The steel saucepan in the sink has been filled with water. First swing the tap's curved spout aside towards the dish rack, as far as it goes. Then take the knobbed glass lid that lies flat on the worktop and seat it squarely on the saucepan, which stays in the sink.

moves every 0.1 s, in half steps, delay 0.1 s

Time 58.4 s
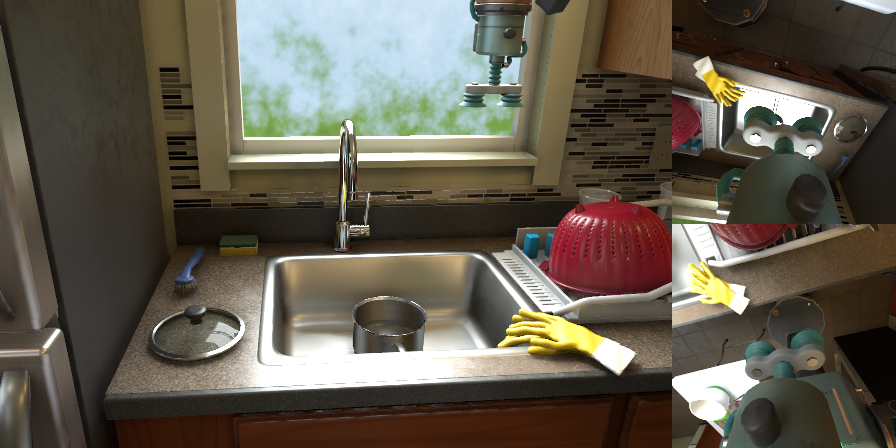C522 R671545453499600500600501508040e724488400 L550527414500600500400500491040e608480369

hold
L495506510504498502500
L485516526509498504500
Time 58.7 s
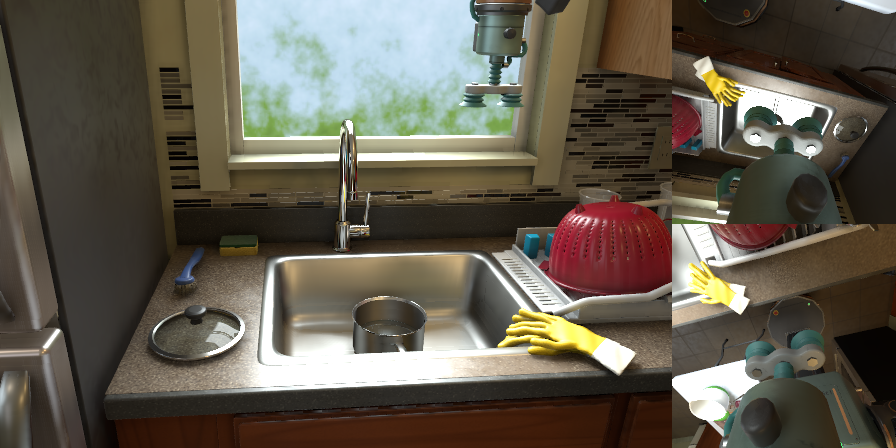C522 R671545453499600500600501508040e724488400 L550527414500600500400500491040e608480369

L474528549518494505500
L464540570527492509500
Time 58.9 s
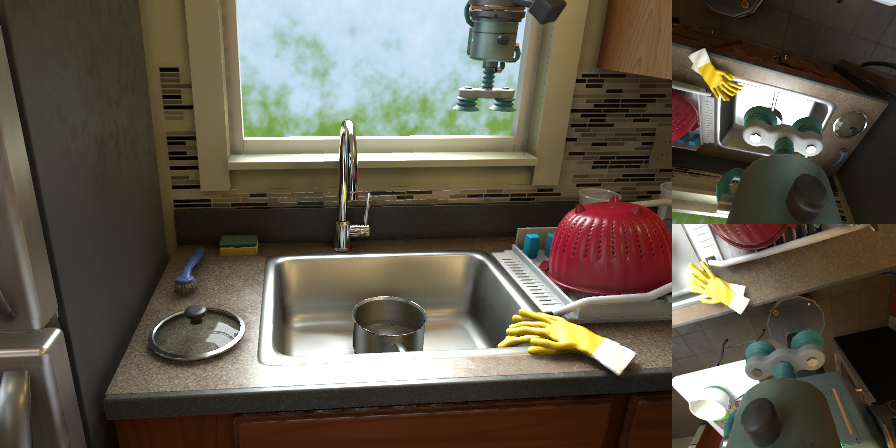C522 R671545452499600500600501508040e724488400 L548529418499600505401499490040e609480372

L455548583531490511500
L452550585534490512500
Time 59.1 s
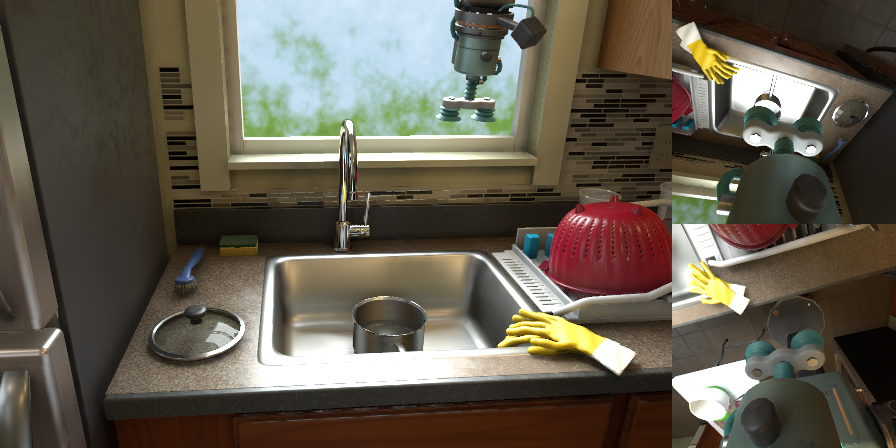C522 R671545453499600500600501508040e724488400 L543534426495599515401497486040e609482378

L451550588534490512500
L451550588535488514500
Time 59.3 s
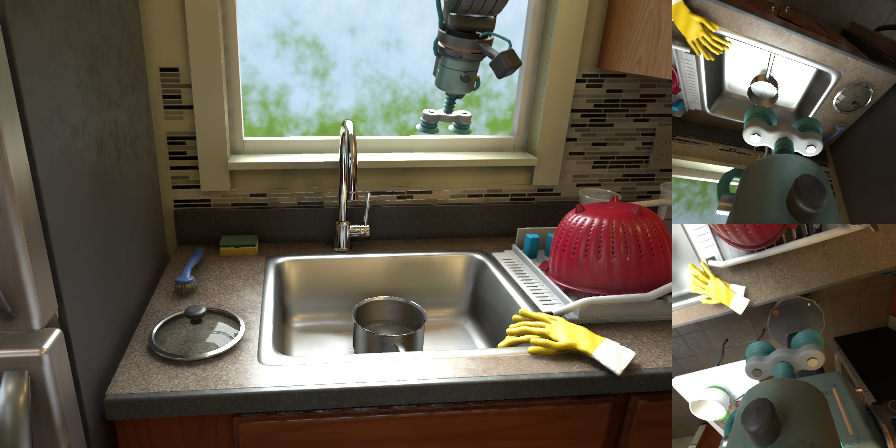C522 R671545453499600500600501508040e724488400 L538539435490596526402495482040e609484384

L451552588536488513500
L453552586536488513500
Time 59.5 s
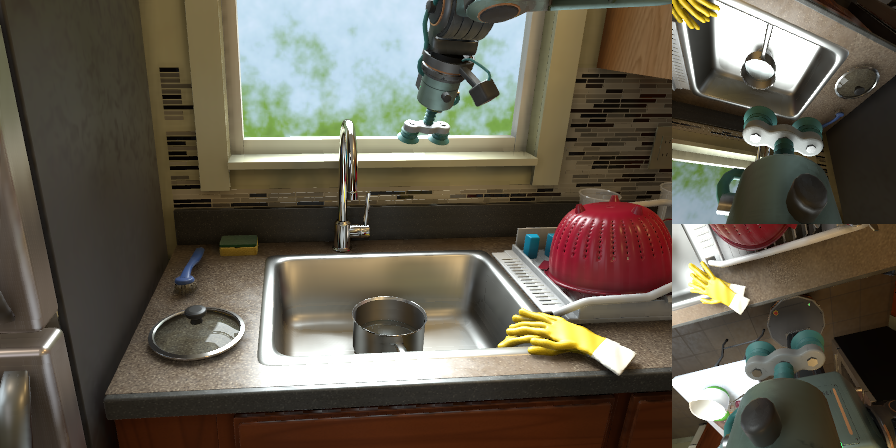C522 R671545453499600500600501508040e724488400 L533544444484592537403493477040e607487389

L453552586536488513500
L451552588535488514500
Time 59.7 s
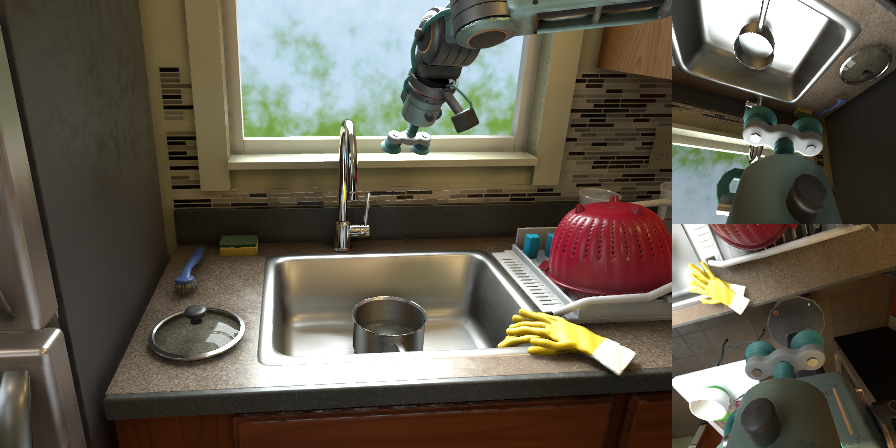C522 R671545453499600500600501508040e724488400 L528550453479586547404492472040e605490394

L451550588535490514500e474542552
L452550589536490513500e469546552
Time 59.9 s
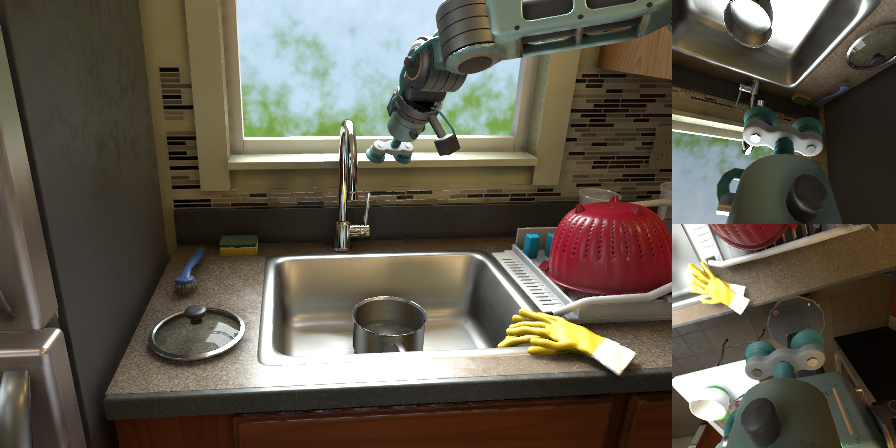C522 R671545453499600500600501508040e724488400 L522556463473578556406491467040e602493399

L454552588535488511500e468550551
L453552586535488511500
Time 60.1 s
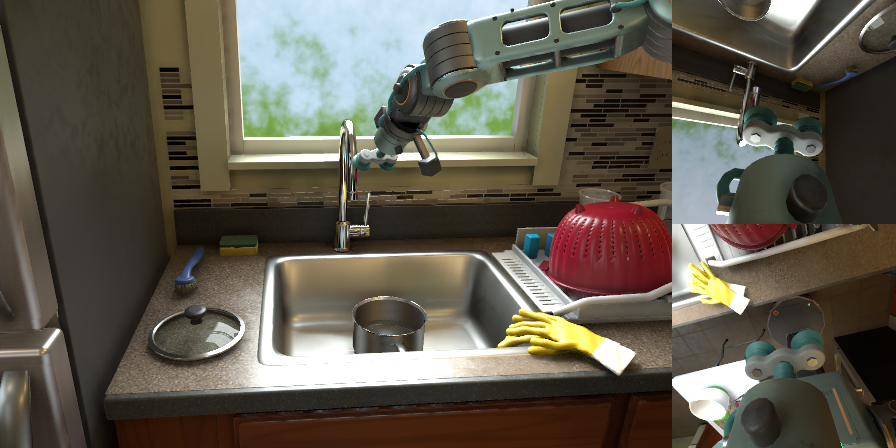C522 R671545453499600500600501508040e724488400 L517561472467569564408491463040e599498405

L453552586536488513500
L453550586536488513500
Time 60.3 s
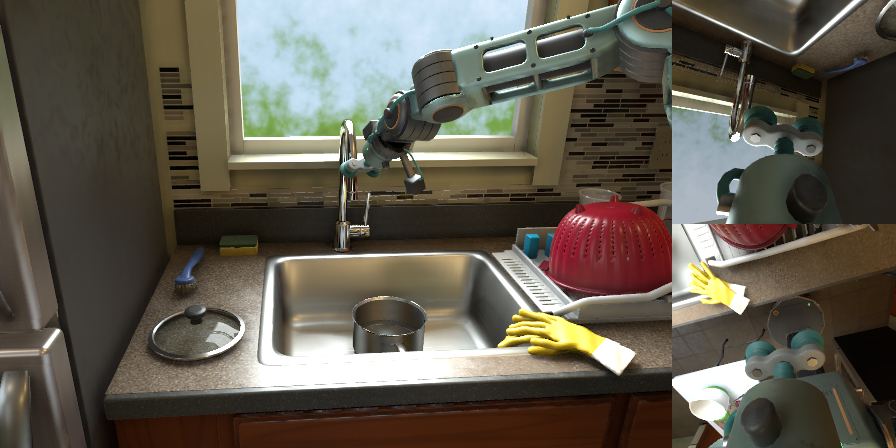C522 R671545453499600500600501508040e724488400 L512566481462560571410492458040e595504410

L454550588536488513500
L452552589536488513500
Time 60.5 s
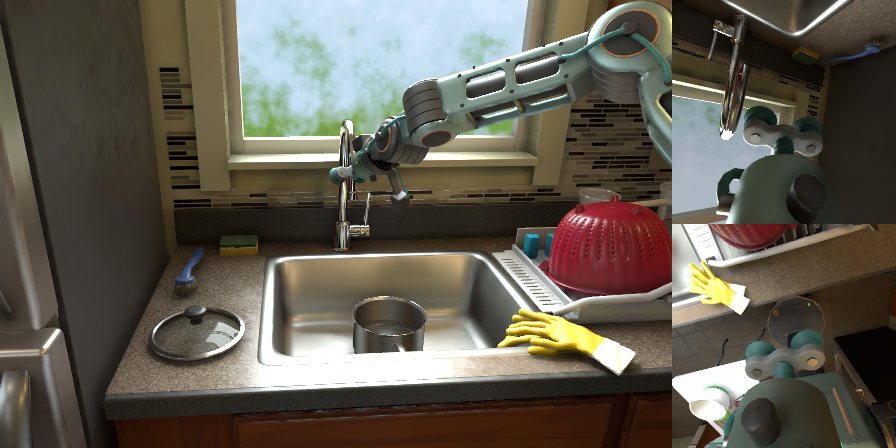C522 R671545453499600500600501508040e724488400 L507572491456549576412494453040e591511415

L453552586534488512500
L453550584534490512500
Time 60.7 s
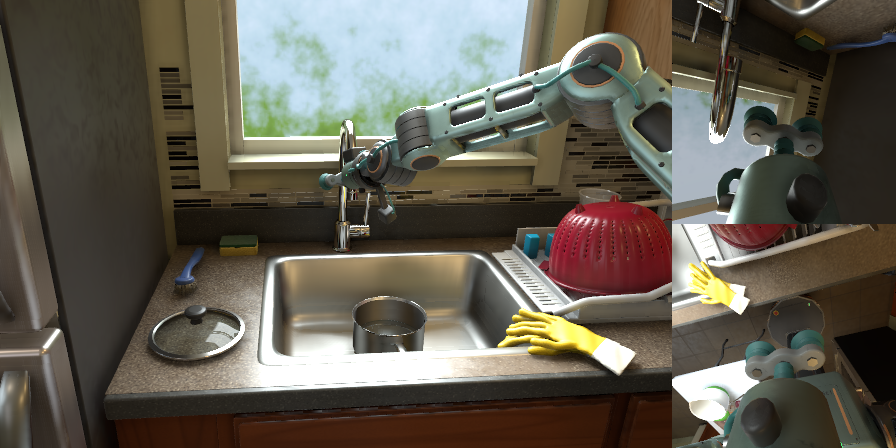C522 R671545453499600500600501508040e724488400 L501577500451537579414496449040e587520420

L467540575530490510500
L488530564523492507500
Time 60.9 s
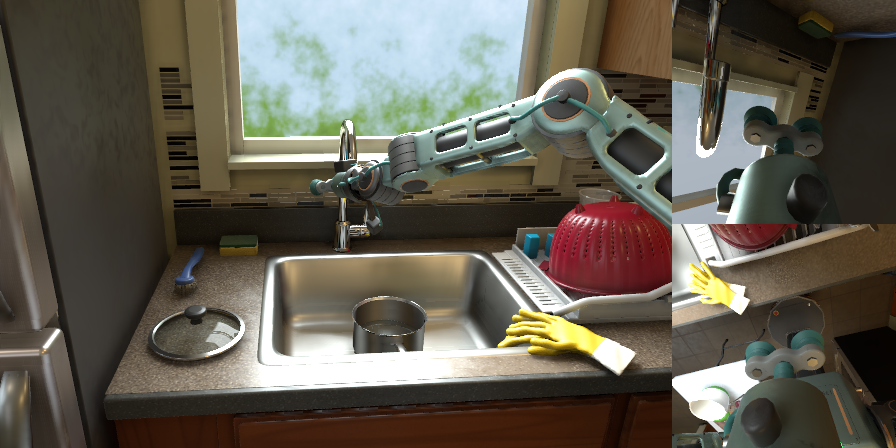C522 R671545453499600500600501508040e724488400 L497583509447526581416498446040e582531424

L510516550515496505500
L528506537507498503500
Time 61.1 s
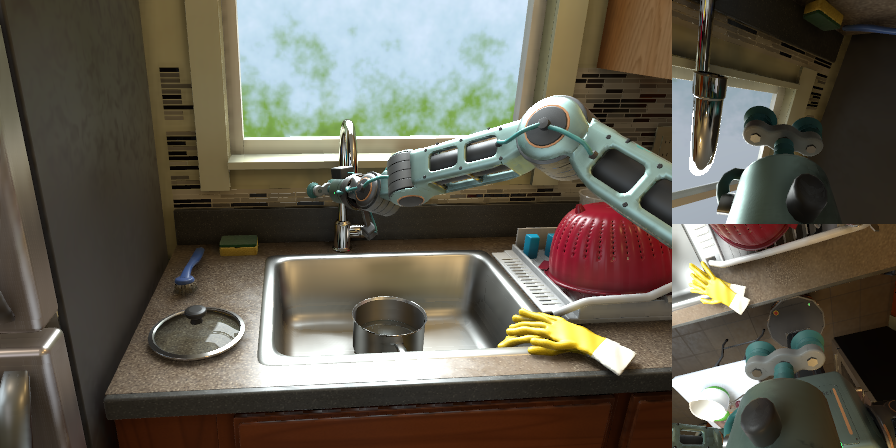C522 R671545453499600500600501508040e724488400 L496586516445519581417500444040e580539426

L544500529
L556500521
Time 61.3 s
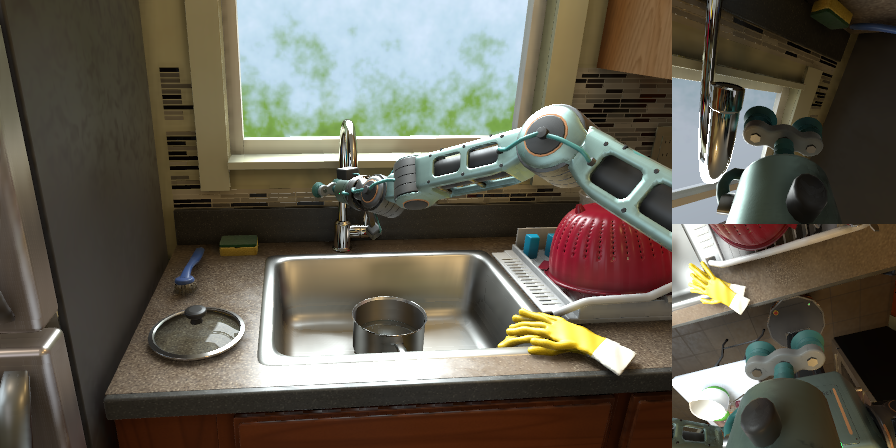C522 R671545453499600500600501508040e724488400 L499586519444518581417500444040e580542428

L565500521
L570498522
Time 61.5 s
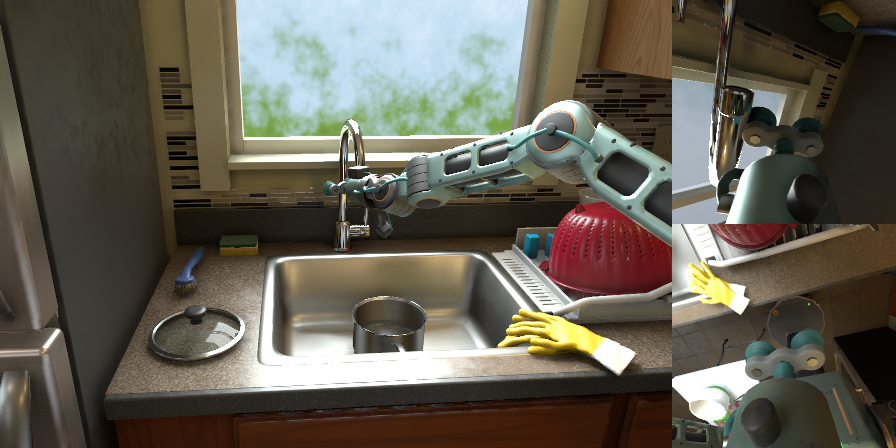C522 R671545453499600500600501508040e724488400 L505586521444517581418500443040e584541429

L572500523
L569500527e549496514
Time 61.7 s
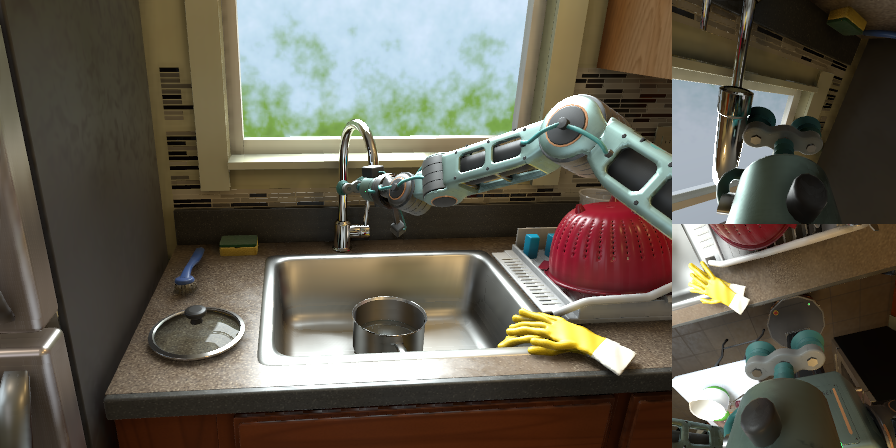C522 R671545453499600500600501508040e724488400 L513586524444517581417500444040e589539430

L566500534
L561500540
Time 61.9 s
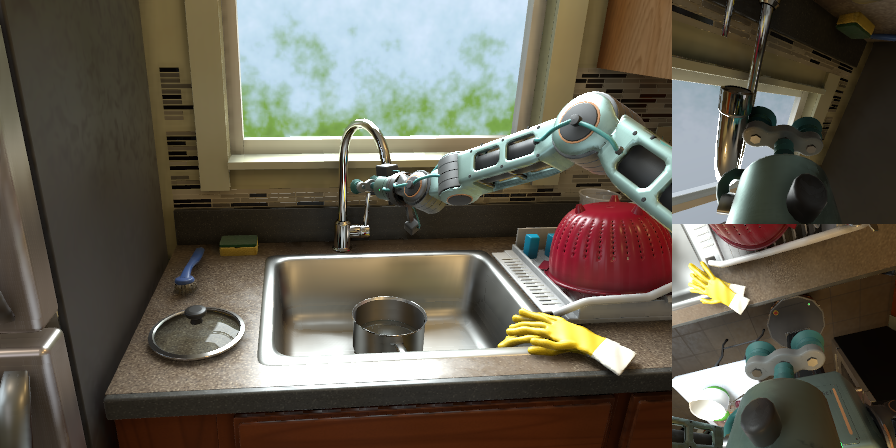C522 R671545453499600500600501508040e724488400 L520586527444517581417500444040e594539432

L557500545
L554500549
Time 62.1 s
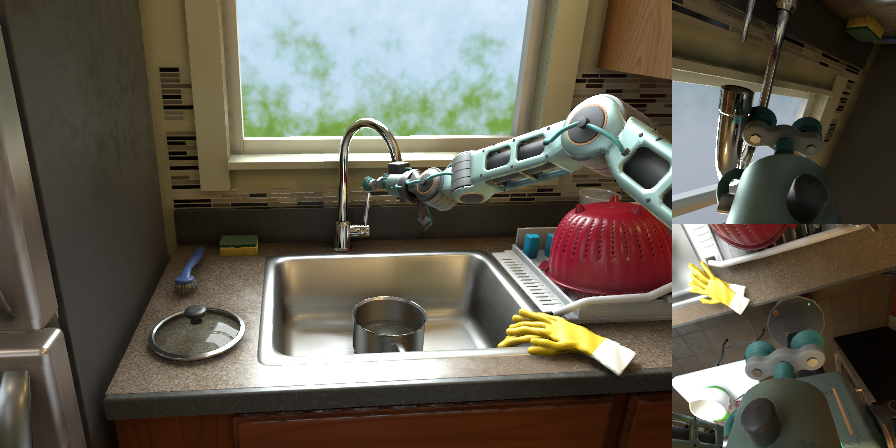C522 R671545453499600500600501508040e724488400 L526586531444517581418500443040e598540433

L551500551
L544500551
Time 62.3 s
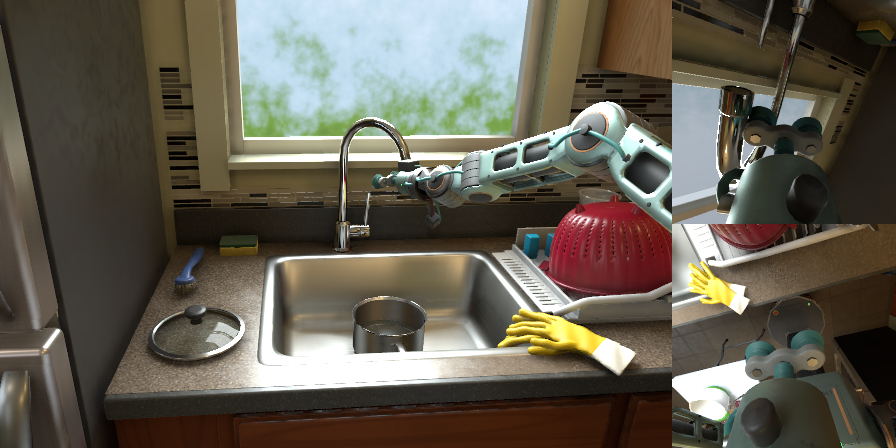C522 R671545453499600500600501508040e724488400 L532586537444517581418500443040e600542435

L532500544
L523500533
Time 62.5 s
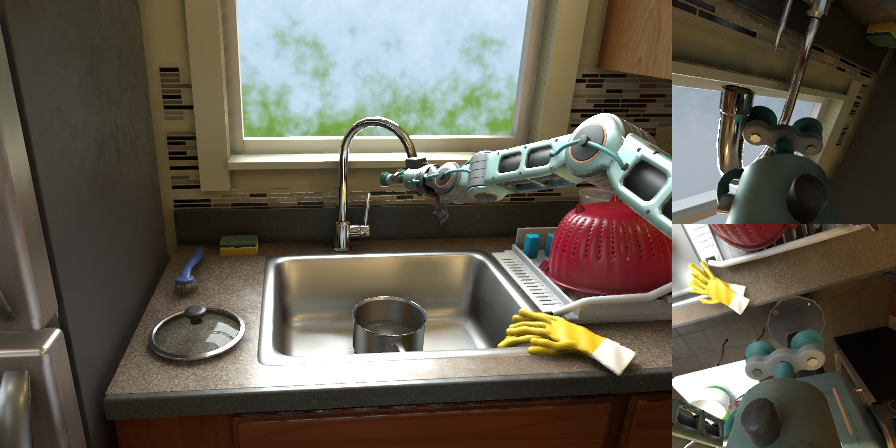C522 R671545453499600500600501508040e724488400 L537586542444517581418500443040e602547436

L512498519
L506498506
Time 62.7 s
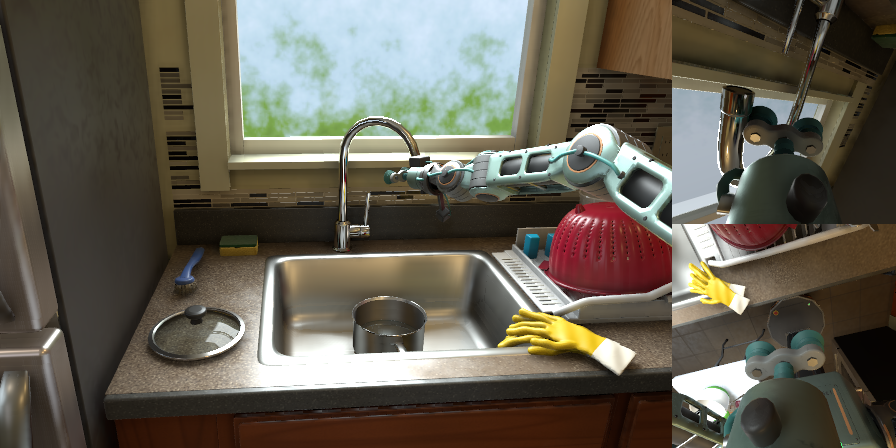C522 R671545453499600500600501508040e724488400 L539586546444517581418500443040e602550437

hold
hold
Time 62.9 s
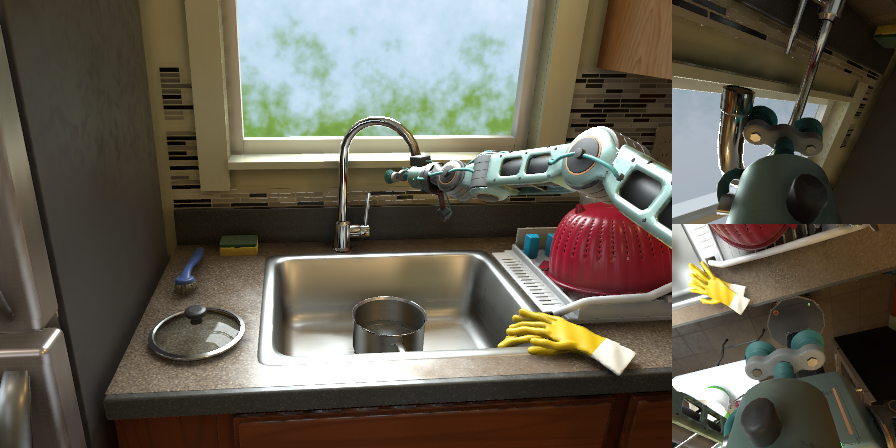C522 R671545453499600500600501508040e724488400 L539586546444517581418500443040e602551437

hold
L499500503
L503500508
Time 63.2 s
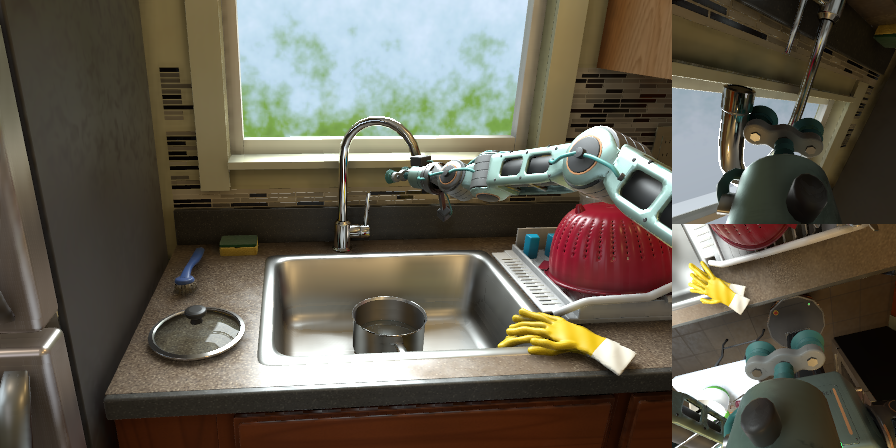C522 R671545453499600500600501508040e724488400 L539586546444517581417500444040e602551437

L505500508
L506500510
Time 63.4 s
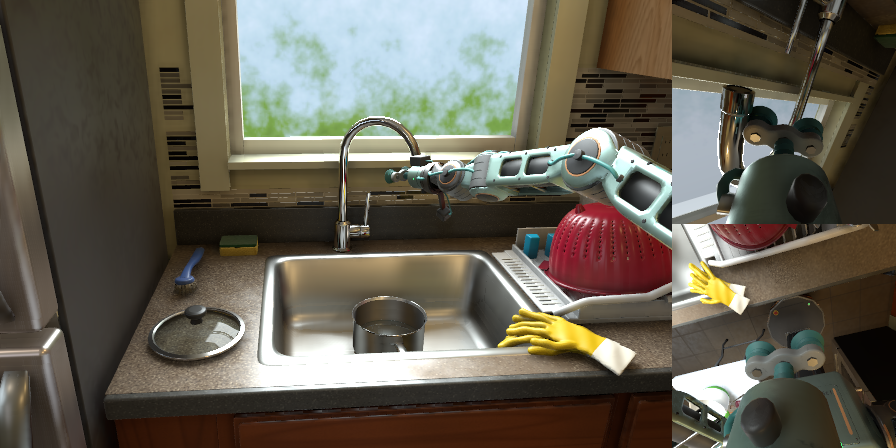C522 R671545453499600500600501508040e724488400 L539586546444517581417500444040e602552437

L506500510
L507500512
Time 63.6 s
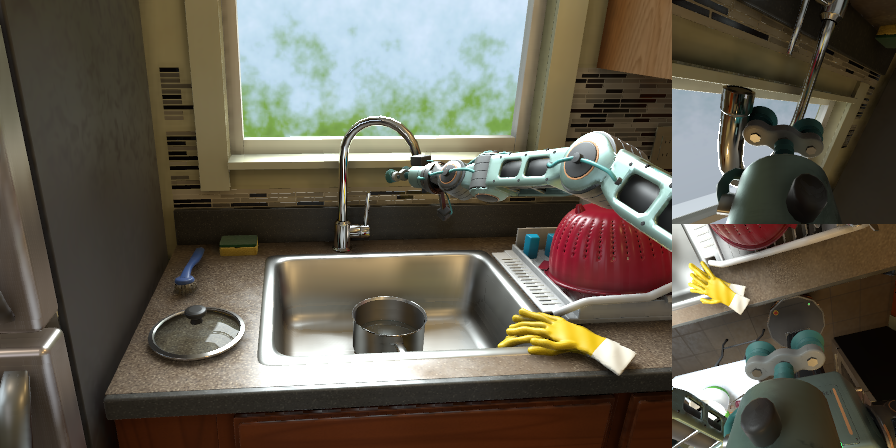C522 R671545453499600500600501508040e724488400 L539586547444517581418500443040e601554437

L503500501
L503498498500500500500
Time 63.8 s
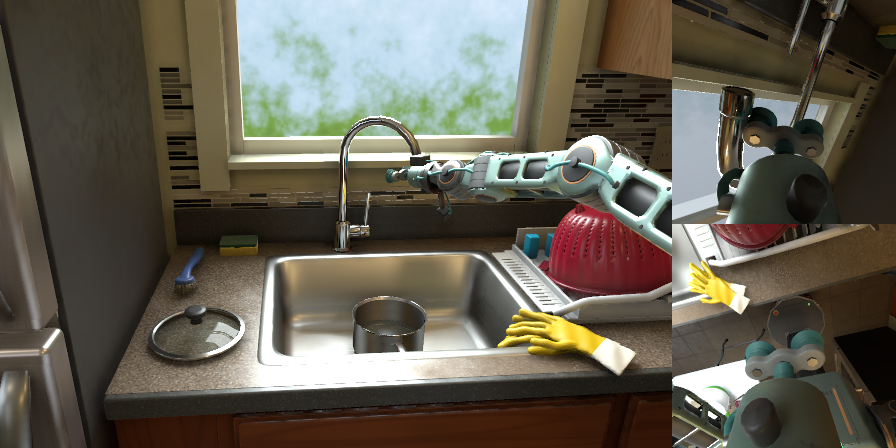C522 R670545452499600500600501508040e724488400 L539586548444517581418500443040e601555437

L506498501
L504500502
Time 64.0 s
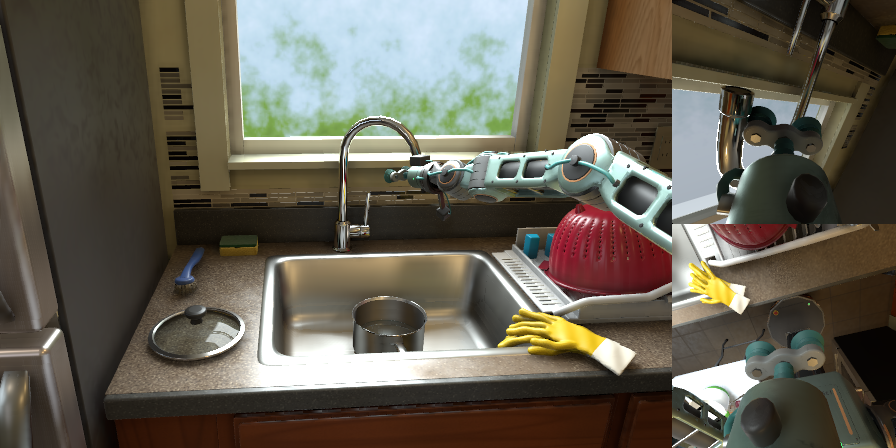C522 R671545453499600500600501508040e724488400 L539586547444517581418500443040e601554437

hold
hold
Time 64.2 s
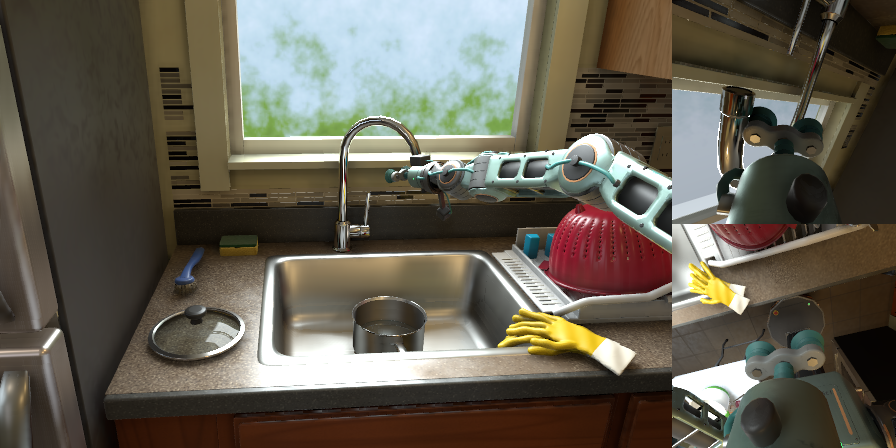C522 R671545453499600500600501508040e724488400 L539586547444517581418500443040e601554437

L503498498
L494498487
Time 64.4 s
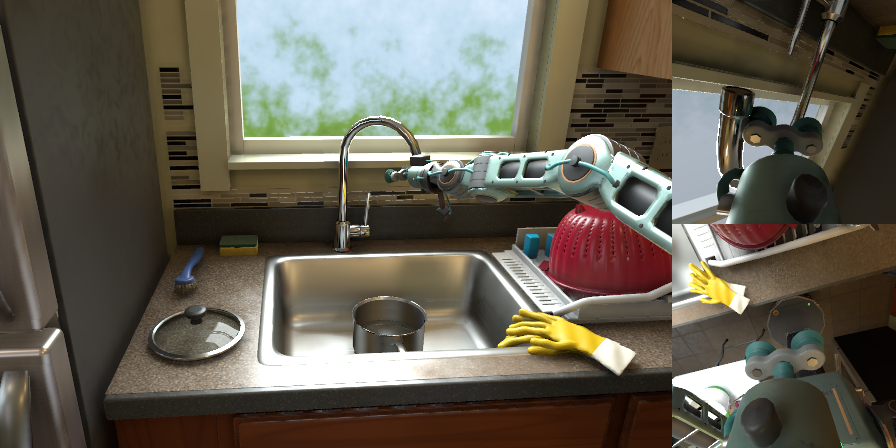C522 R671545452499600500600501508040e724488400 L539586548444517581418500443040e601554437

L477498472
L456500452499498498500
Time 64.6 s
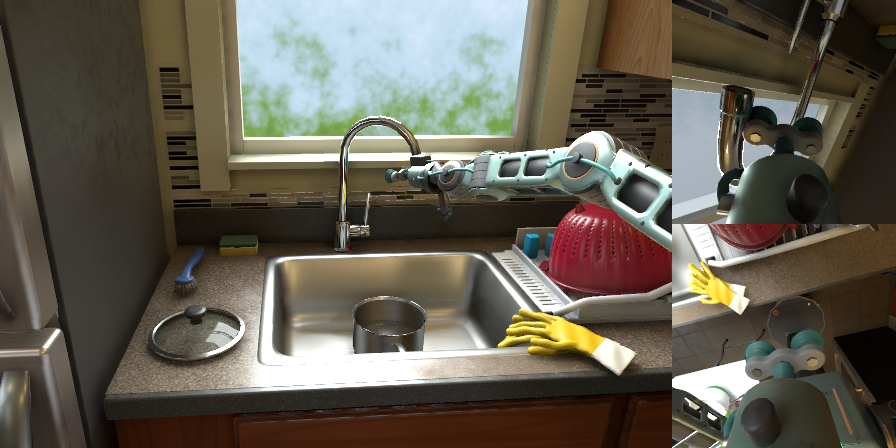C522 R671545453499600500600501508040e724488400 L539586547444517581417500444040e601552437

L442504437497498495500
L434512428493496493500
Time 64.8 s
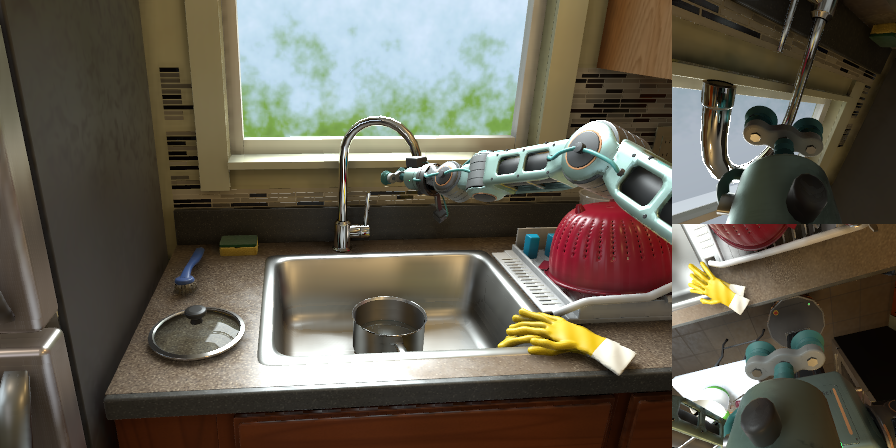C522 R671545453499600500600501508040e724488400 L535586542444518581418500443040e600548436

L431522425489492490500
L434528426487490487500
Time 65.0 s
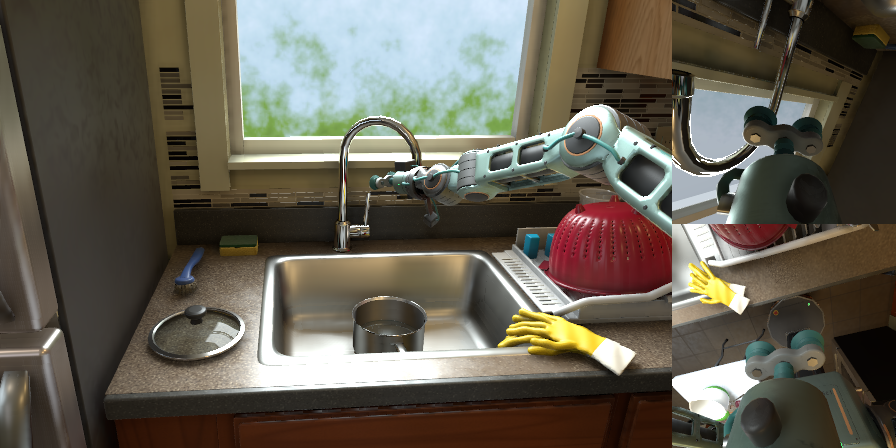C522 R671545453499600500600501508040e724488400 L527587534443521580419501442040e598542434

L433530424487490487500
L431528425487490487500
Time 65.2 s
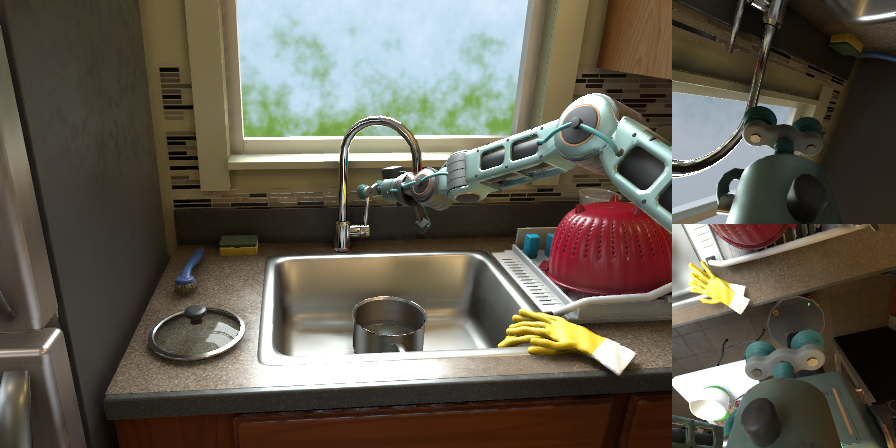C522 R671545453499600500600501508040e724488400 L520590526442527577421502439040e594538432

L431528425485490488500
L430528423485490488500
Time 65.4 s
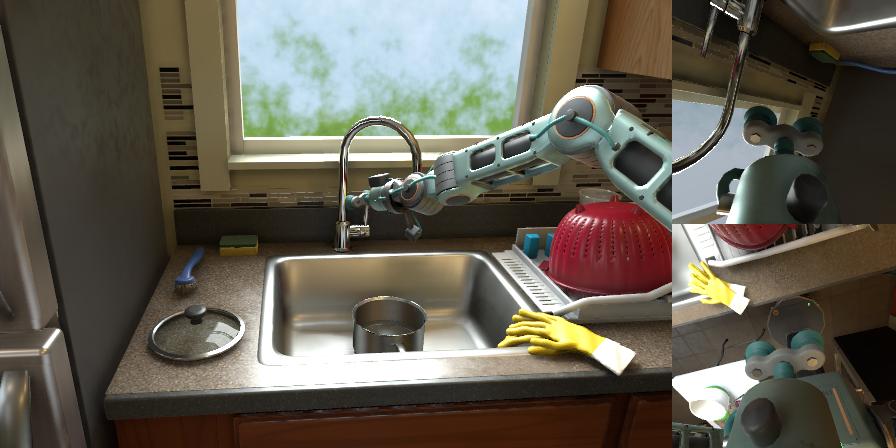C522 R671545453499600500600501508040e724488400 L513594518440533573423503436040e590535429

L430530423486490485500
L431530425486490485500
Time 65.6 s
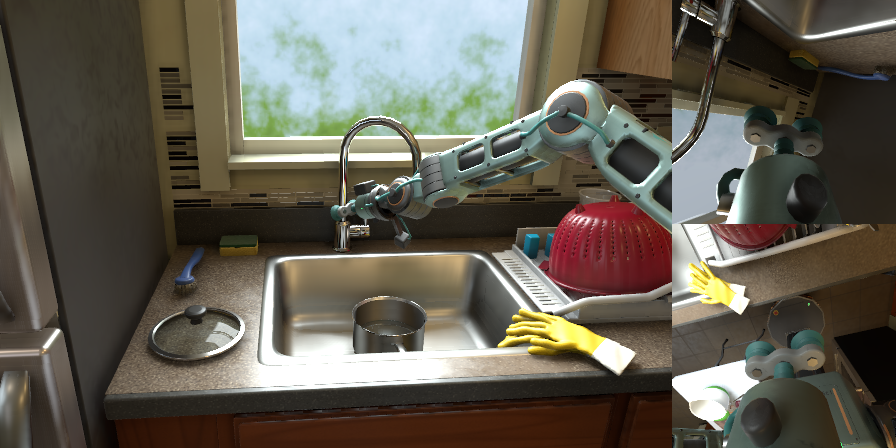C522 R671545453499600500600501508040e724488400 L506597509439540569426503433040e586534427

L430530423487490487500e458500479
L430528423487490487500
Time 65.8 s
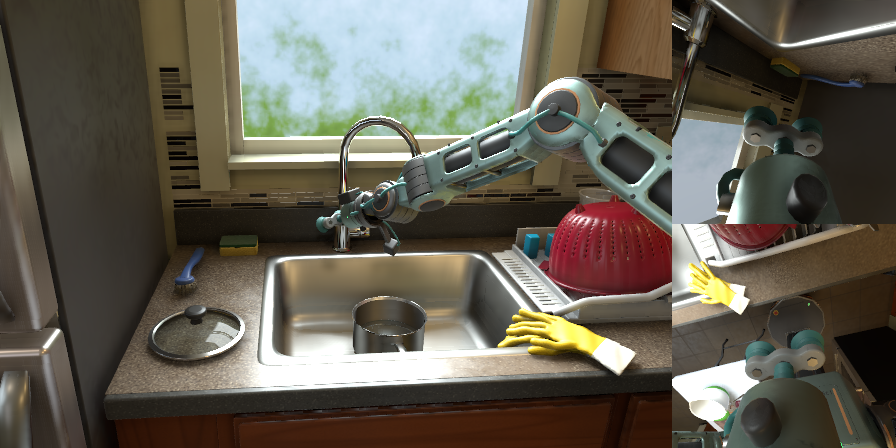C522 R671545453499600500600501508040e724488400 L498600501439547564429504430040e581533424

L431528425487490487500
L431528425487490487500
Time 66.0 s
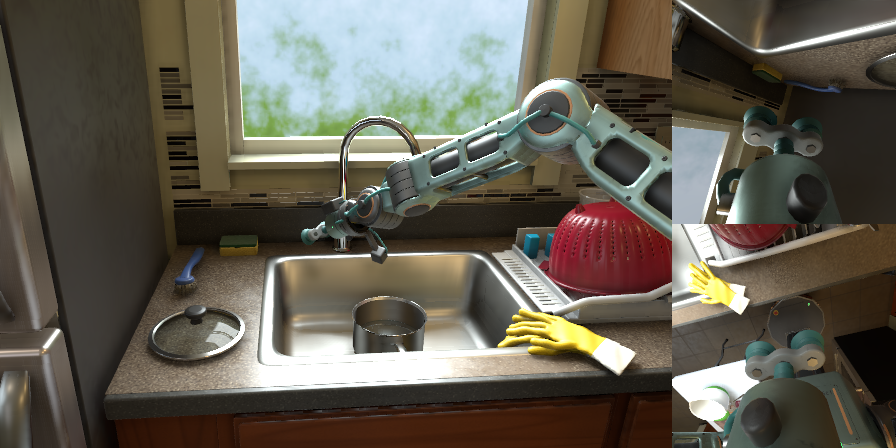C522 R671545453499600500600501508040e724488400 L491603493439552560431504427040e576533422

L430528423487490487500
L430528423487490487500
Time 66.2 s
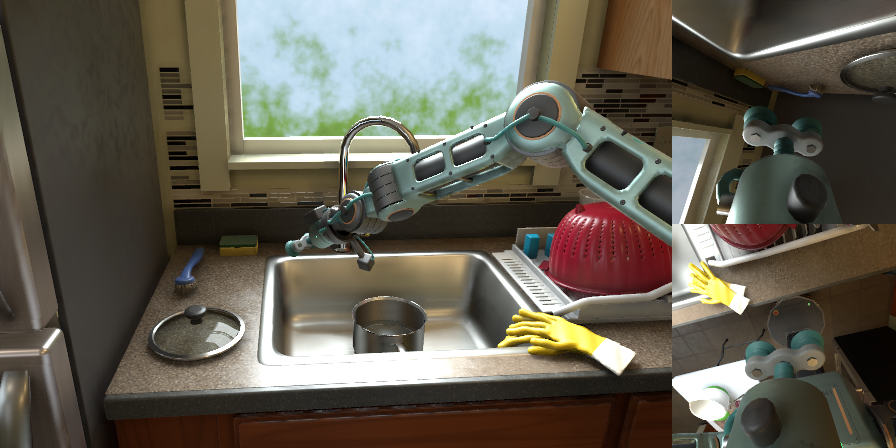C522 R671545453499600500600501508040e724488400 L484607485440558555434503425040e571534419

L432528422487490487500
L432528422487490487500
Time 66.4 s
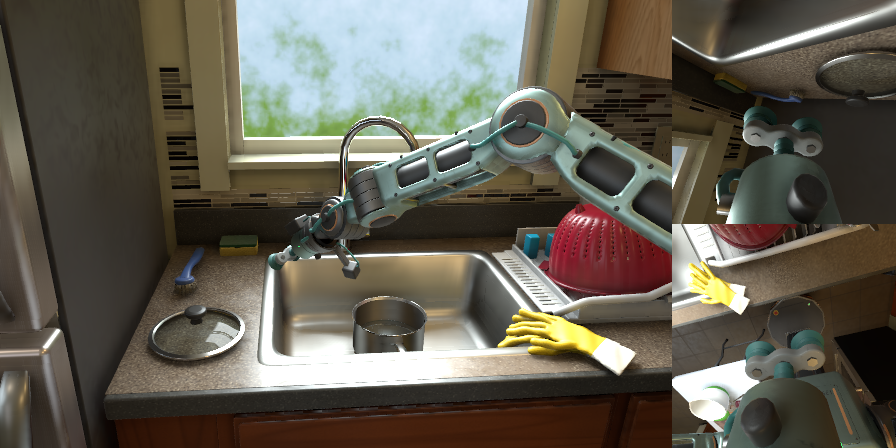C522 R671545453499600500600501508040e724488400 L476610476441564550437503422040e565535416

L431528425487490487500
L433532431488490489500
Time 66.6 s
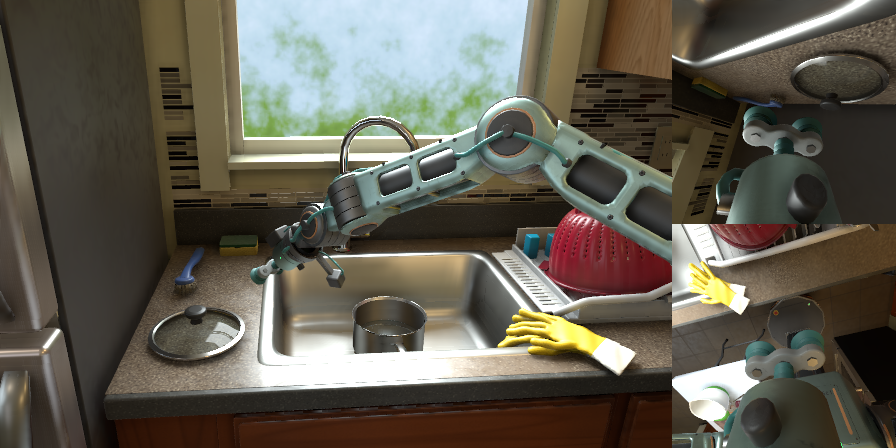C522 R671545453499600500600501508040e724488400 L469613468443569544441502420040e559538412

L438536440489490490500
L451542467493494493500
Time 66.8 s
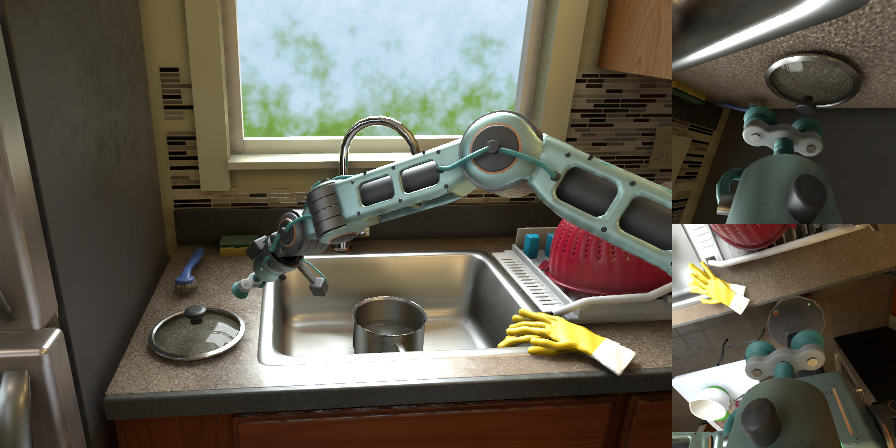C522 R671545453499600500600501508040e724488400 L462616460444573539444501417040e554542408

L462546493
L477538505
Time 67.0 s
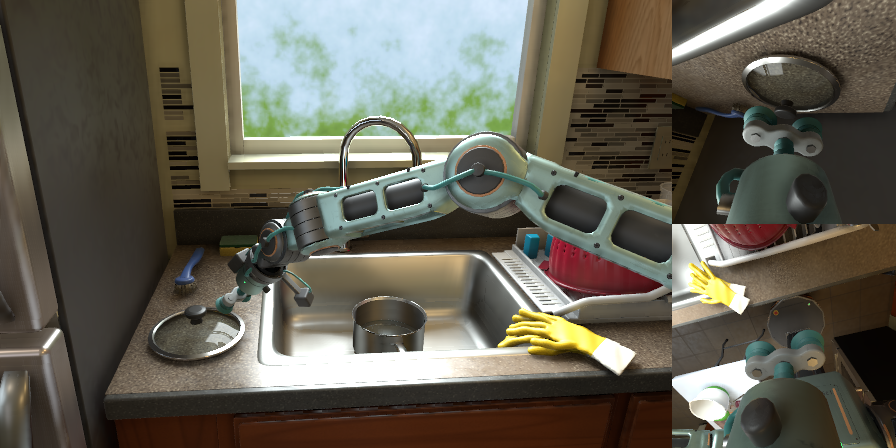C522 R671545452499600500600501508040e724488400 L456621456446576535446500416040e549549405

L488526507500500500500
hold
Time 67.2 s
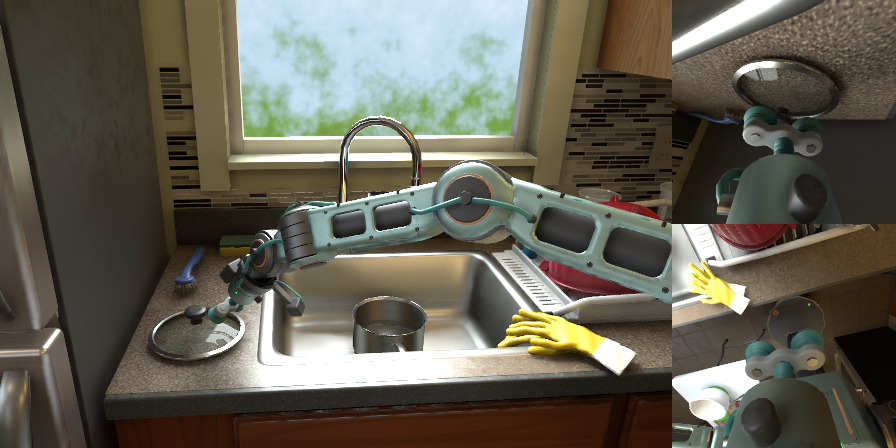C522 R671545453499600500600501508040e724488400 L453625456446577535446500416040e546556404

L500502500
hold
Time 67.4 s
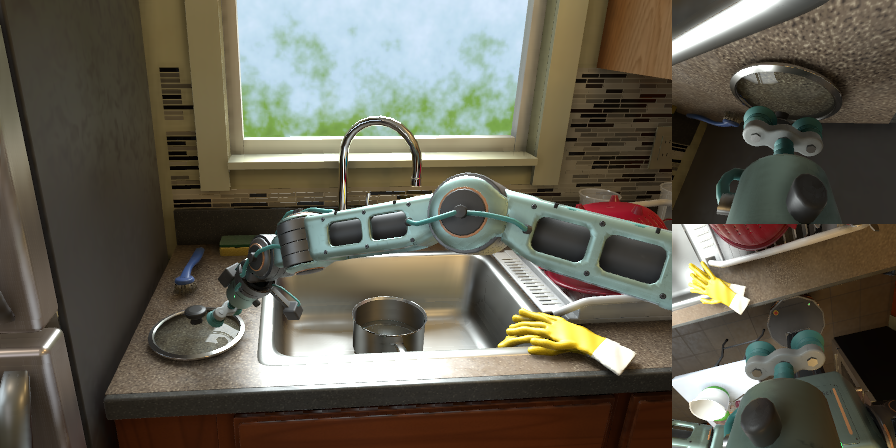C522 R671545453499600500600501508040e724488400 L453627457446577535446500416040e546559403

hold
L494518502
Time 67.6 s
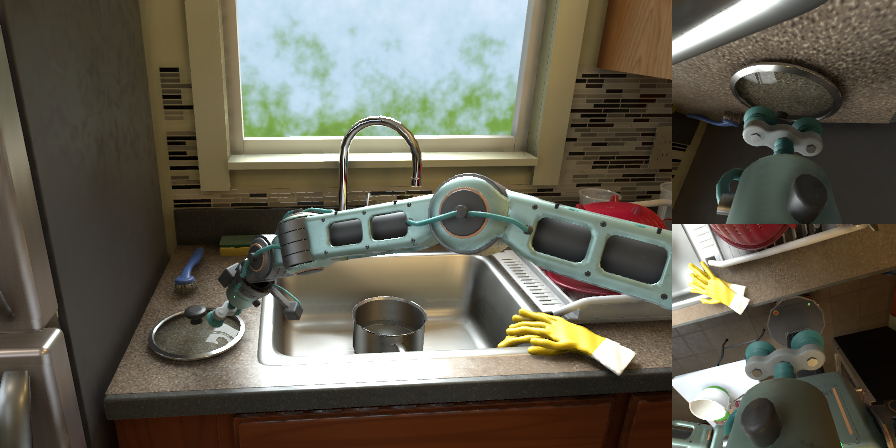C522 R671545453499600500600501508040e724488400 L453627457446577535446500416040e546559403

L488538503
L485548502501498502500
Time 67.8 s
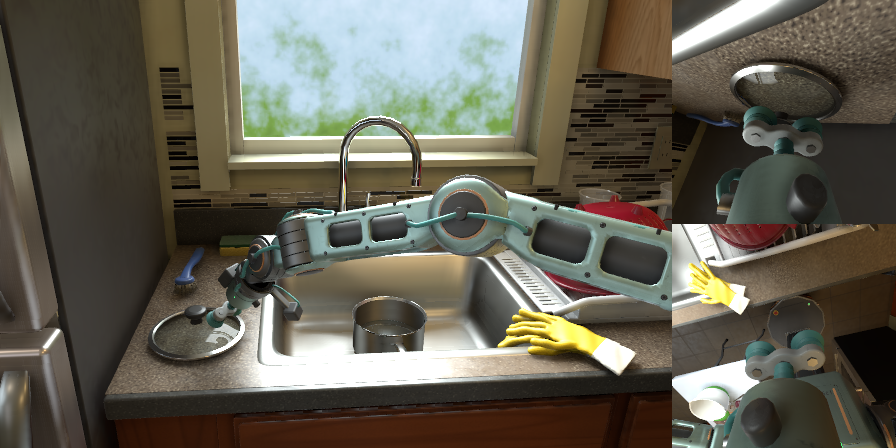C522 R671545453499600500600501508040e724488400 L452628457446577535446500416040e545561403

L486548500
L492538498
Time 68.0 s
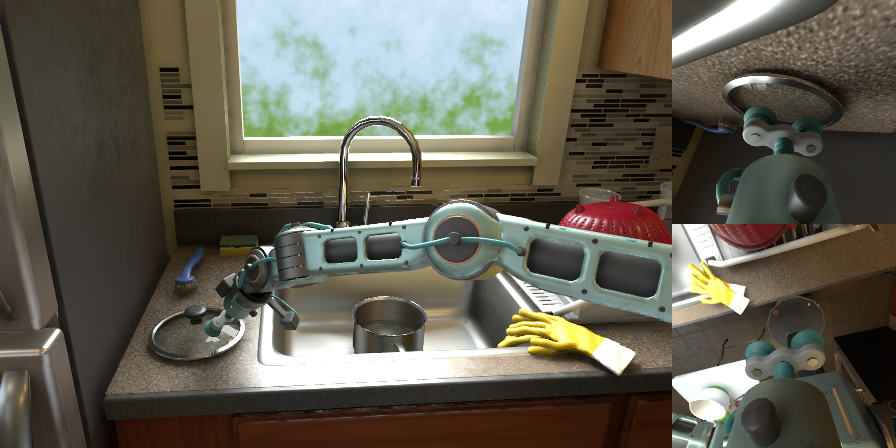C522 R671545453499600500600501508040e724488400 L451633457446576535446500416040e544569401

L498526497
L503516493499500498500
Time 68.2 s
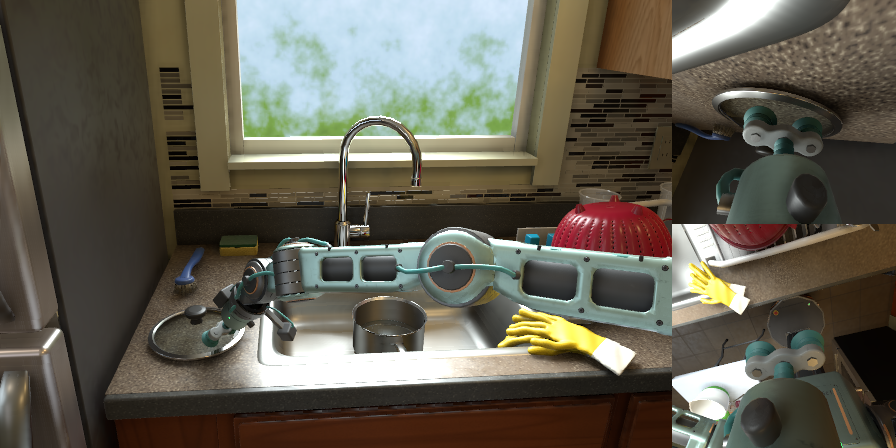C522 R671545453499600500600501508040e724488400 L449638457445576535446500416040e543576399

L508512486496500493500
L509510477493500488500
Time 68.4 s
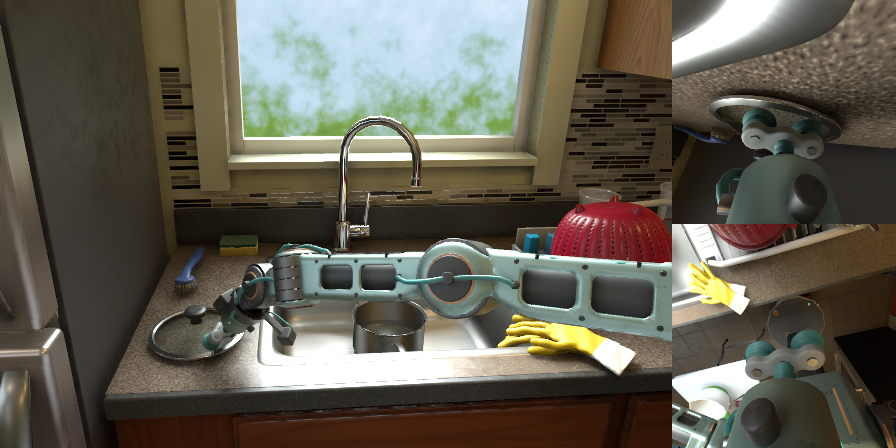C522 R671545453499600500600501508040e724488400 L450640457446576535446500416040e543578398

L511508472491500486500
L511508472490500485500
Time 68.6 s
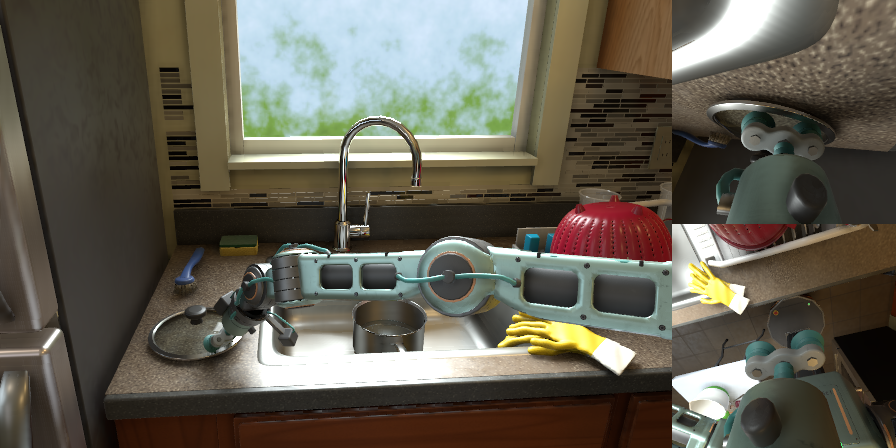C522 R671545453499600500600501508040e724488400 L451640455449579533446500416040e542577398

L511506472490500485460
L511506472490500485500
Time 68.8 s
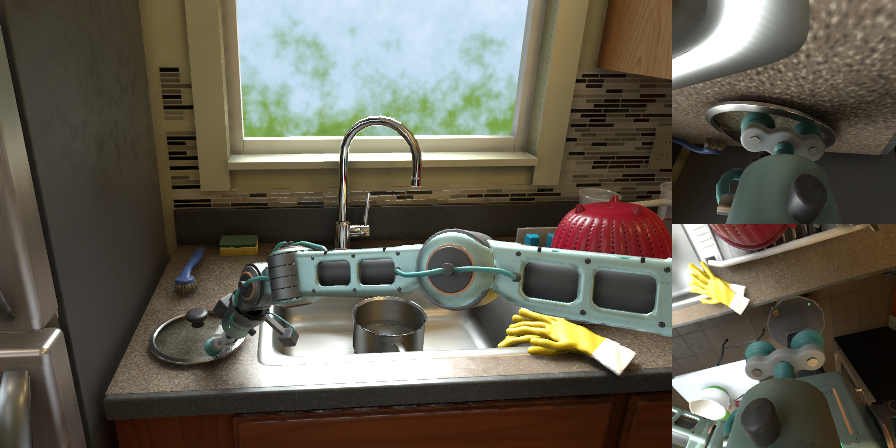C522 R671545453499600500600501508040e724488400 L452641452453583530446500416040e542575398

L511506472490500485500
L512506471490500485500
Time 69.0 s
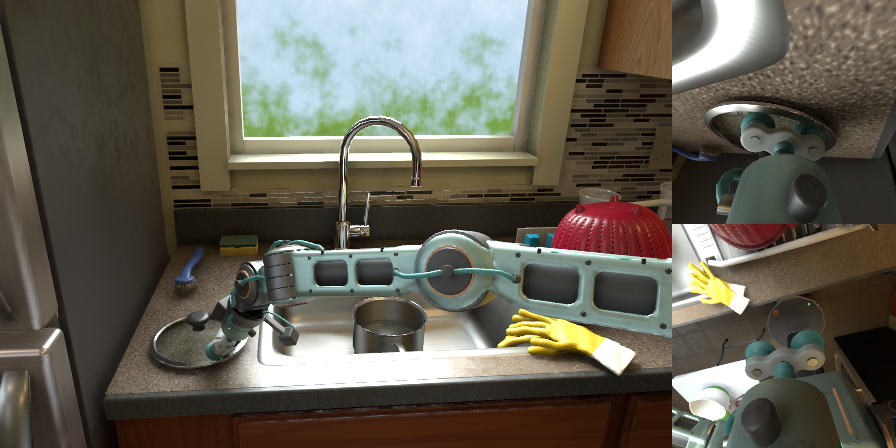C522 R671545453499600500600501508040e724488400 L453641449457586527446500416040e541574396

L512506471490500485500
L514506470489500483500
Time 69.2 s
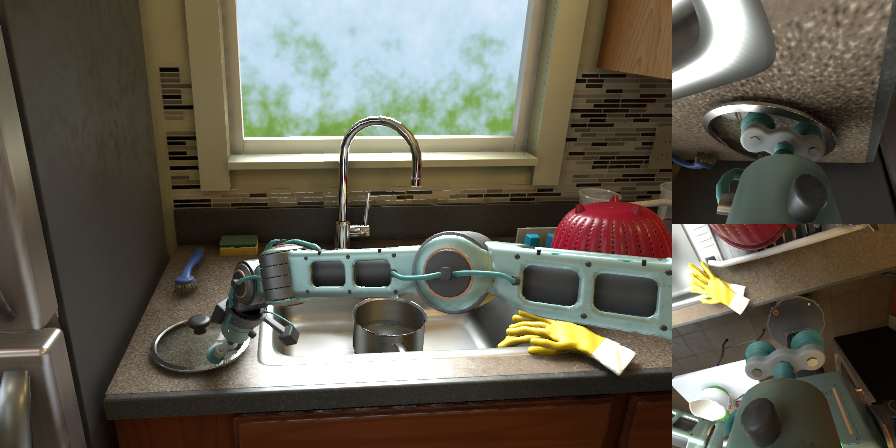C522 R671545453499600500600501508040e724488400 L454641447462589524446500416000e540574395

L512506471490500485500
L510506475493500488500
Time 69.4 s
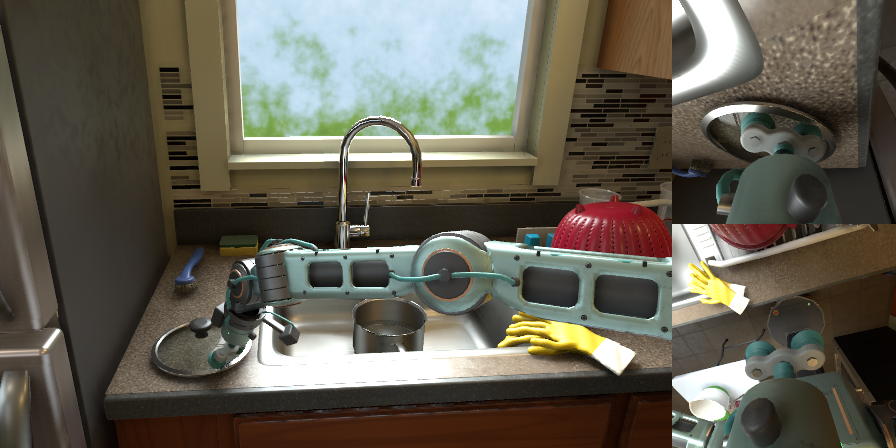C522 R671545453499600500600501508040e724488400 L456641444467592521446500416000e539574394

L509504480494500490500
L504502488
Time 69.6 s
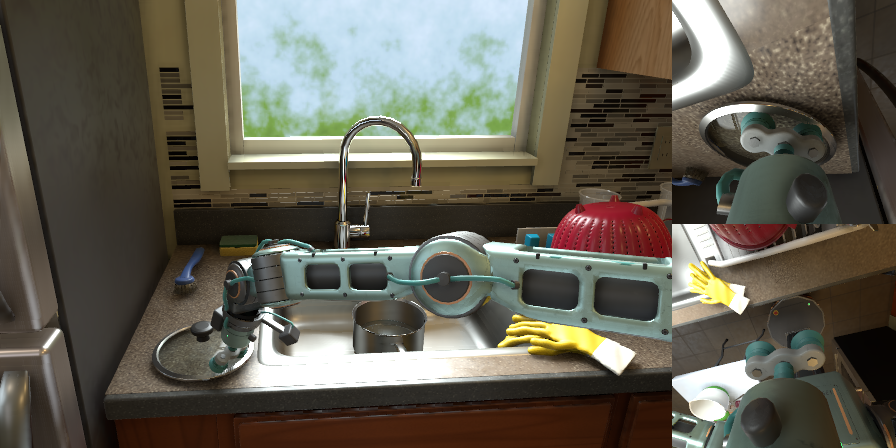C522 R671545453499600500600501508040e724488400 L457642441471594518446500416000e539573393

L500502496
L498500501
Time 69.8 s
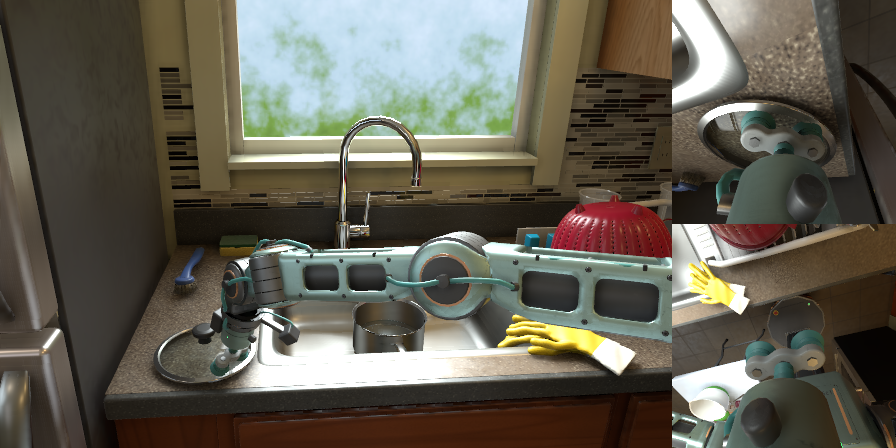C522 R671545453499600500600501508040e724488400 L457642440474595517446500416000e538574392

L495498503
hold
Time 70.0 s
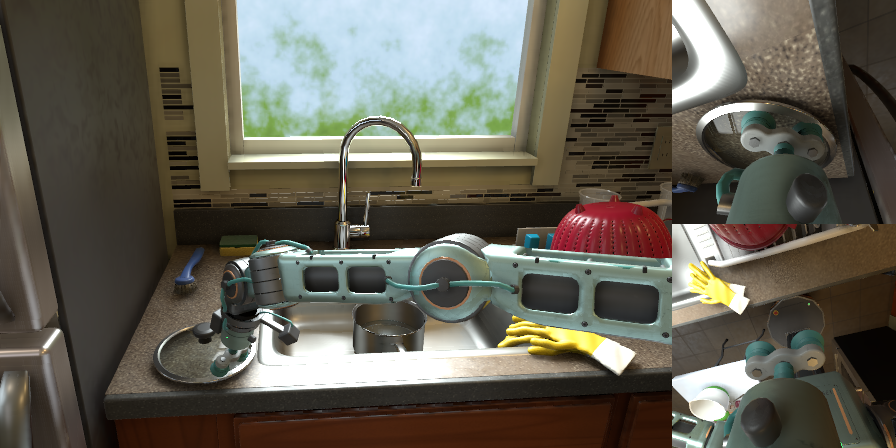C522 R671545453499600500600501508040e724488400 L457642439474595516446500416000e538574392

hold
hold
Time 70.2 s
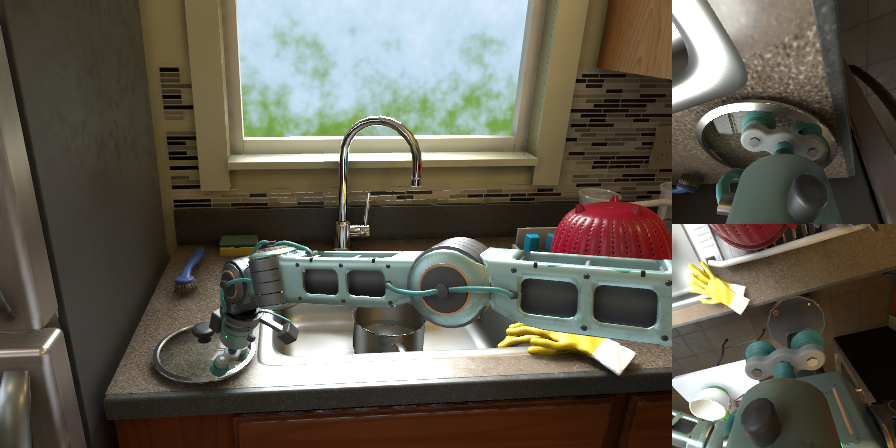C522 R671545453499600500600501508040e724488400 L457642440475595516446500416000e538576392

hold
hold
L500480500500498500500e497484499
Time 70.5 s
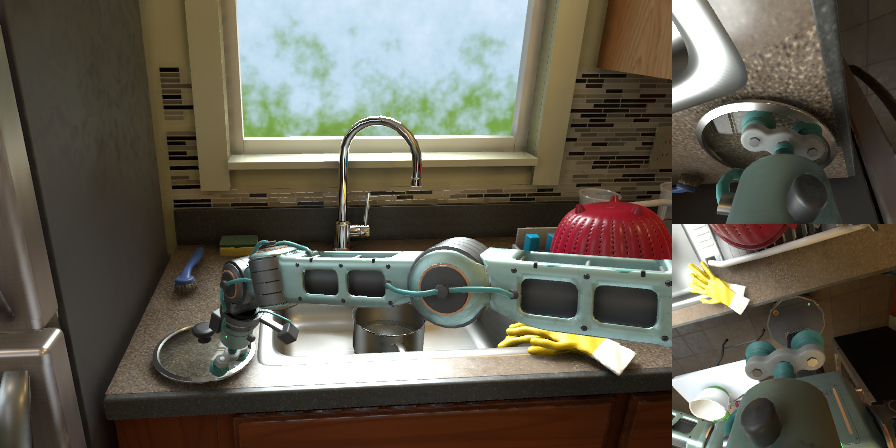C522 R671545453499600500600501508040e724488400 L457642440474595516446500416000e538575392

L504458502500496500500e499458506
L517440508500496500500e506430517
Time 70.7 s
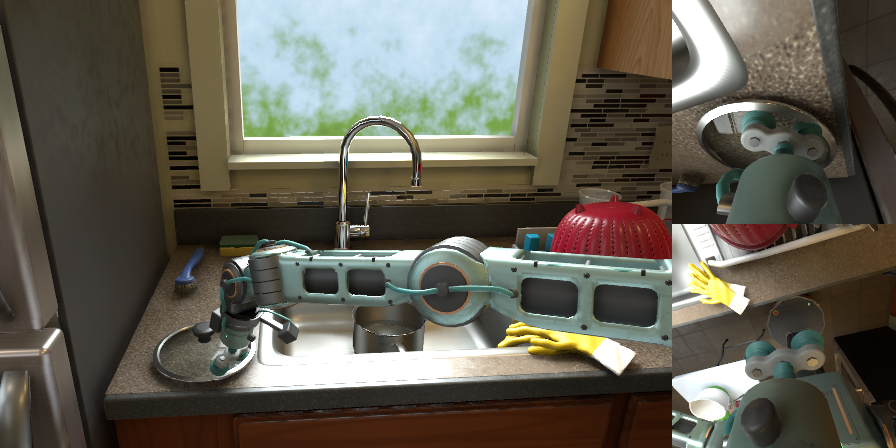C522 R671545453499600500600501508040e724488400 L457640440475596516447500415000e538574392

L532432517500498500500e519412533
L554450537498504501500e539416554
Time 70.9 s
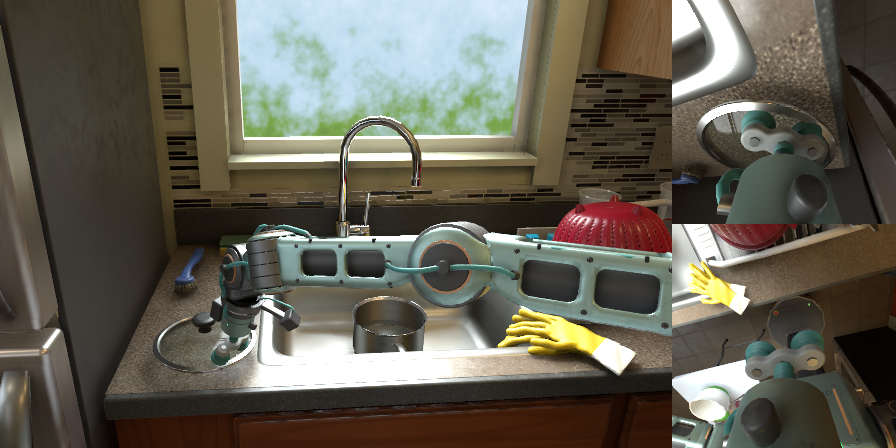C522 R671545453499600500600501508040e724488400 L459635440475596515448500414000e539568393

L571478557498512501500e552434567
L581498569500518500500e560448569
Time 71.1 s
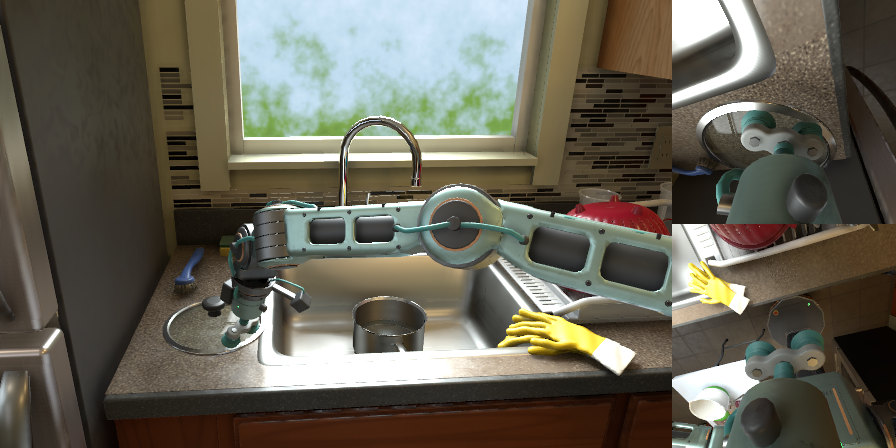C522 R671545452499600500600501508040e724488400 L464629443476596515447500415000e542559398

L582504571501518502500
L584504570501518502500
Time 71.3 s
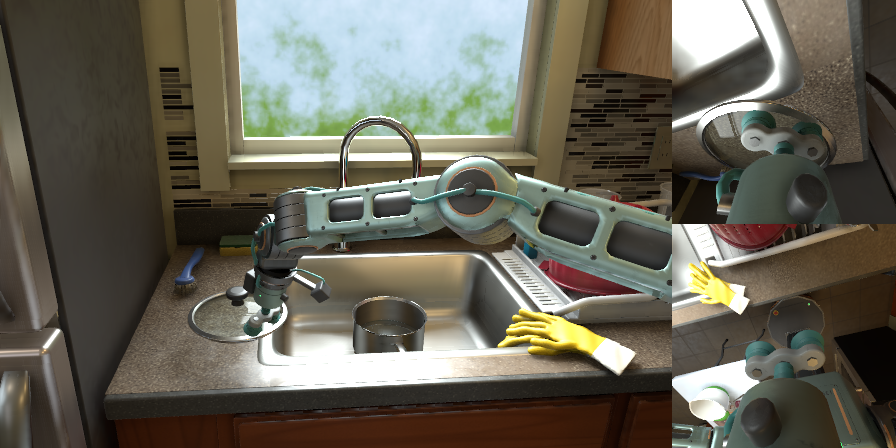C522 R671545453499600500600501508040e724488400 L473628451477596516442500418000e548553405

L584502570501518502500
L584502570501518502500
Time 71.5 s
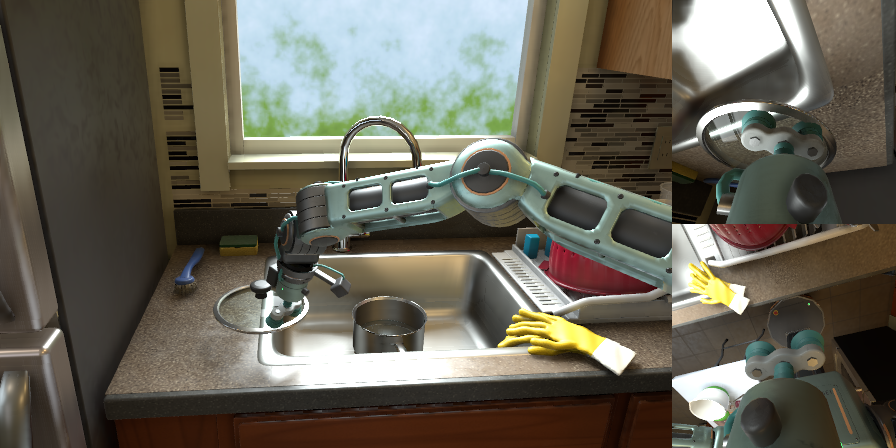C522 R671545453499600500600501508040e724488400 L481629458478596517437499422000e555550412

L584502570501518502500
L584502570500520500500
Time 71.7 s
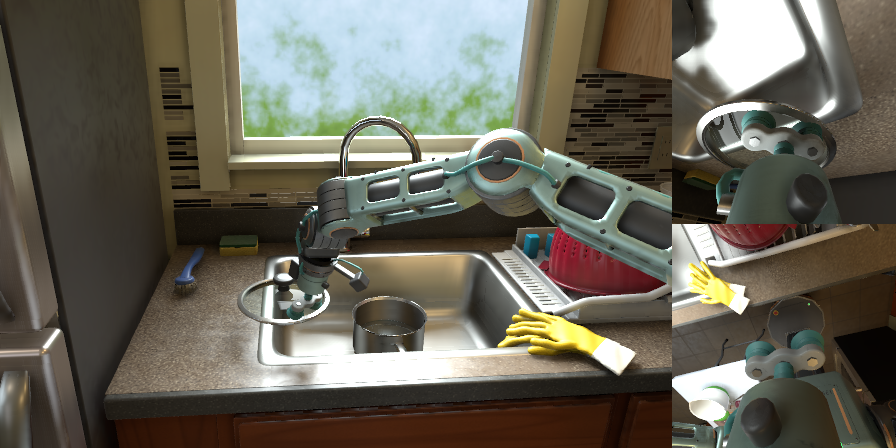C522 R671545453499600500600501508040e724488400 L490629466479596519432499427000e561548417

L584502570502520499500
L586502569503518501500
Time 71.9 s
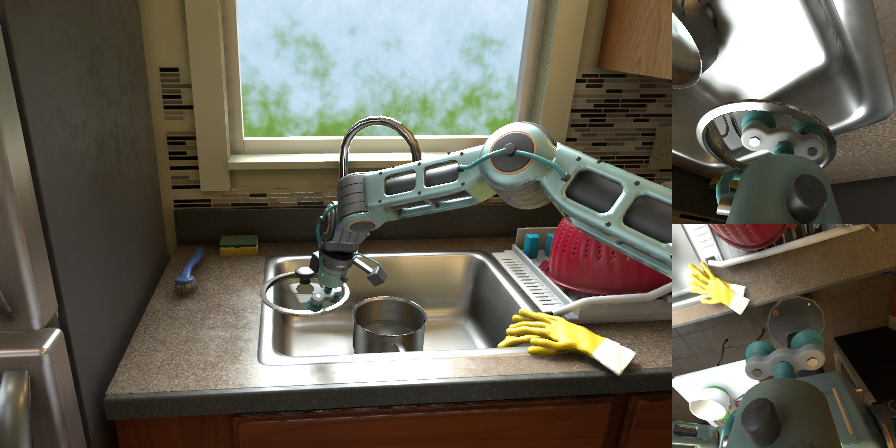C522 R671545453499600500600501508040e724488400 L499630473480596520427499432000e566547421

L583502568501518502500
L584502570503518501500
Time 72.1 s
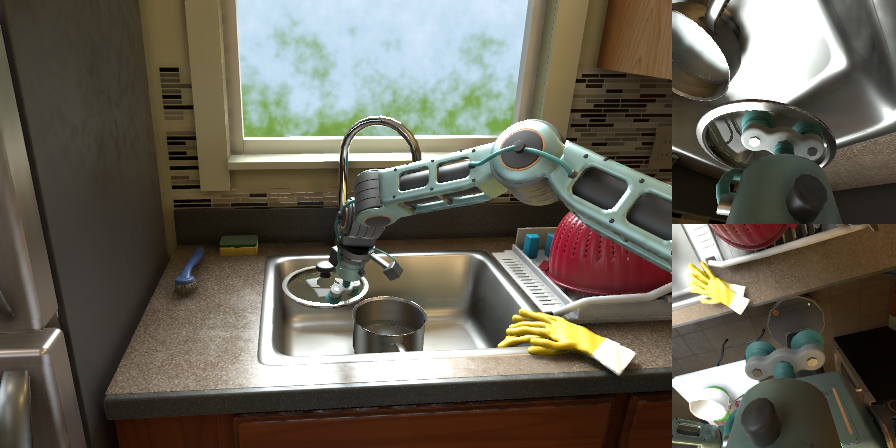C522 R671545453499600500600501508040e724488400 L508630481482596521422500437000e571547424

L584502570504518502500
L583502568504518502500
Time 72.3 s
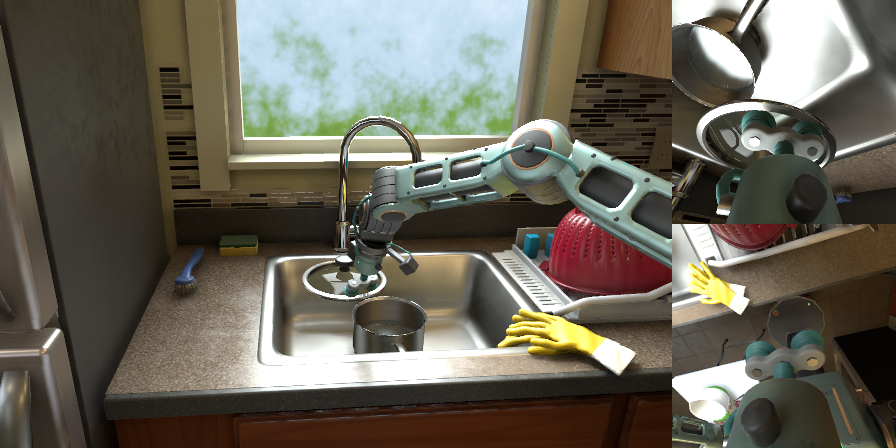C522 R671545453499600500600501508040e724488400 L517631488484596522418500443000e576548427

L580506568503518501500
L572522558503516501500
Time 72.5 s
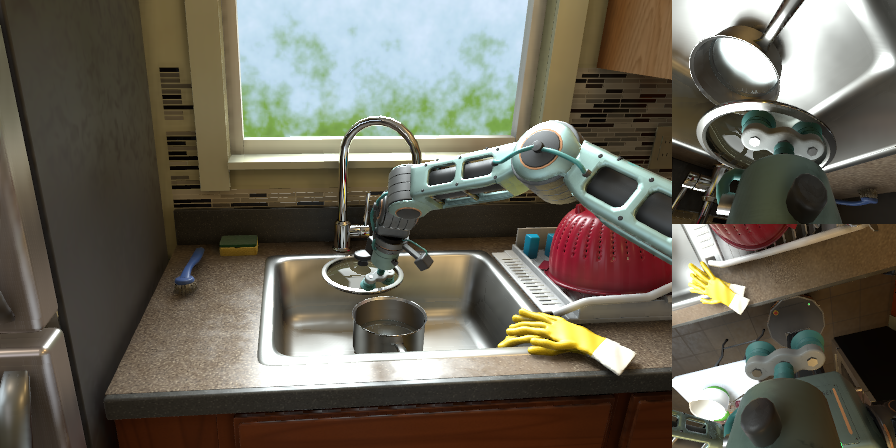C522 R671545453499600500600501508040e724488400 L526631496485596524414499448000e580549430

L559540548503512501500
L535558530503508501500
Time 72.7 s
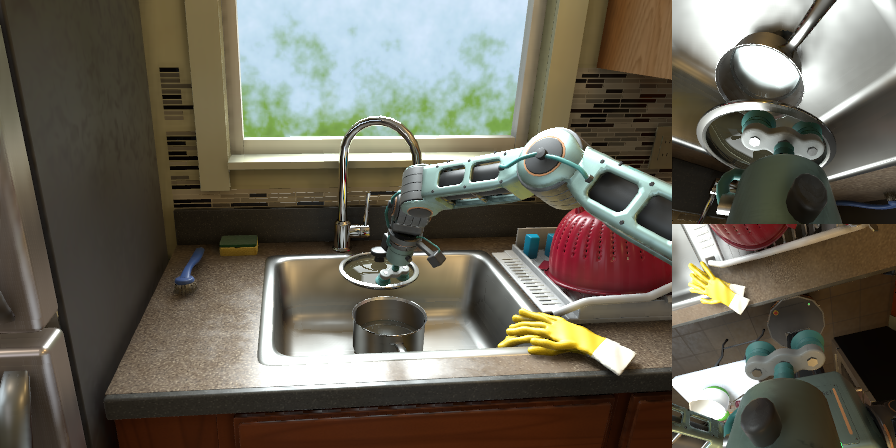C522 R671545453499600500600501508040e724488400 L535633503486596525411500454000e583552432

L517566515
L503566505
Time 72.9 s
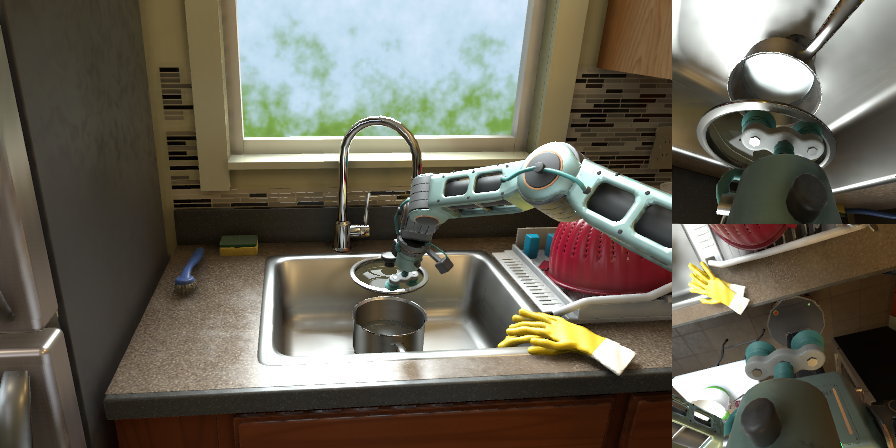C522 R671545453499600500600501508040e724488400 L539639506487596525410499457000e584558433

L498560501
L497546499
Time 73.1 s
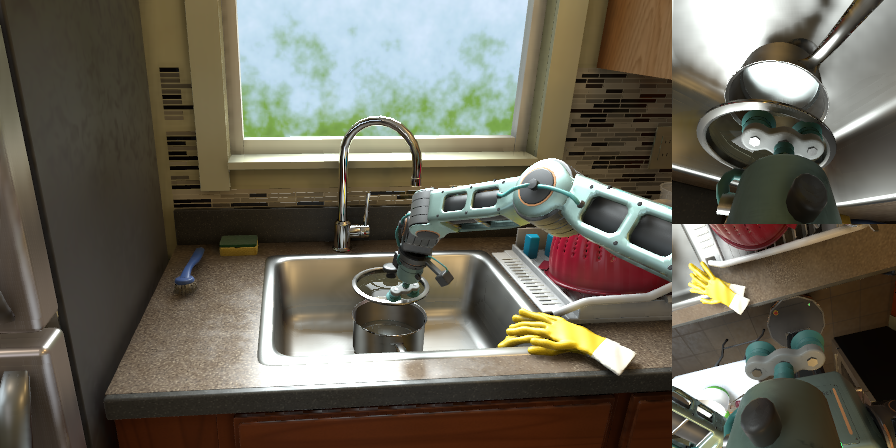C522 R671545453499600500600501508040e724488400 L540647507488596525410500457000e583564433

L500528500
L500512500
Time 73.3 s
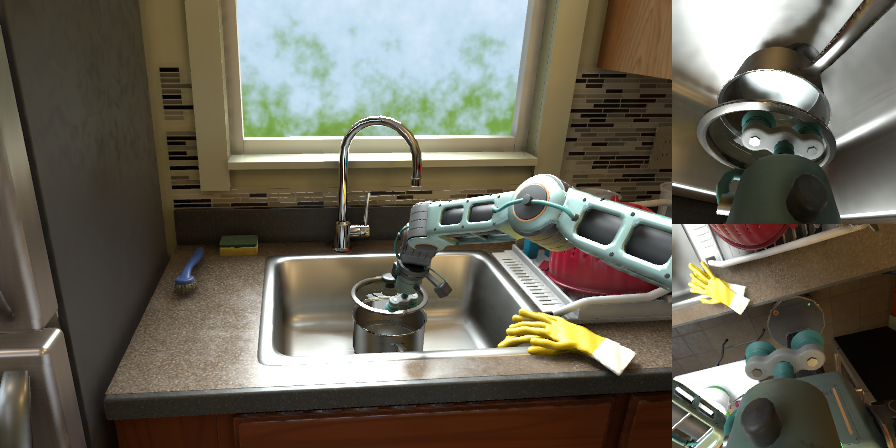C522 R671545453499600500600501508040e724488400 L539652507487596526410500457000e582569432

L500502500
hold
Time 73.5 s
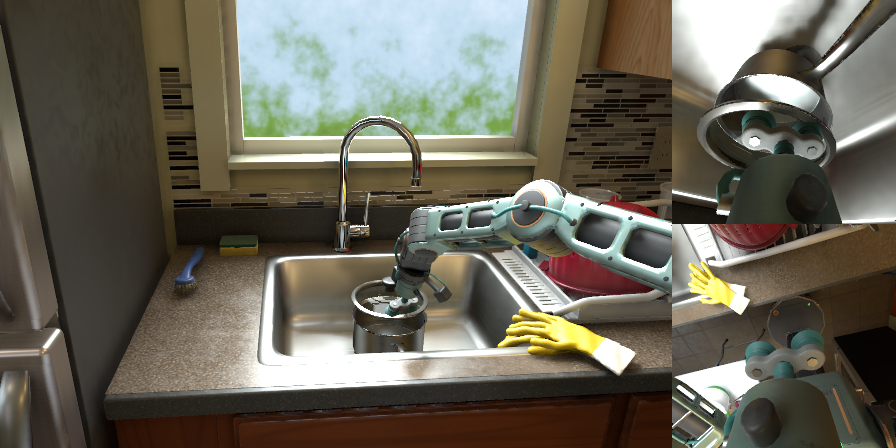C522 R671545453499600500600501508040e724488400 L540654507488596526410500457000e582571432

hold
hold
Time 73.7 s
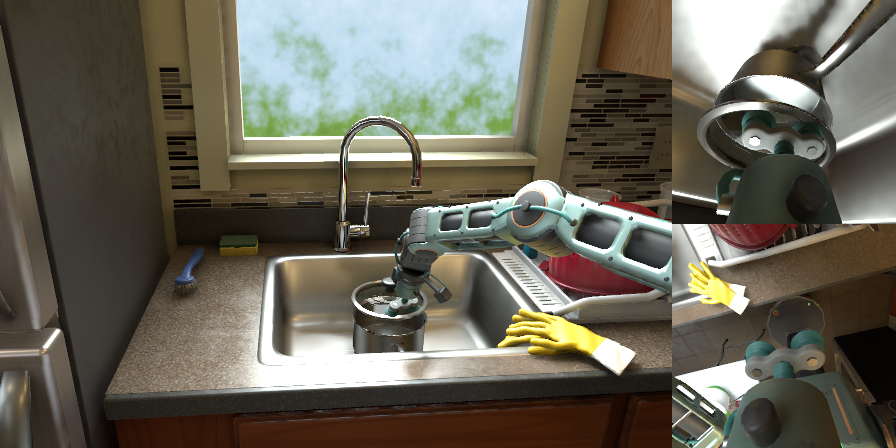C522 R671545453499600500600501508040e724488400 L540654507488596526410500457000e582571432

hold
L499498503
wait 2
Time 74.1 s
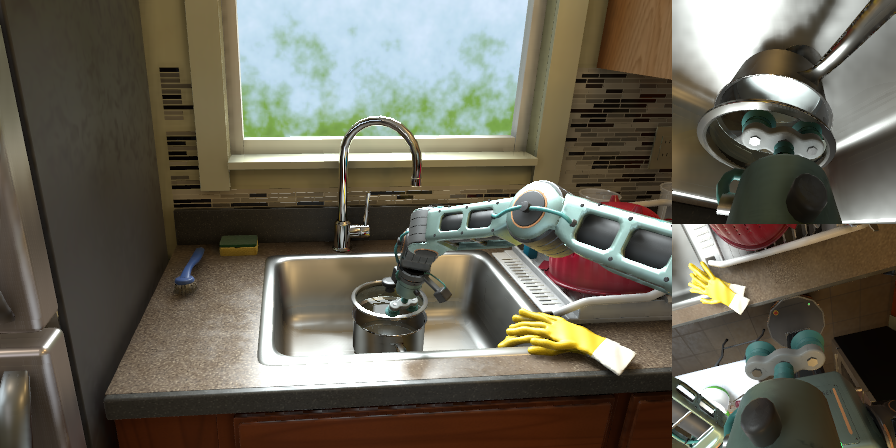C522 R671545453499600500600501508040e724488400 L540654507488596526410500457000e582571432

L498498501
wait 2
L500500500
L500504500
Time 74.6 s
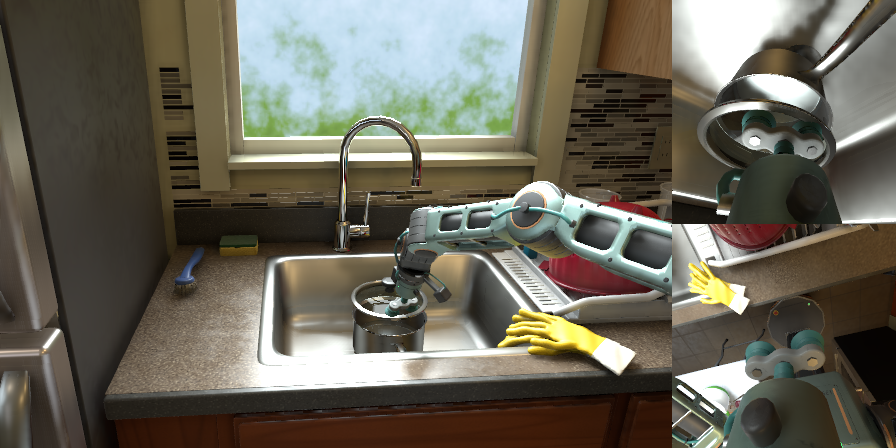C522 R671545453499600500600501508040e724488400 L540654507488596526410500457000e581571432

L499508498
L499508498
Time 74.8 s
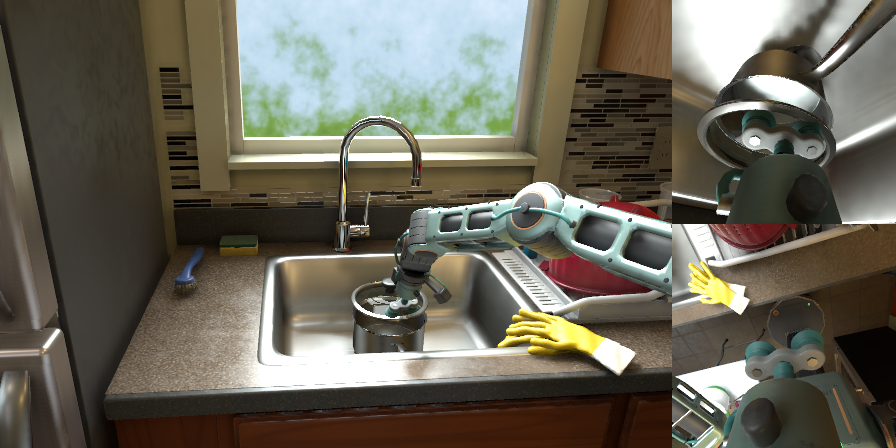C522 R671545453499600500600501508040e724488400 L540655507488596526410500457000e582571432

L499508498
L501508497501500502500
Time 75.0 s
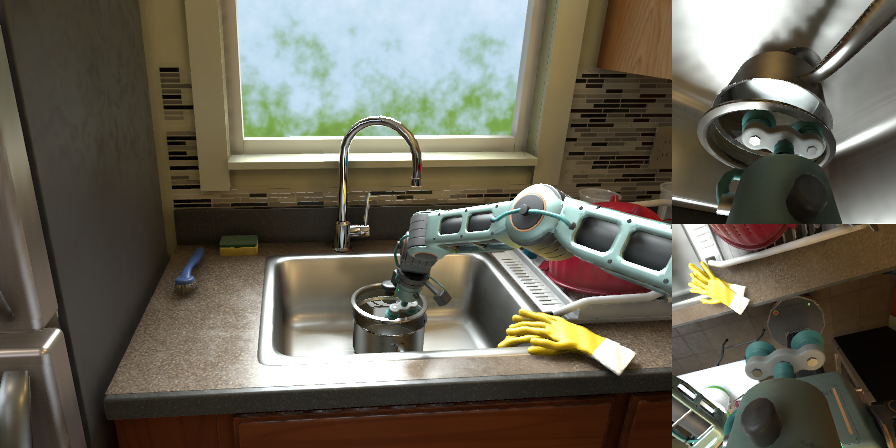C522 R671545453499600500600501508040e724488400 L540656507488596526410500457000e582572432

L501508497
L501508497
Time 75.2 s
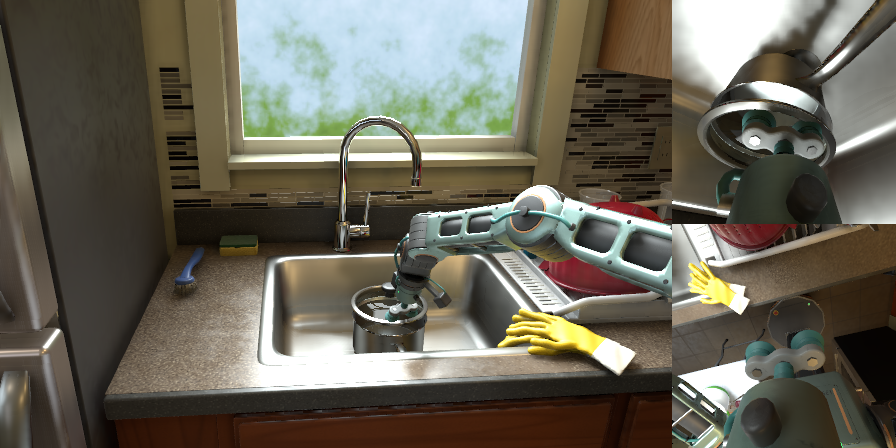C522 R671545453499600500600501508040e724488400 L540657506487596525410499457000e582572432

L499508498
L499508498500500500500
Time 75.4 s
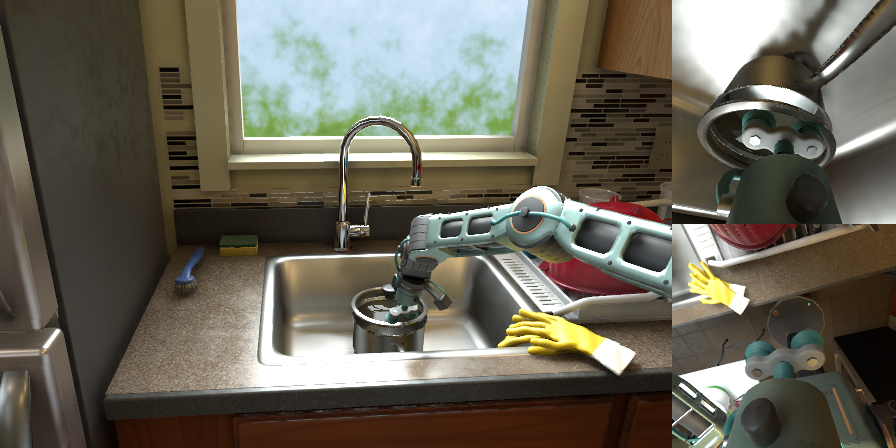C522 R671545453499600500600501508040e724488400 L540658506487596525410499457000e582573432

L500508500
L500510500e496524498
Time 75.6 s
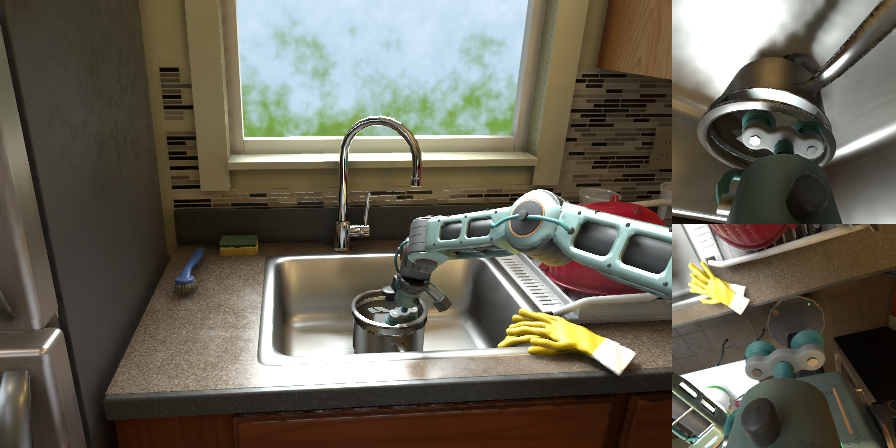C522 R671545453499600500600501508040e724488400 L540659505488596524410499457000e581574432

L500508500e496522498
L500510500e496514498
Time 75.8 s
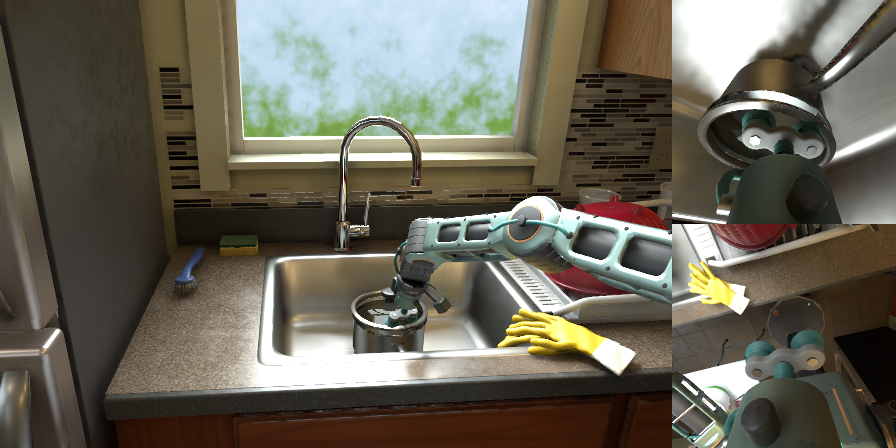C522 R671545453499600500600501508040e724488400 L540660505487596524410499457000e581577431

L498510501e497510499
L498512501e500510500
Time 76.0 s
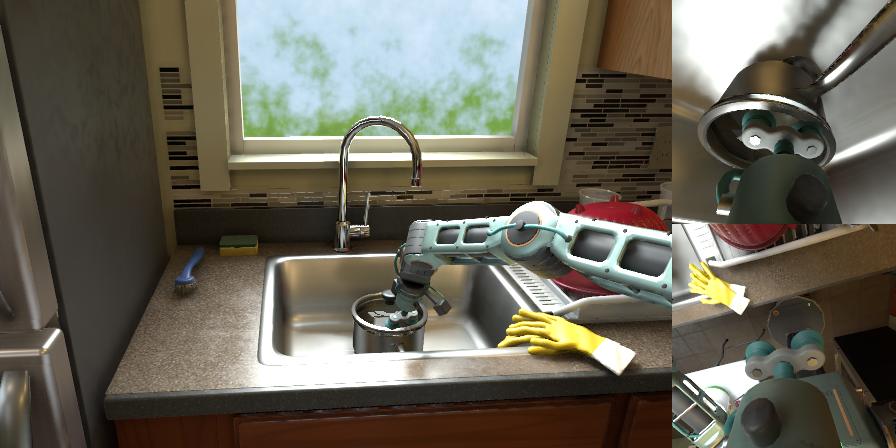C522 R671545453499600500600501508040e725488400 L540662505488596524410499457000e580578431

L499510503e500508500
L499510503e499510498
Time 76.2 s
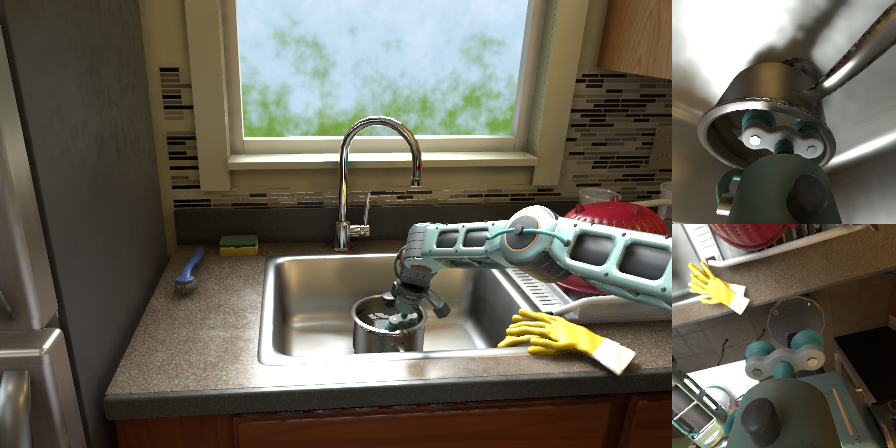C522 R671545453499600500600501508040e724488400 L540663505488596524410499457000e580580430

L498510501e499510498
L500498500e502500503
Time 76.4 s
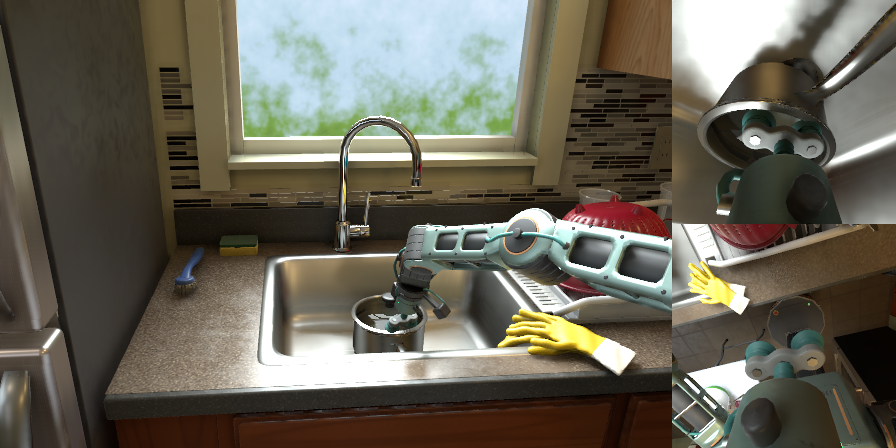C522 R671545452499600500600501508040e724488400 L540663506488596525410500457000e579581430

Le505496504
Le502498503
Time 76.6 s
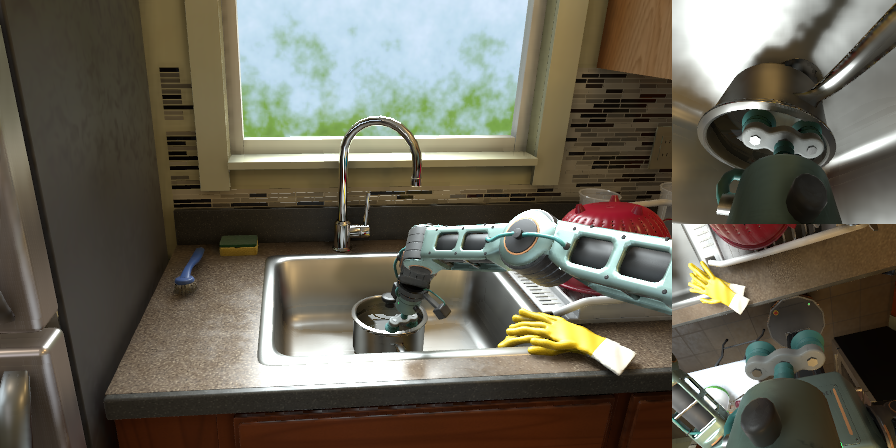C522 R671545453499600500600501508040e724488400 L540663505488596525410499457000e579581430

L498500501503500501500e501498502
Le502498503
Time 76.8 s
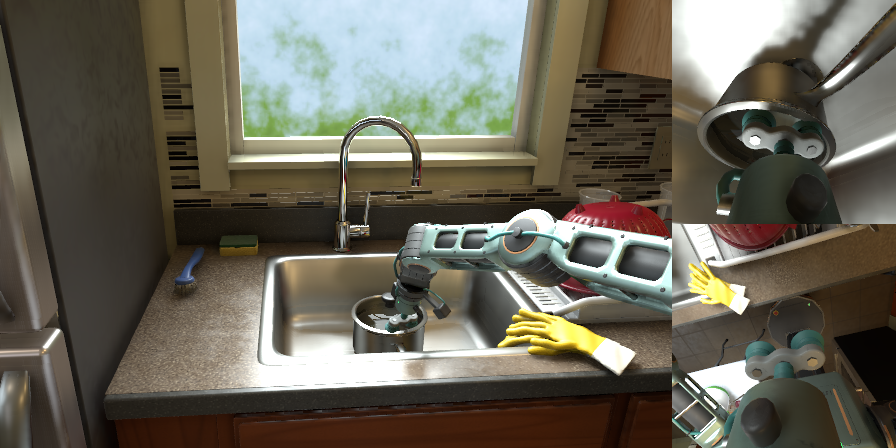C522 R671545453499600500600501508040e724488400 L540663505488596525410500457000e579581430

Le502498503
L499498503e502498503
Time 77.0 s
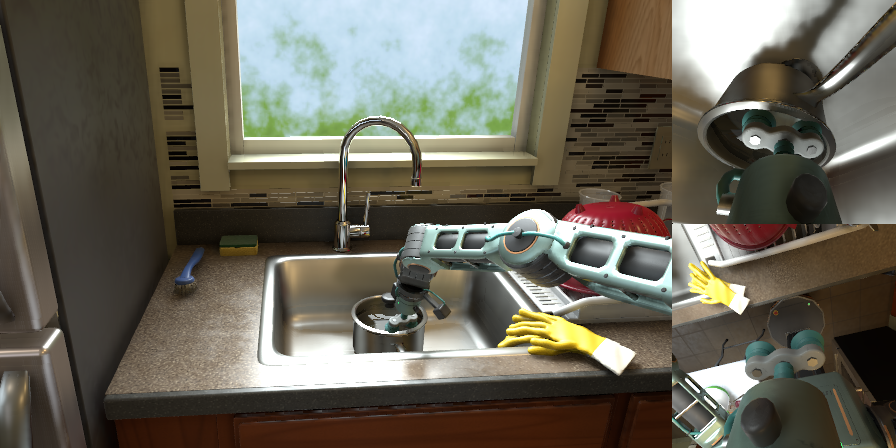C522 R671545453499600500600501508040e724488400 L540663505488596525410500457000e579581430

Le502496503
L500500500500500500530
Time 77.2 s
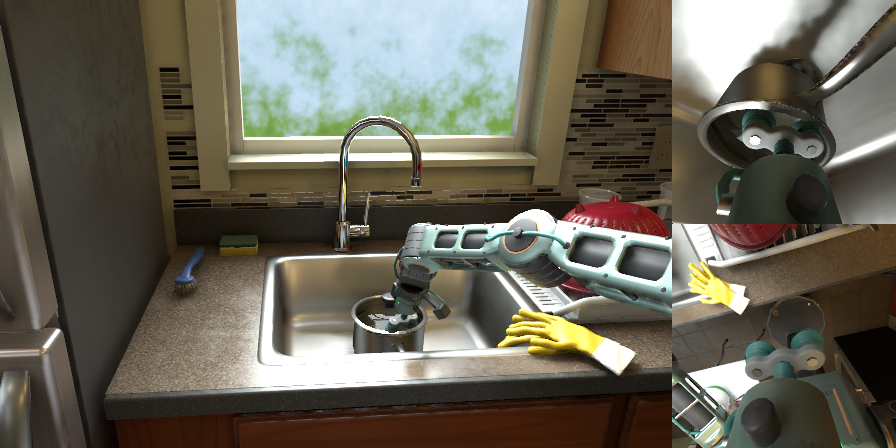C522 R671545453499600500600501508040e724488400 L540663505488596525410500457000e579582430

hold
hold
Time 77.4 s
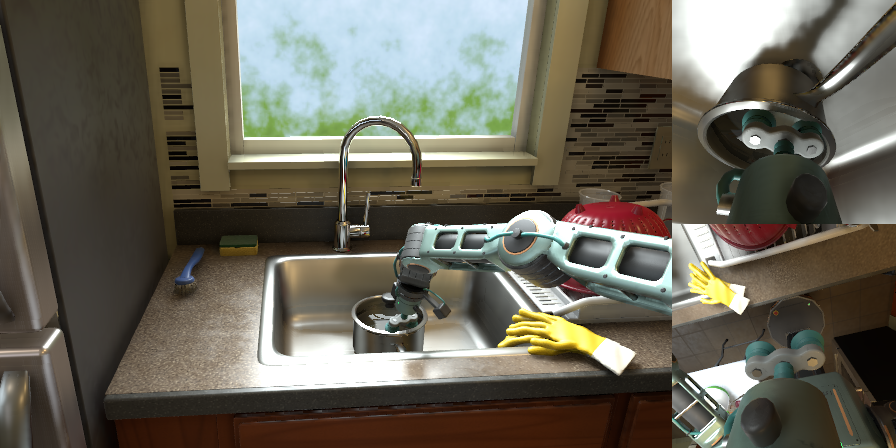C522 R671545453499600500600501508040e724488400 L540663505488596524410500457000e579582430

hold
hold
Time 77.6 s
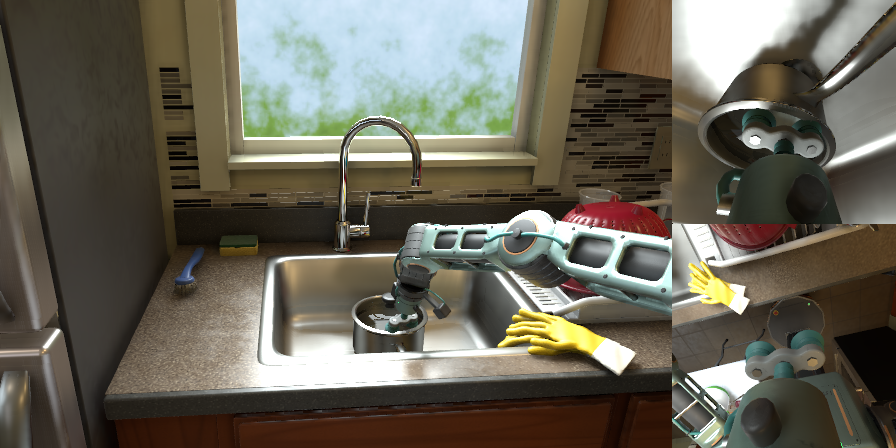C522 R671545453499600500600501508040e724488400 L540663505488596525410500457040e579582430

hold
L500498500
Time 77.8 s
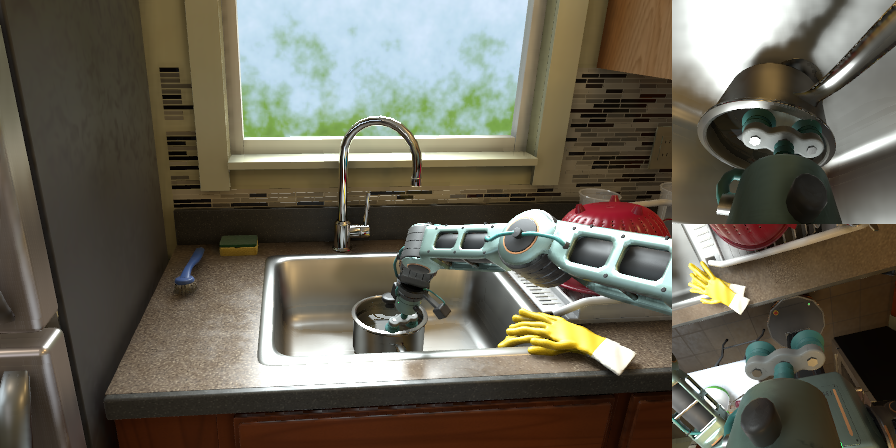C522 R671545453499600500600501508040e724488400 L540663505488596525410500457040e579581430

L502484496
L505466492
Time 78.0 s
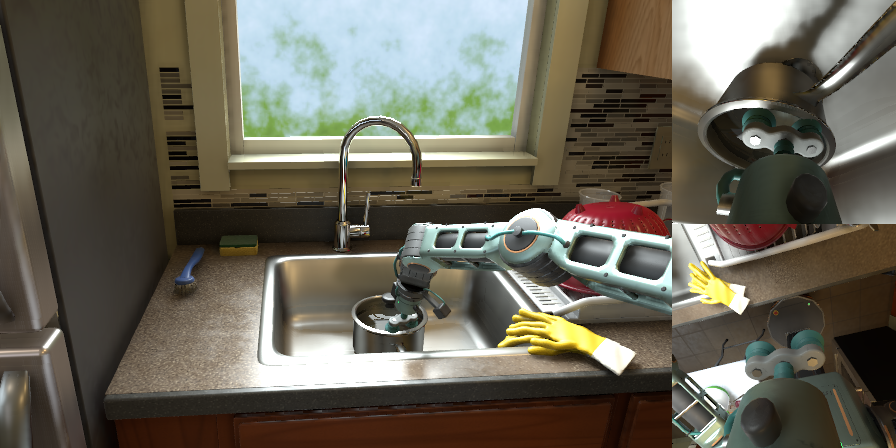C522 R671545453499600500600501508040e724488400 L540662505488596525410500457040e579581430

L507438489498500501500
L511418484
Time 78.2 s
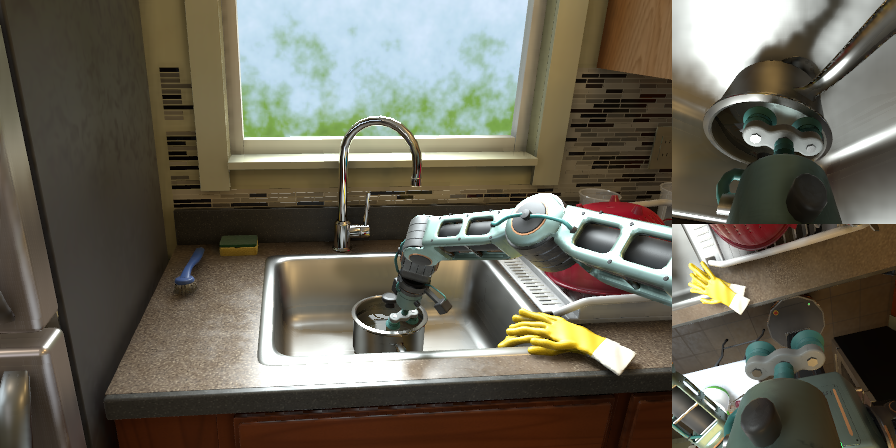C522 R671545453499600500600501508040e724488400 L540658504488596525410500457040e582576432

L515406474
L516406466
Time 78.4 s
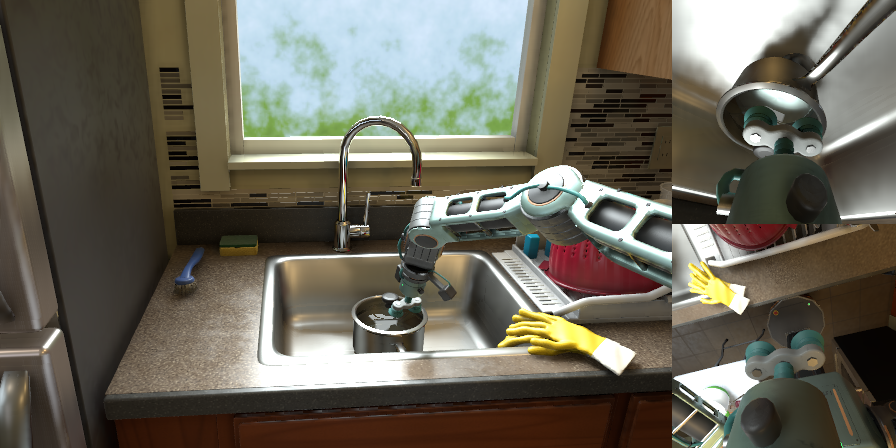C522 R671545453499600500600501508040e724488400 L541648502488596525410499457040e587566434

L521410458
L524416452
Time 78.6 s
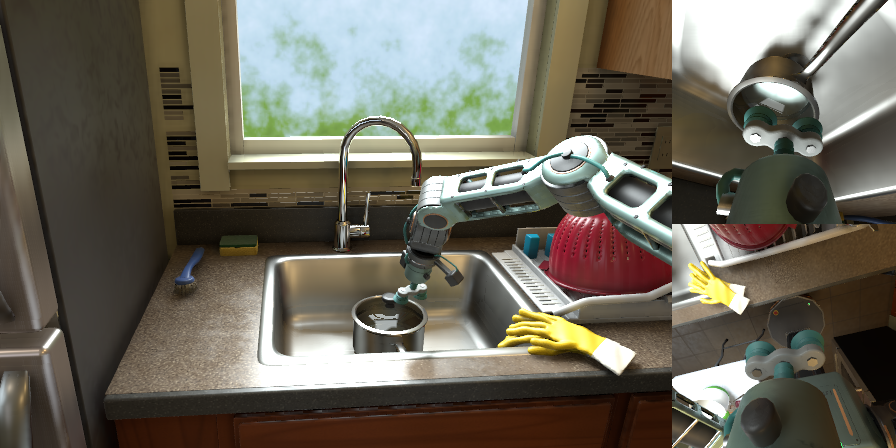C522 R671545453499600500600501508040e724488400 L543638498488596525410500457040e593555436

L526422448e562428494
L526430451
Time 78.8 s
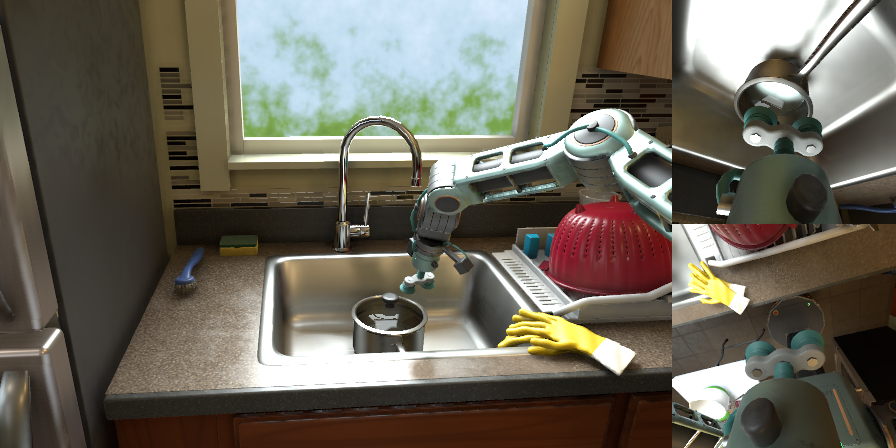C522 R671545453499600500600501508040e724488400 L546629493488596525410500457040e600545435

L523442457
L518454465
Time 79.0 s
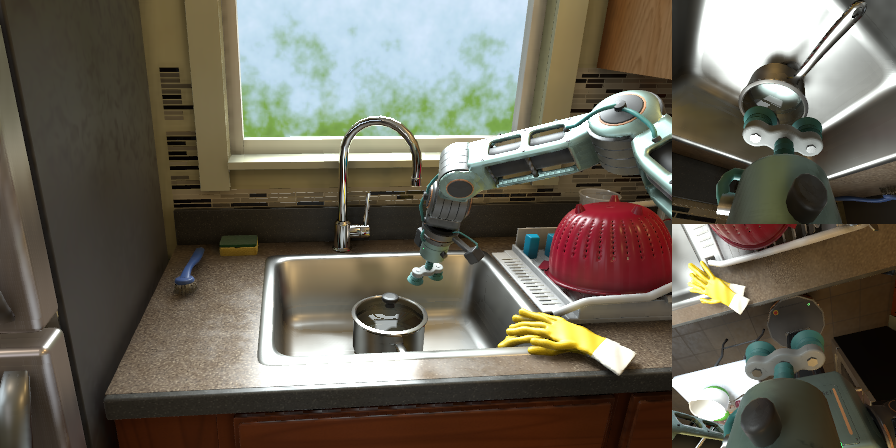C522 R671545453499600499600501508040e724488400 L549622488487596525410500457040e606539434

L513468475
L508480486
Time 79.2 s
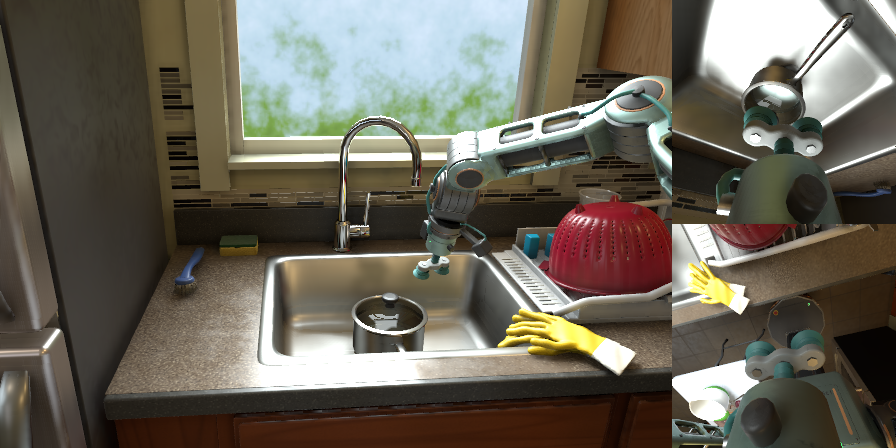C522 R671545453499600500600501508040e724488400 L550618484488596525410500457040e610534433

L503490493
hold
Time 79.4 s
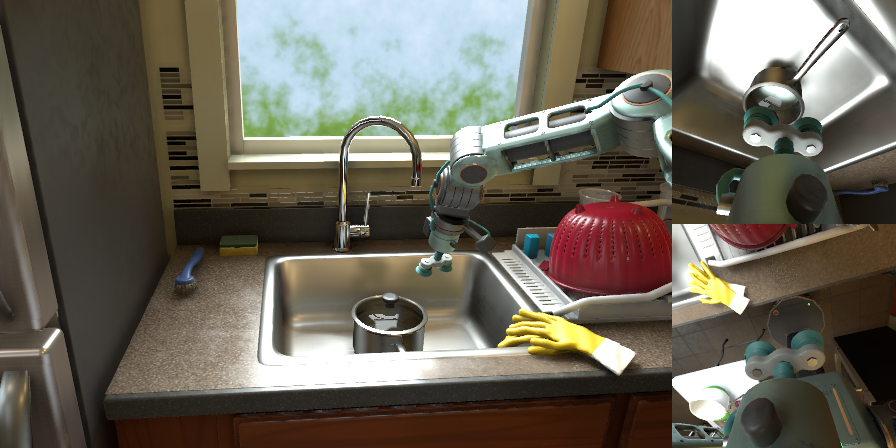C522 R671545453499600500600501508040e724488400 L551616483488596525410500457040e612532432

hold
hold
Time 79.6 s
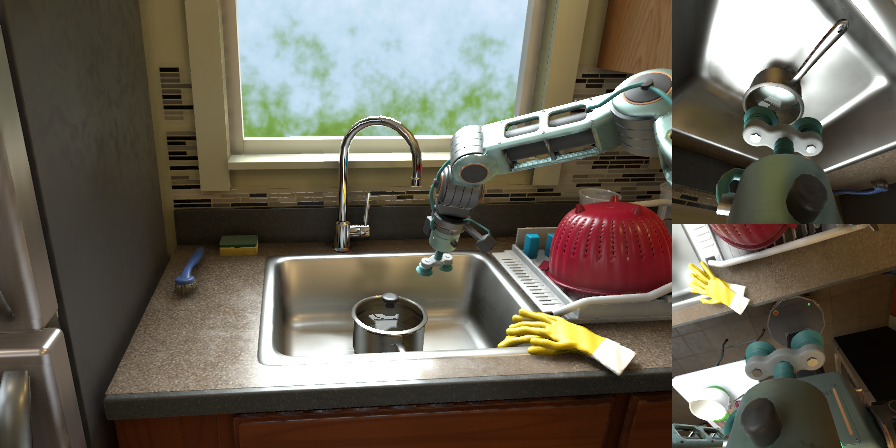C522 R671545453499600500600501508040e724488400 L551616483488596525410500457040e612531432

hold
hold
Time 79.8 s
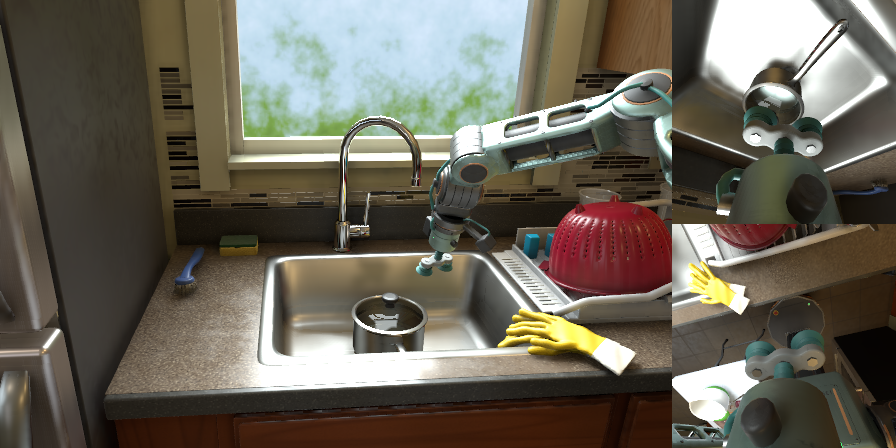C522 R671545453499600500600501508040e724488400 L551616483488596525410500457040e612531432

hold
hold
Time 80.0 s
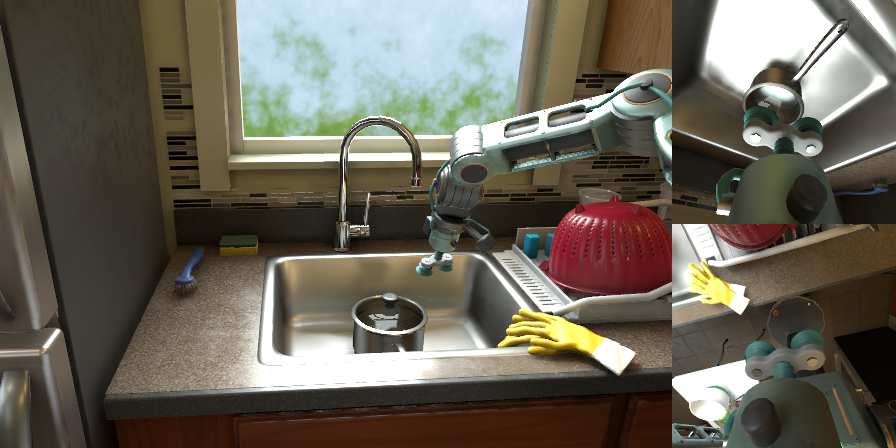C522 R671545453499600500600501508040e724488400 L551616483488596525410500457040e612531432

hold
hold
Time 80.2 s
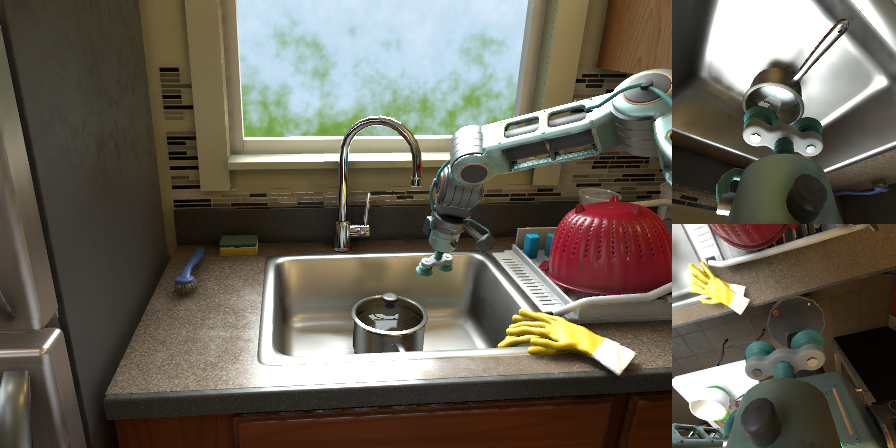C522 R671545453499600500600501508040e724488400 L551616483488596525410500457040e612531432

done
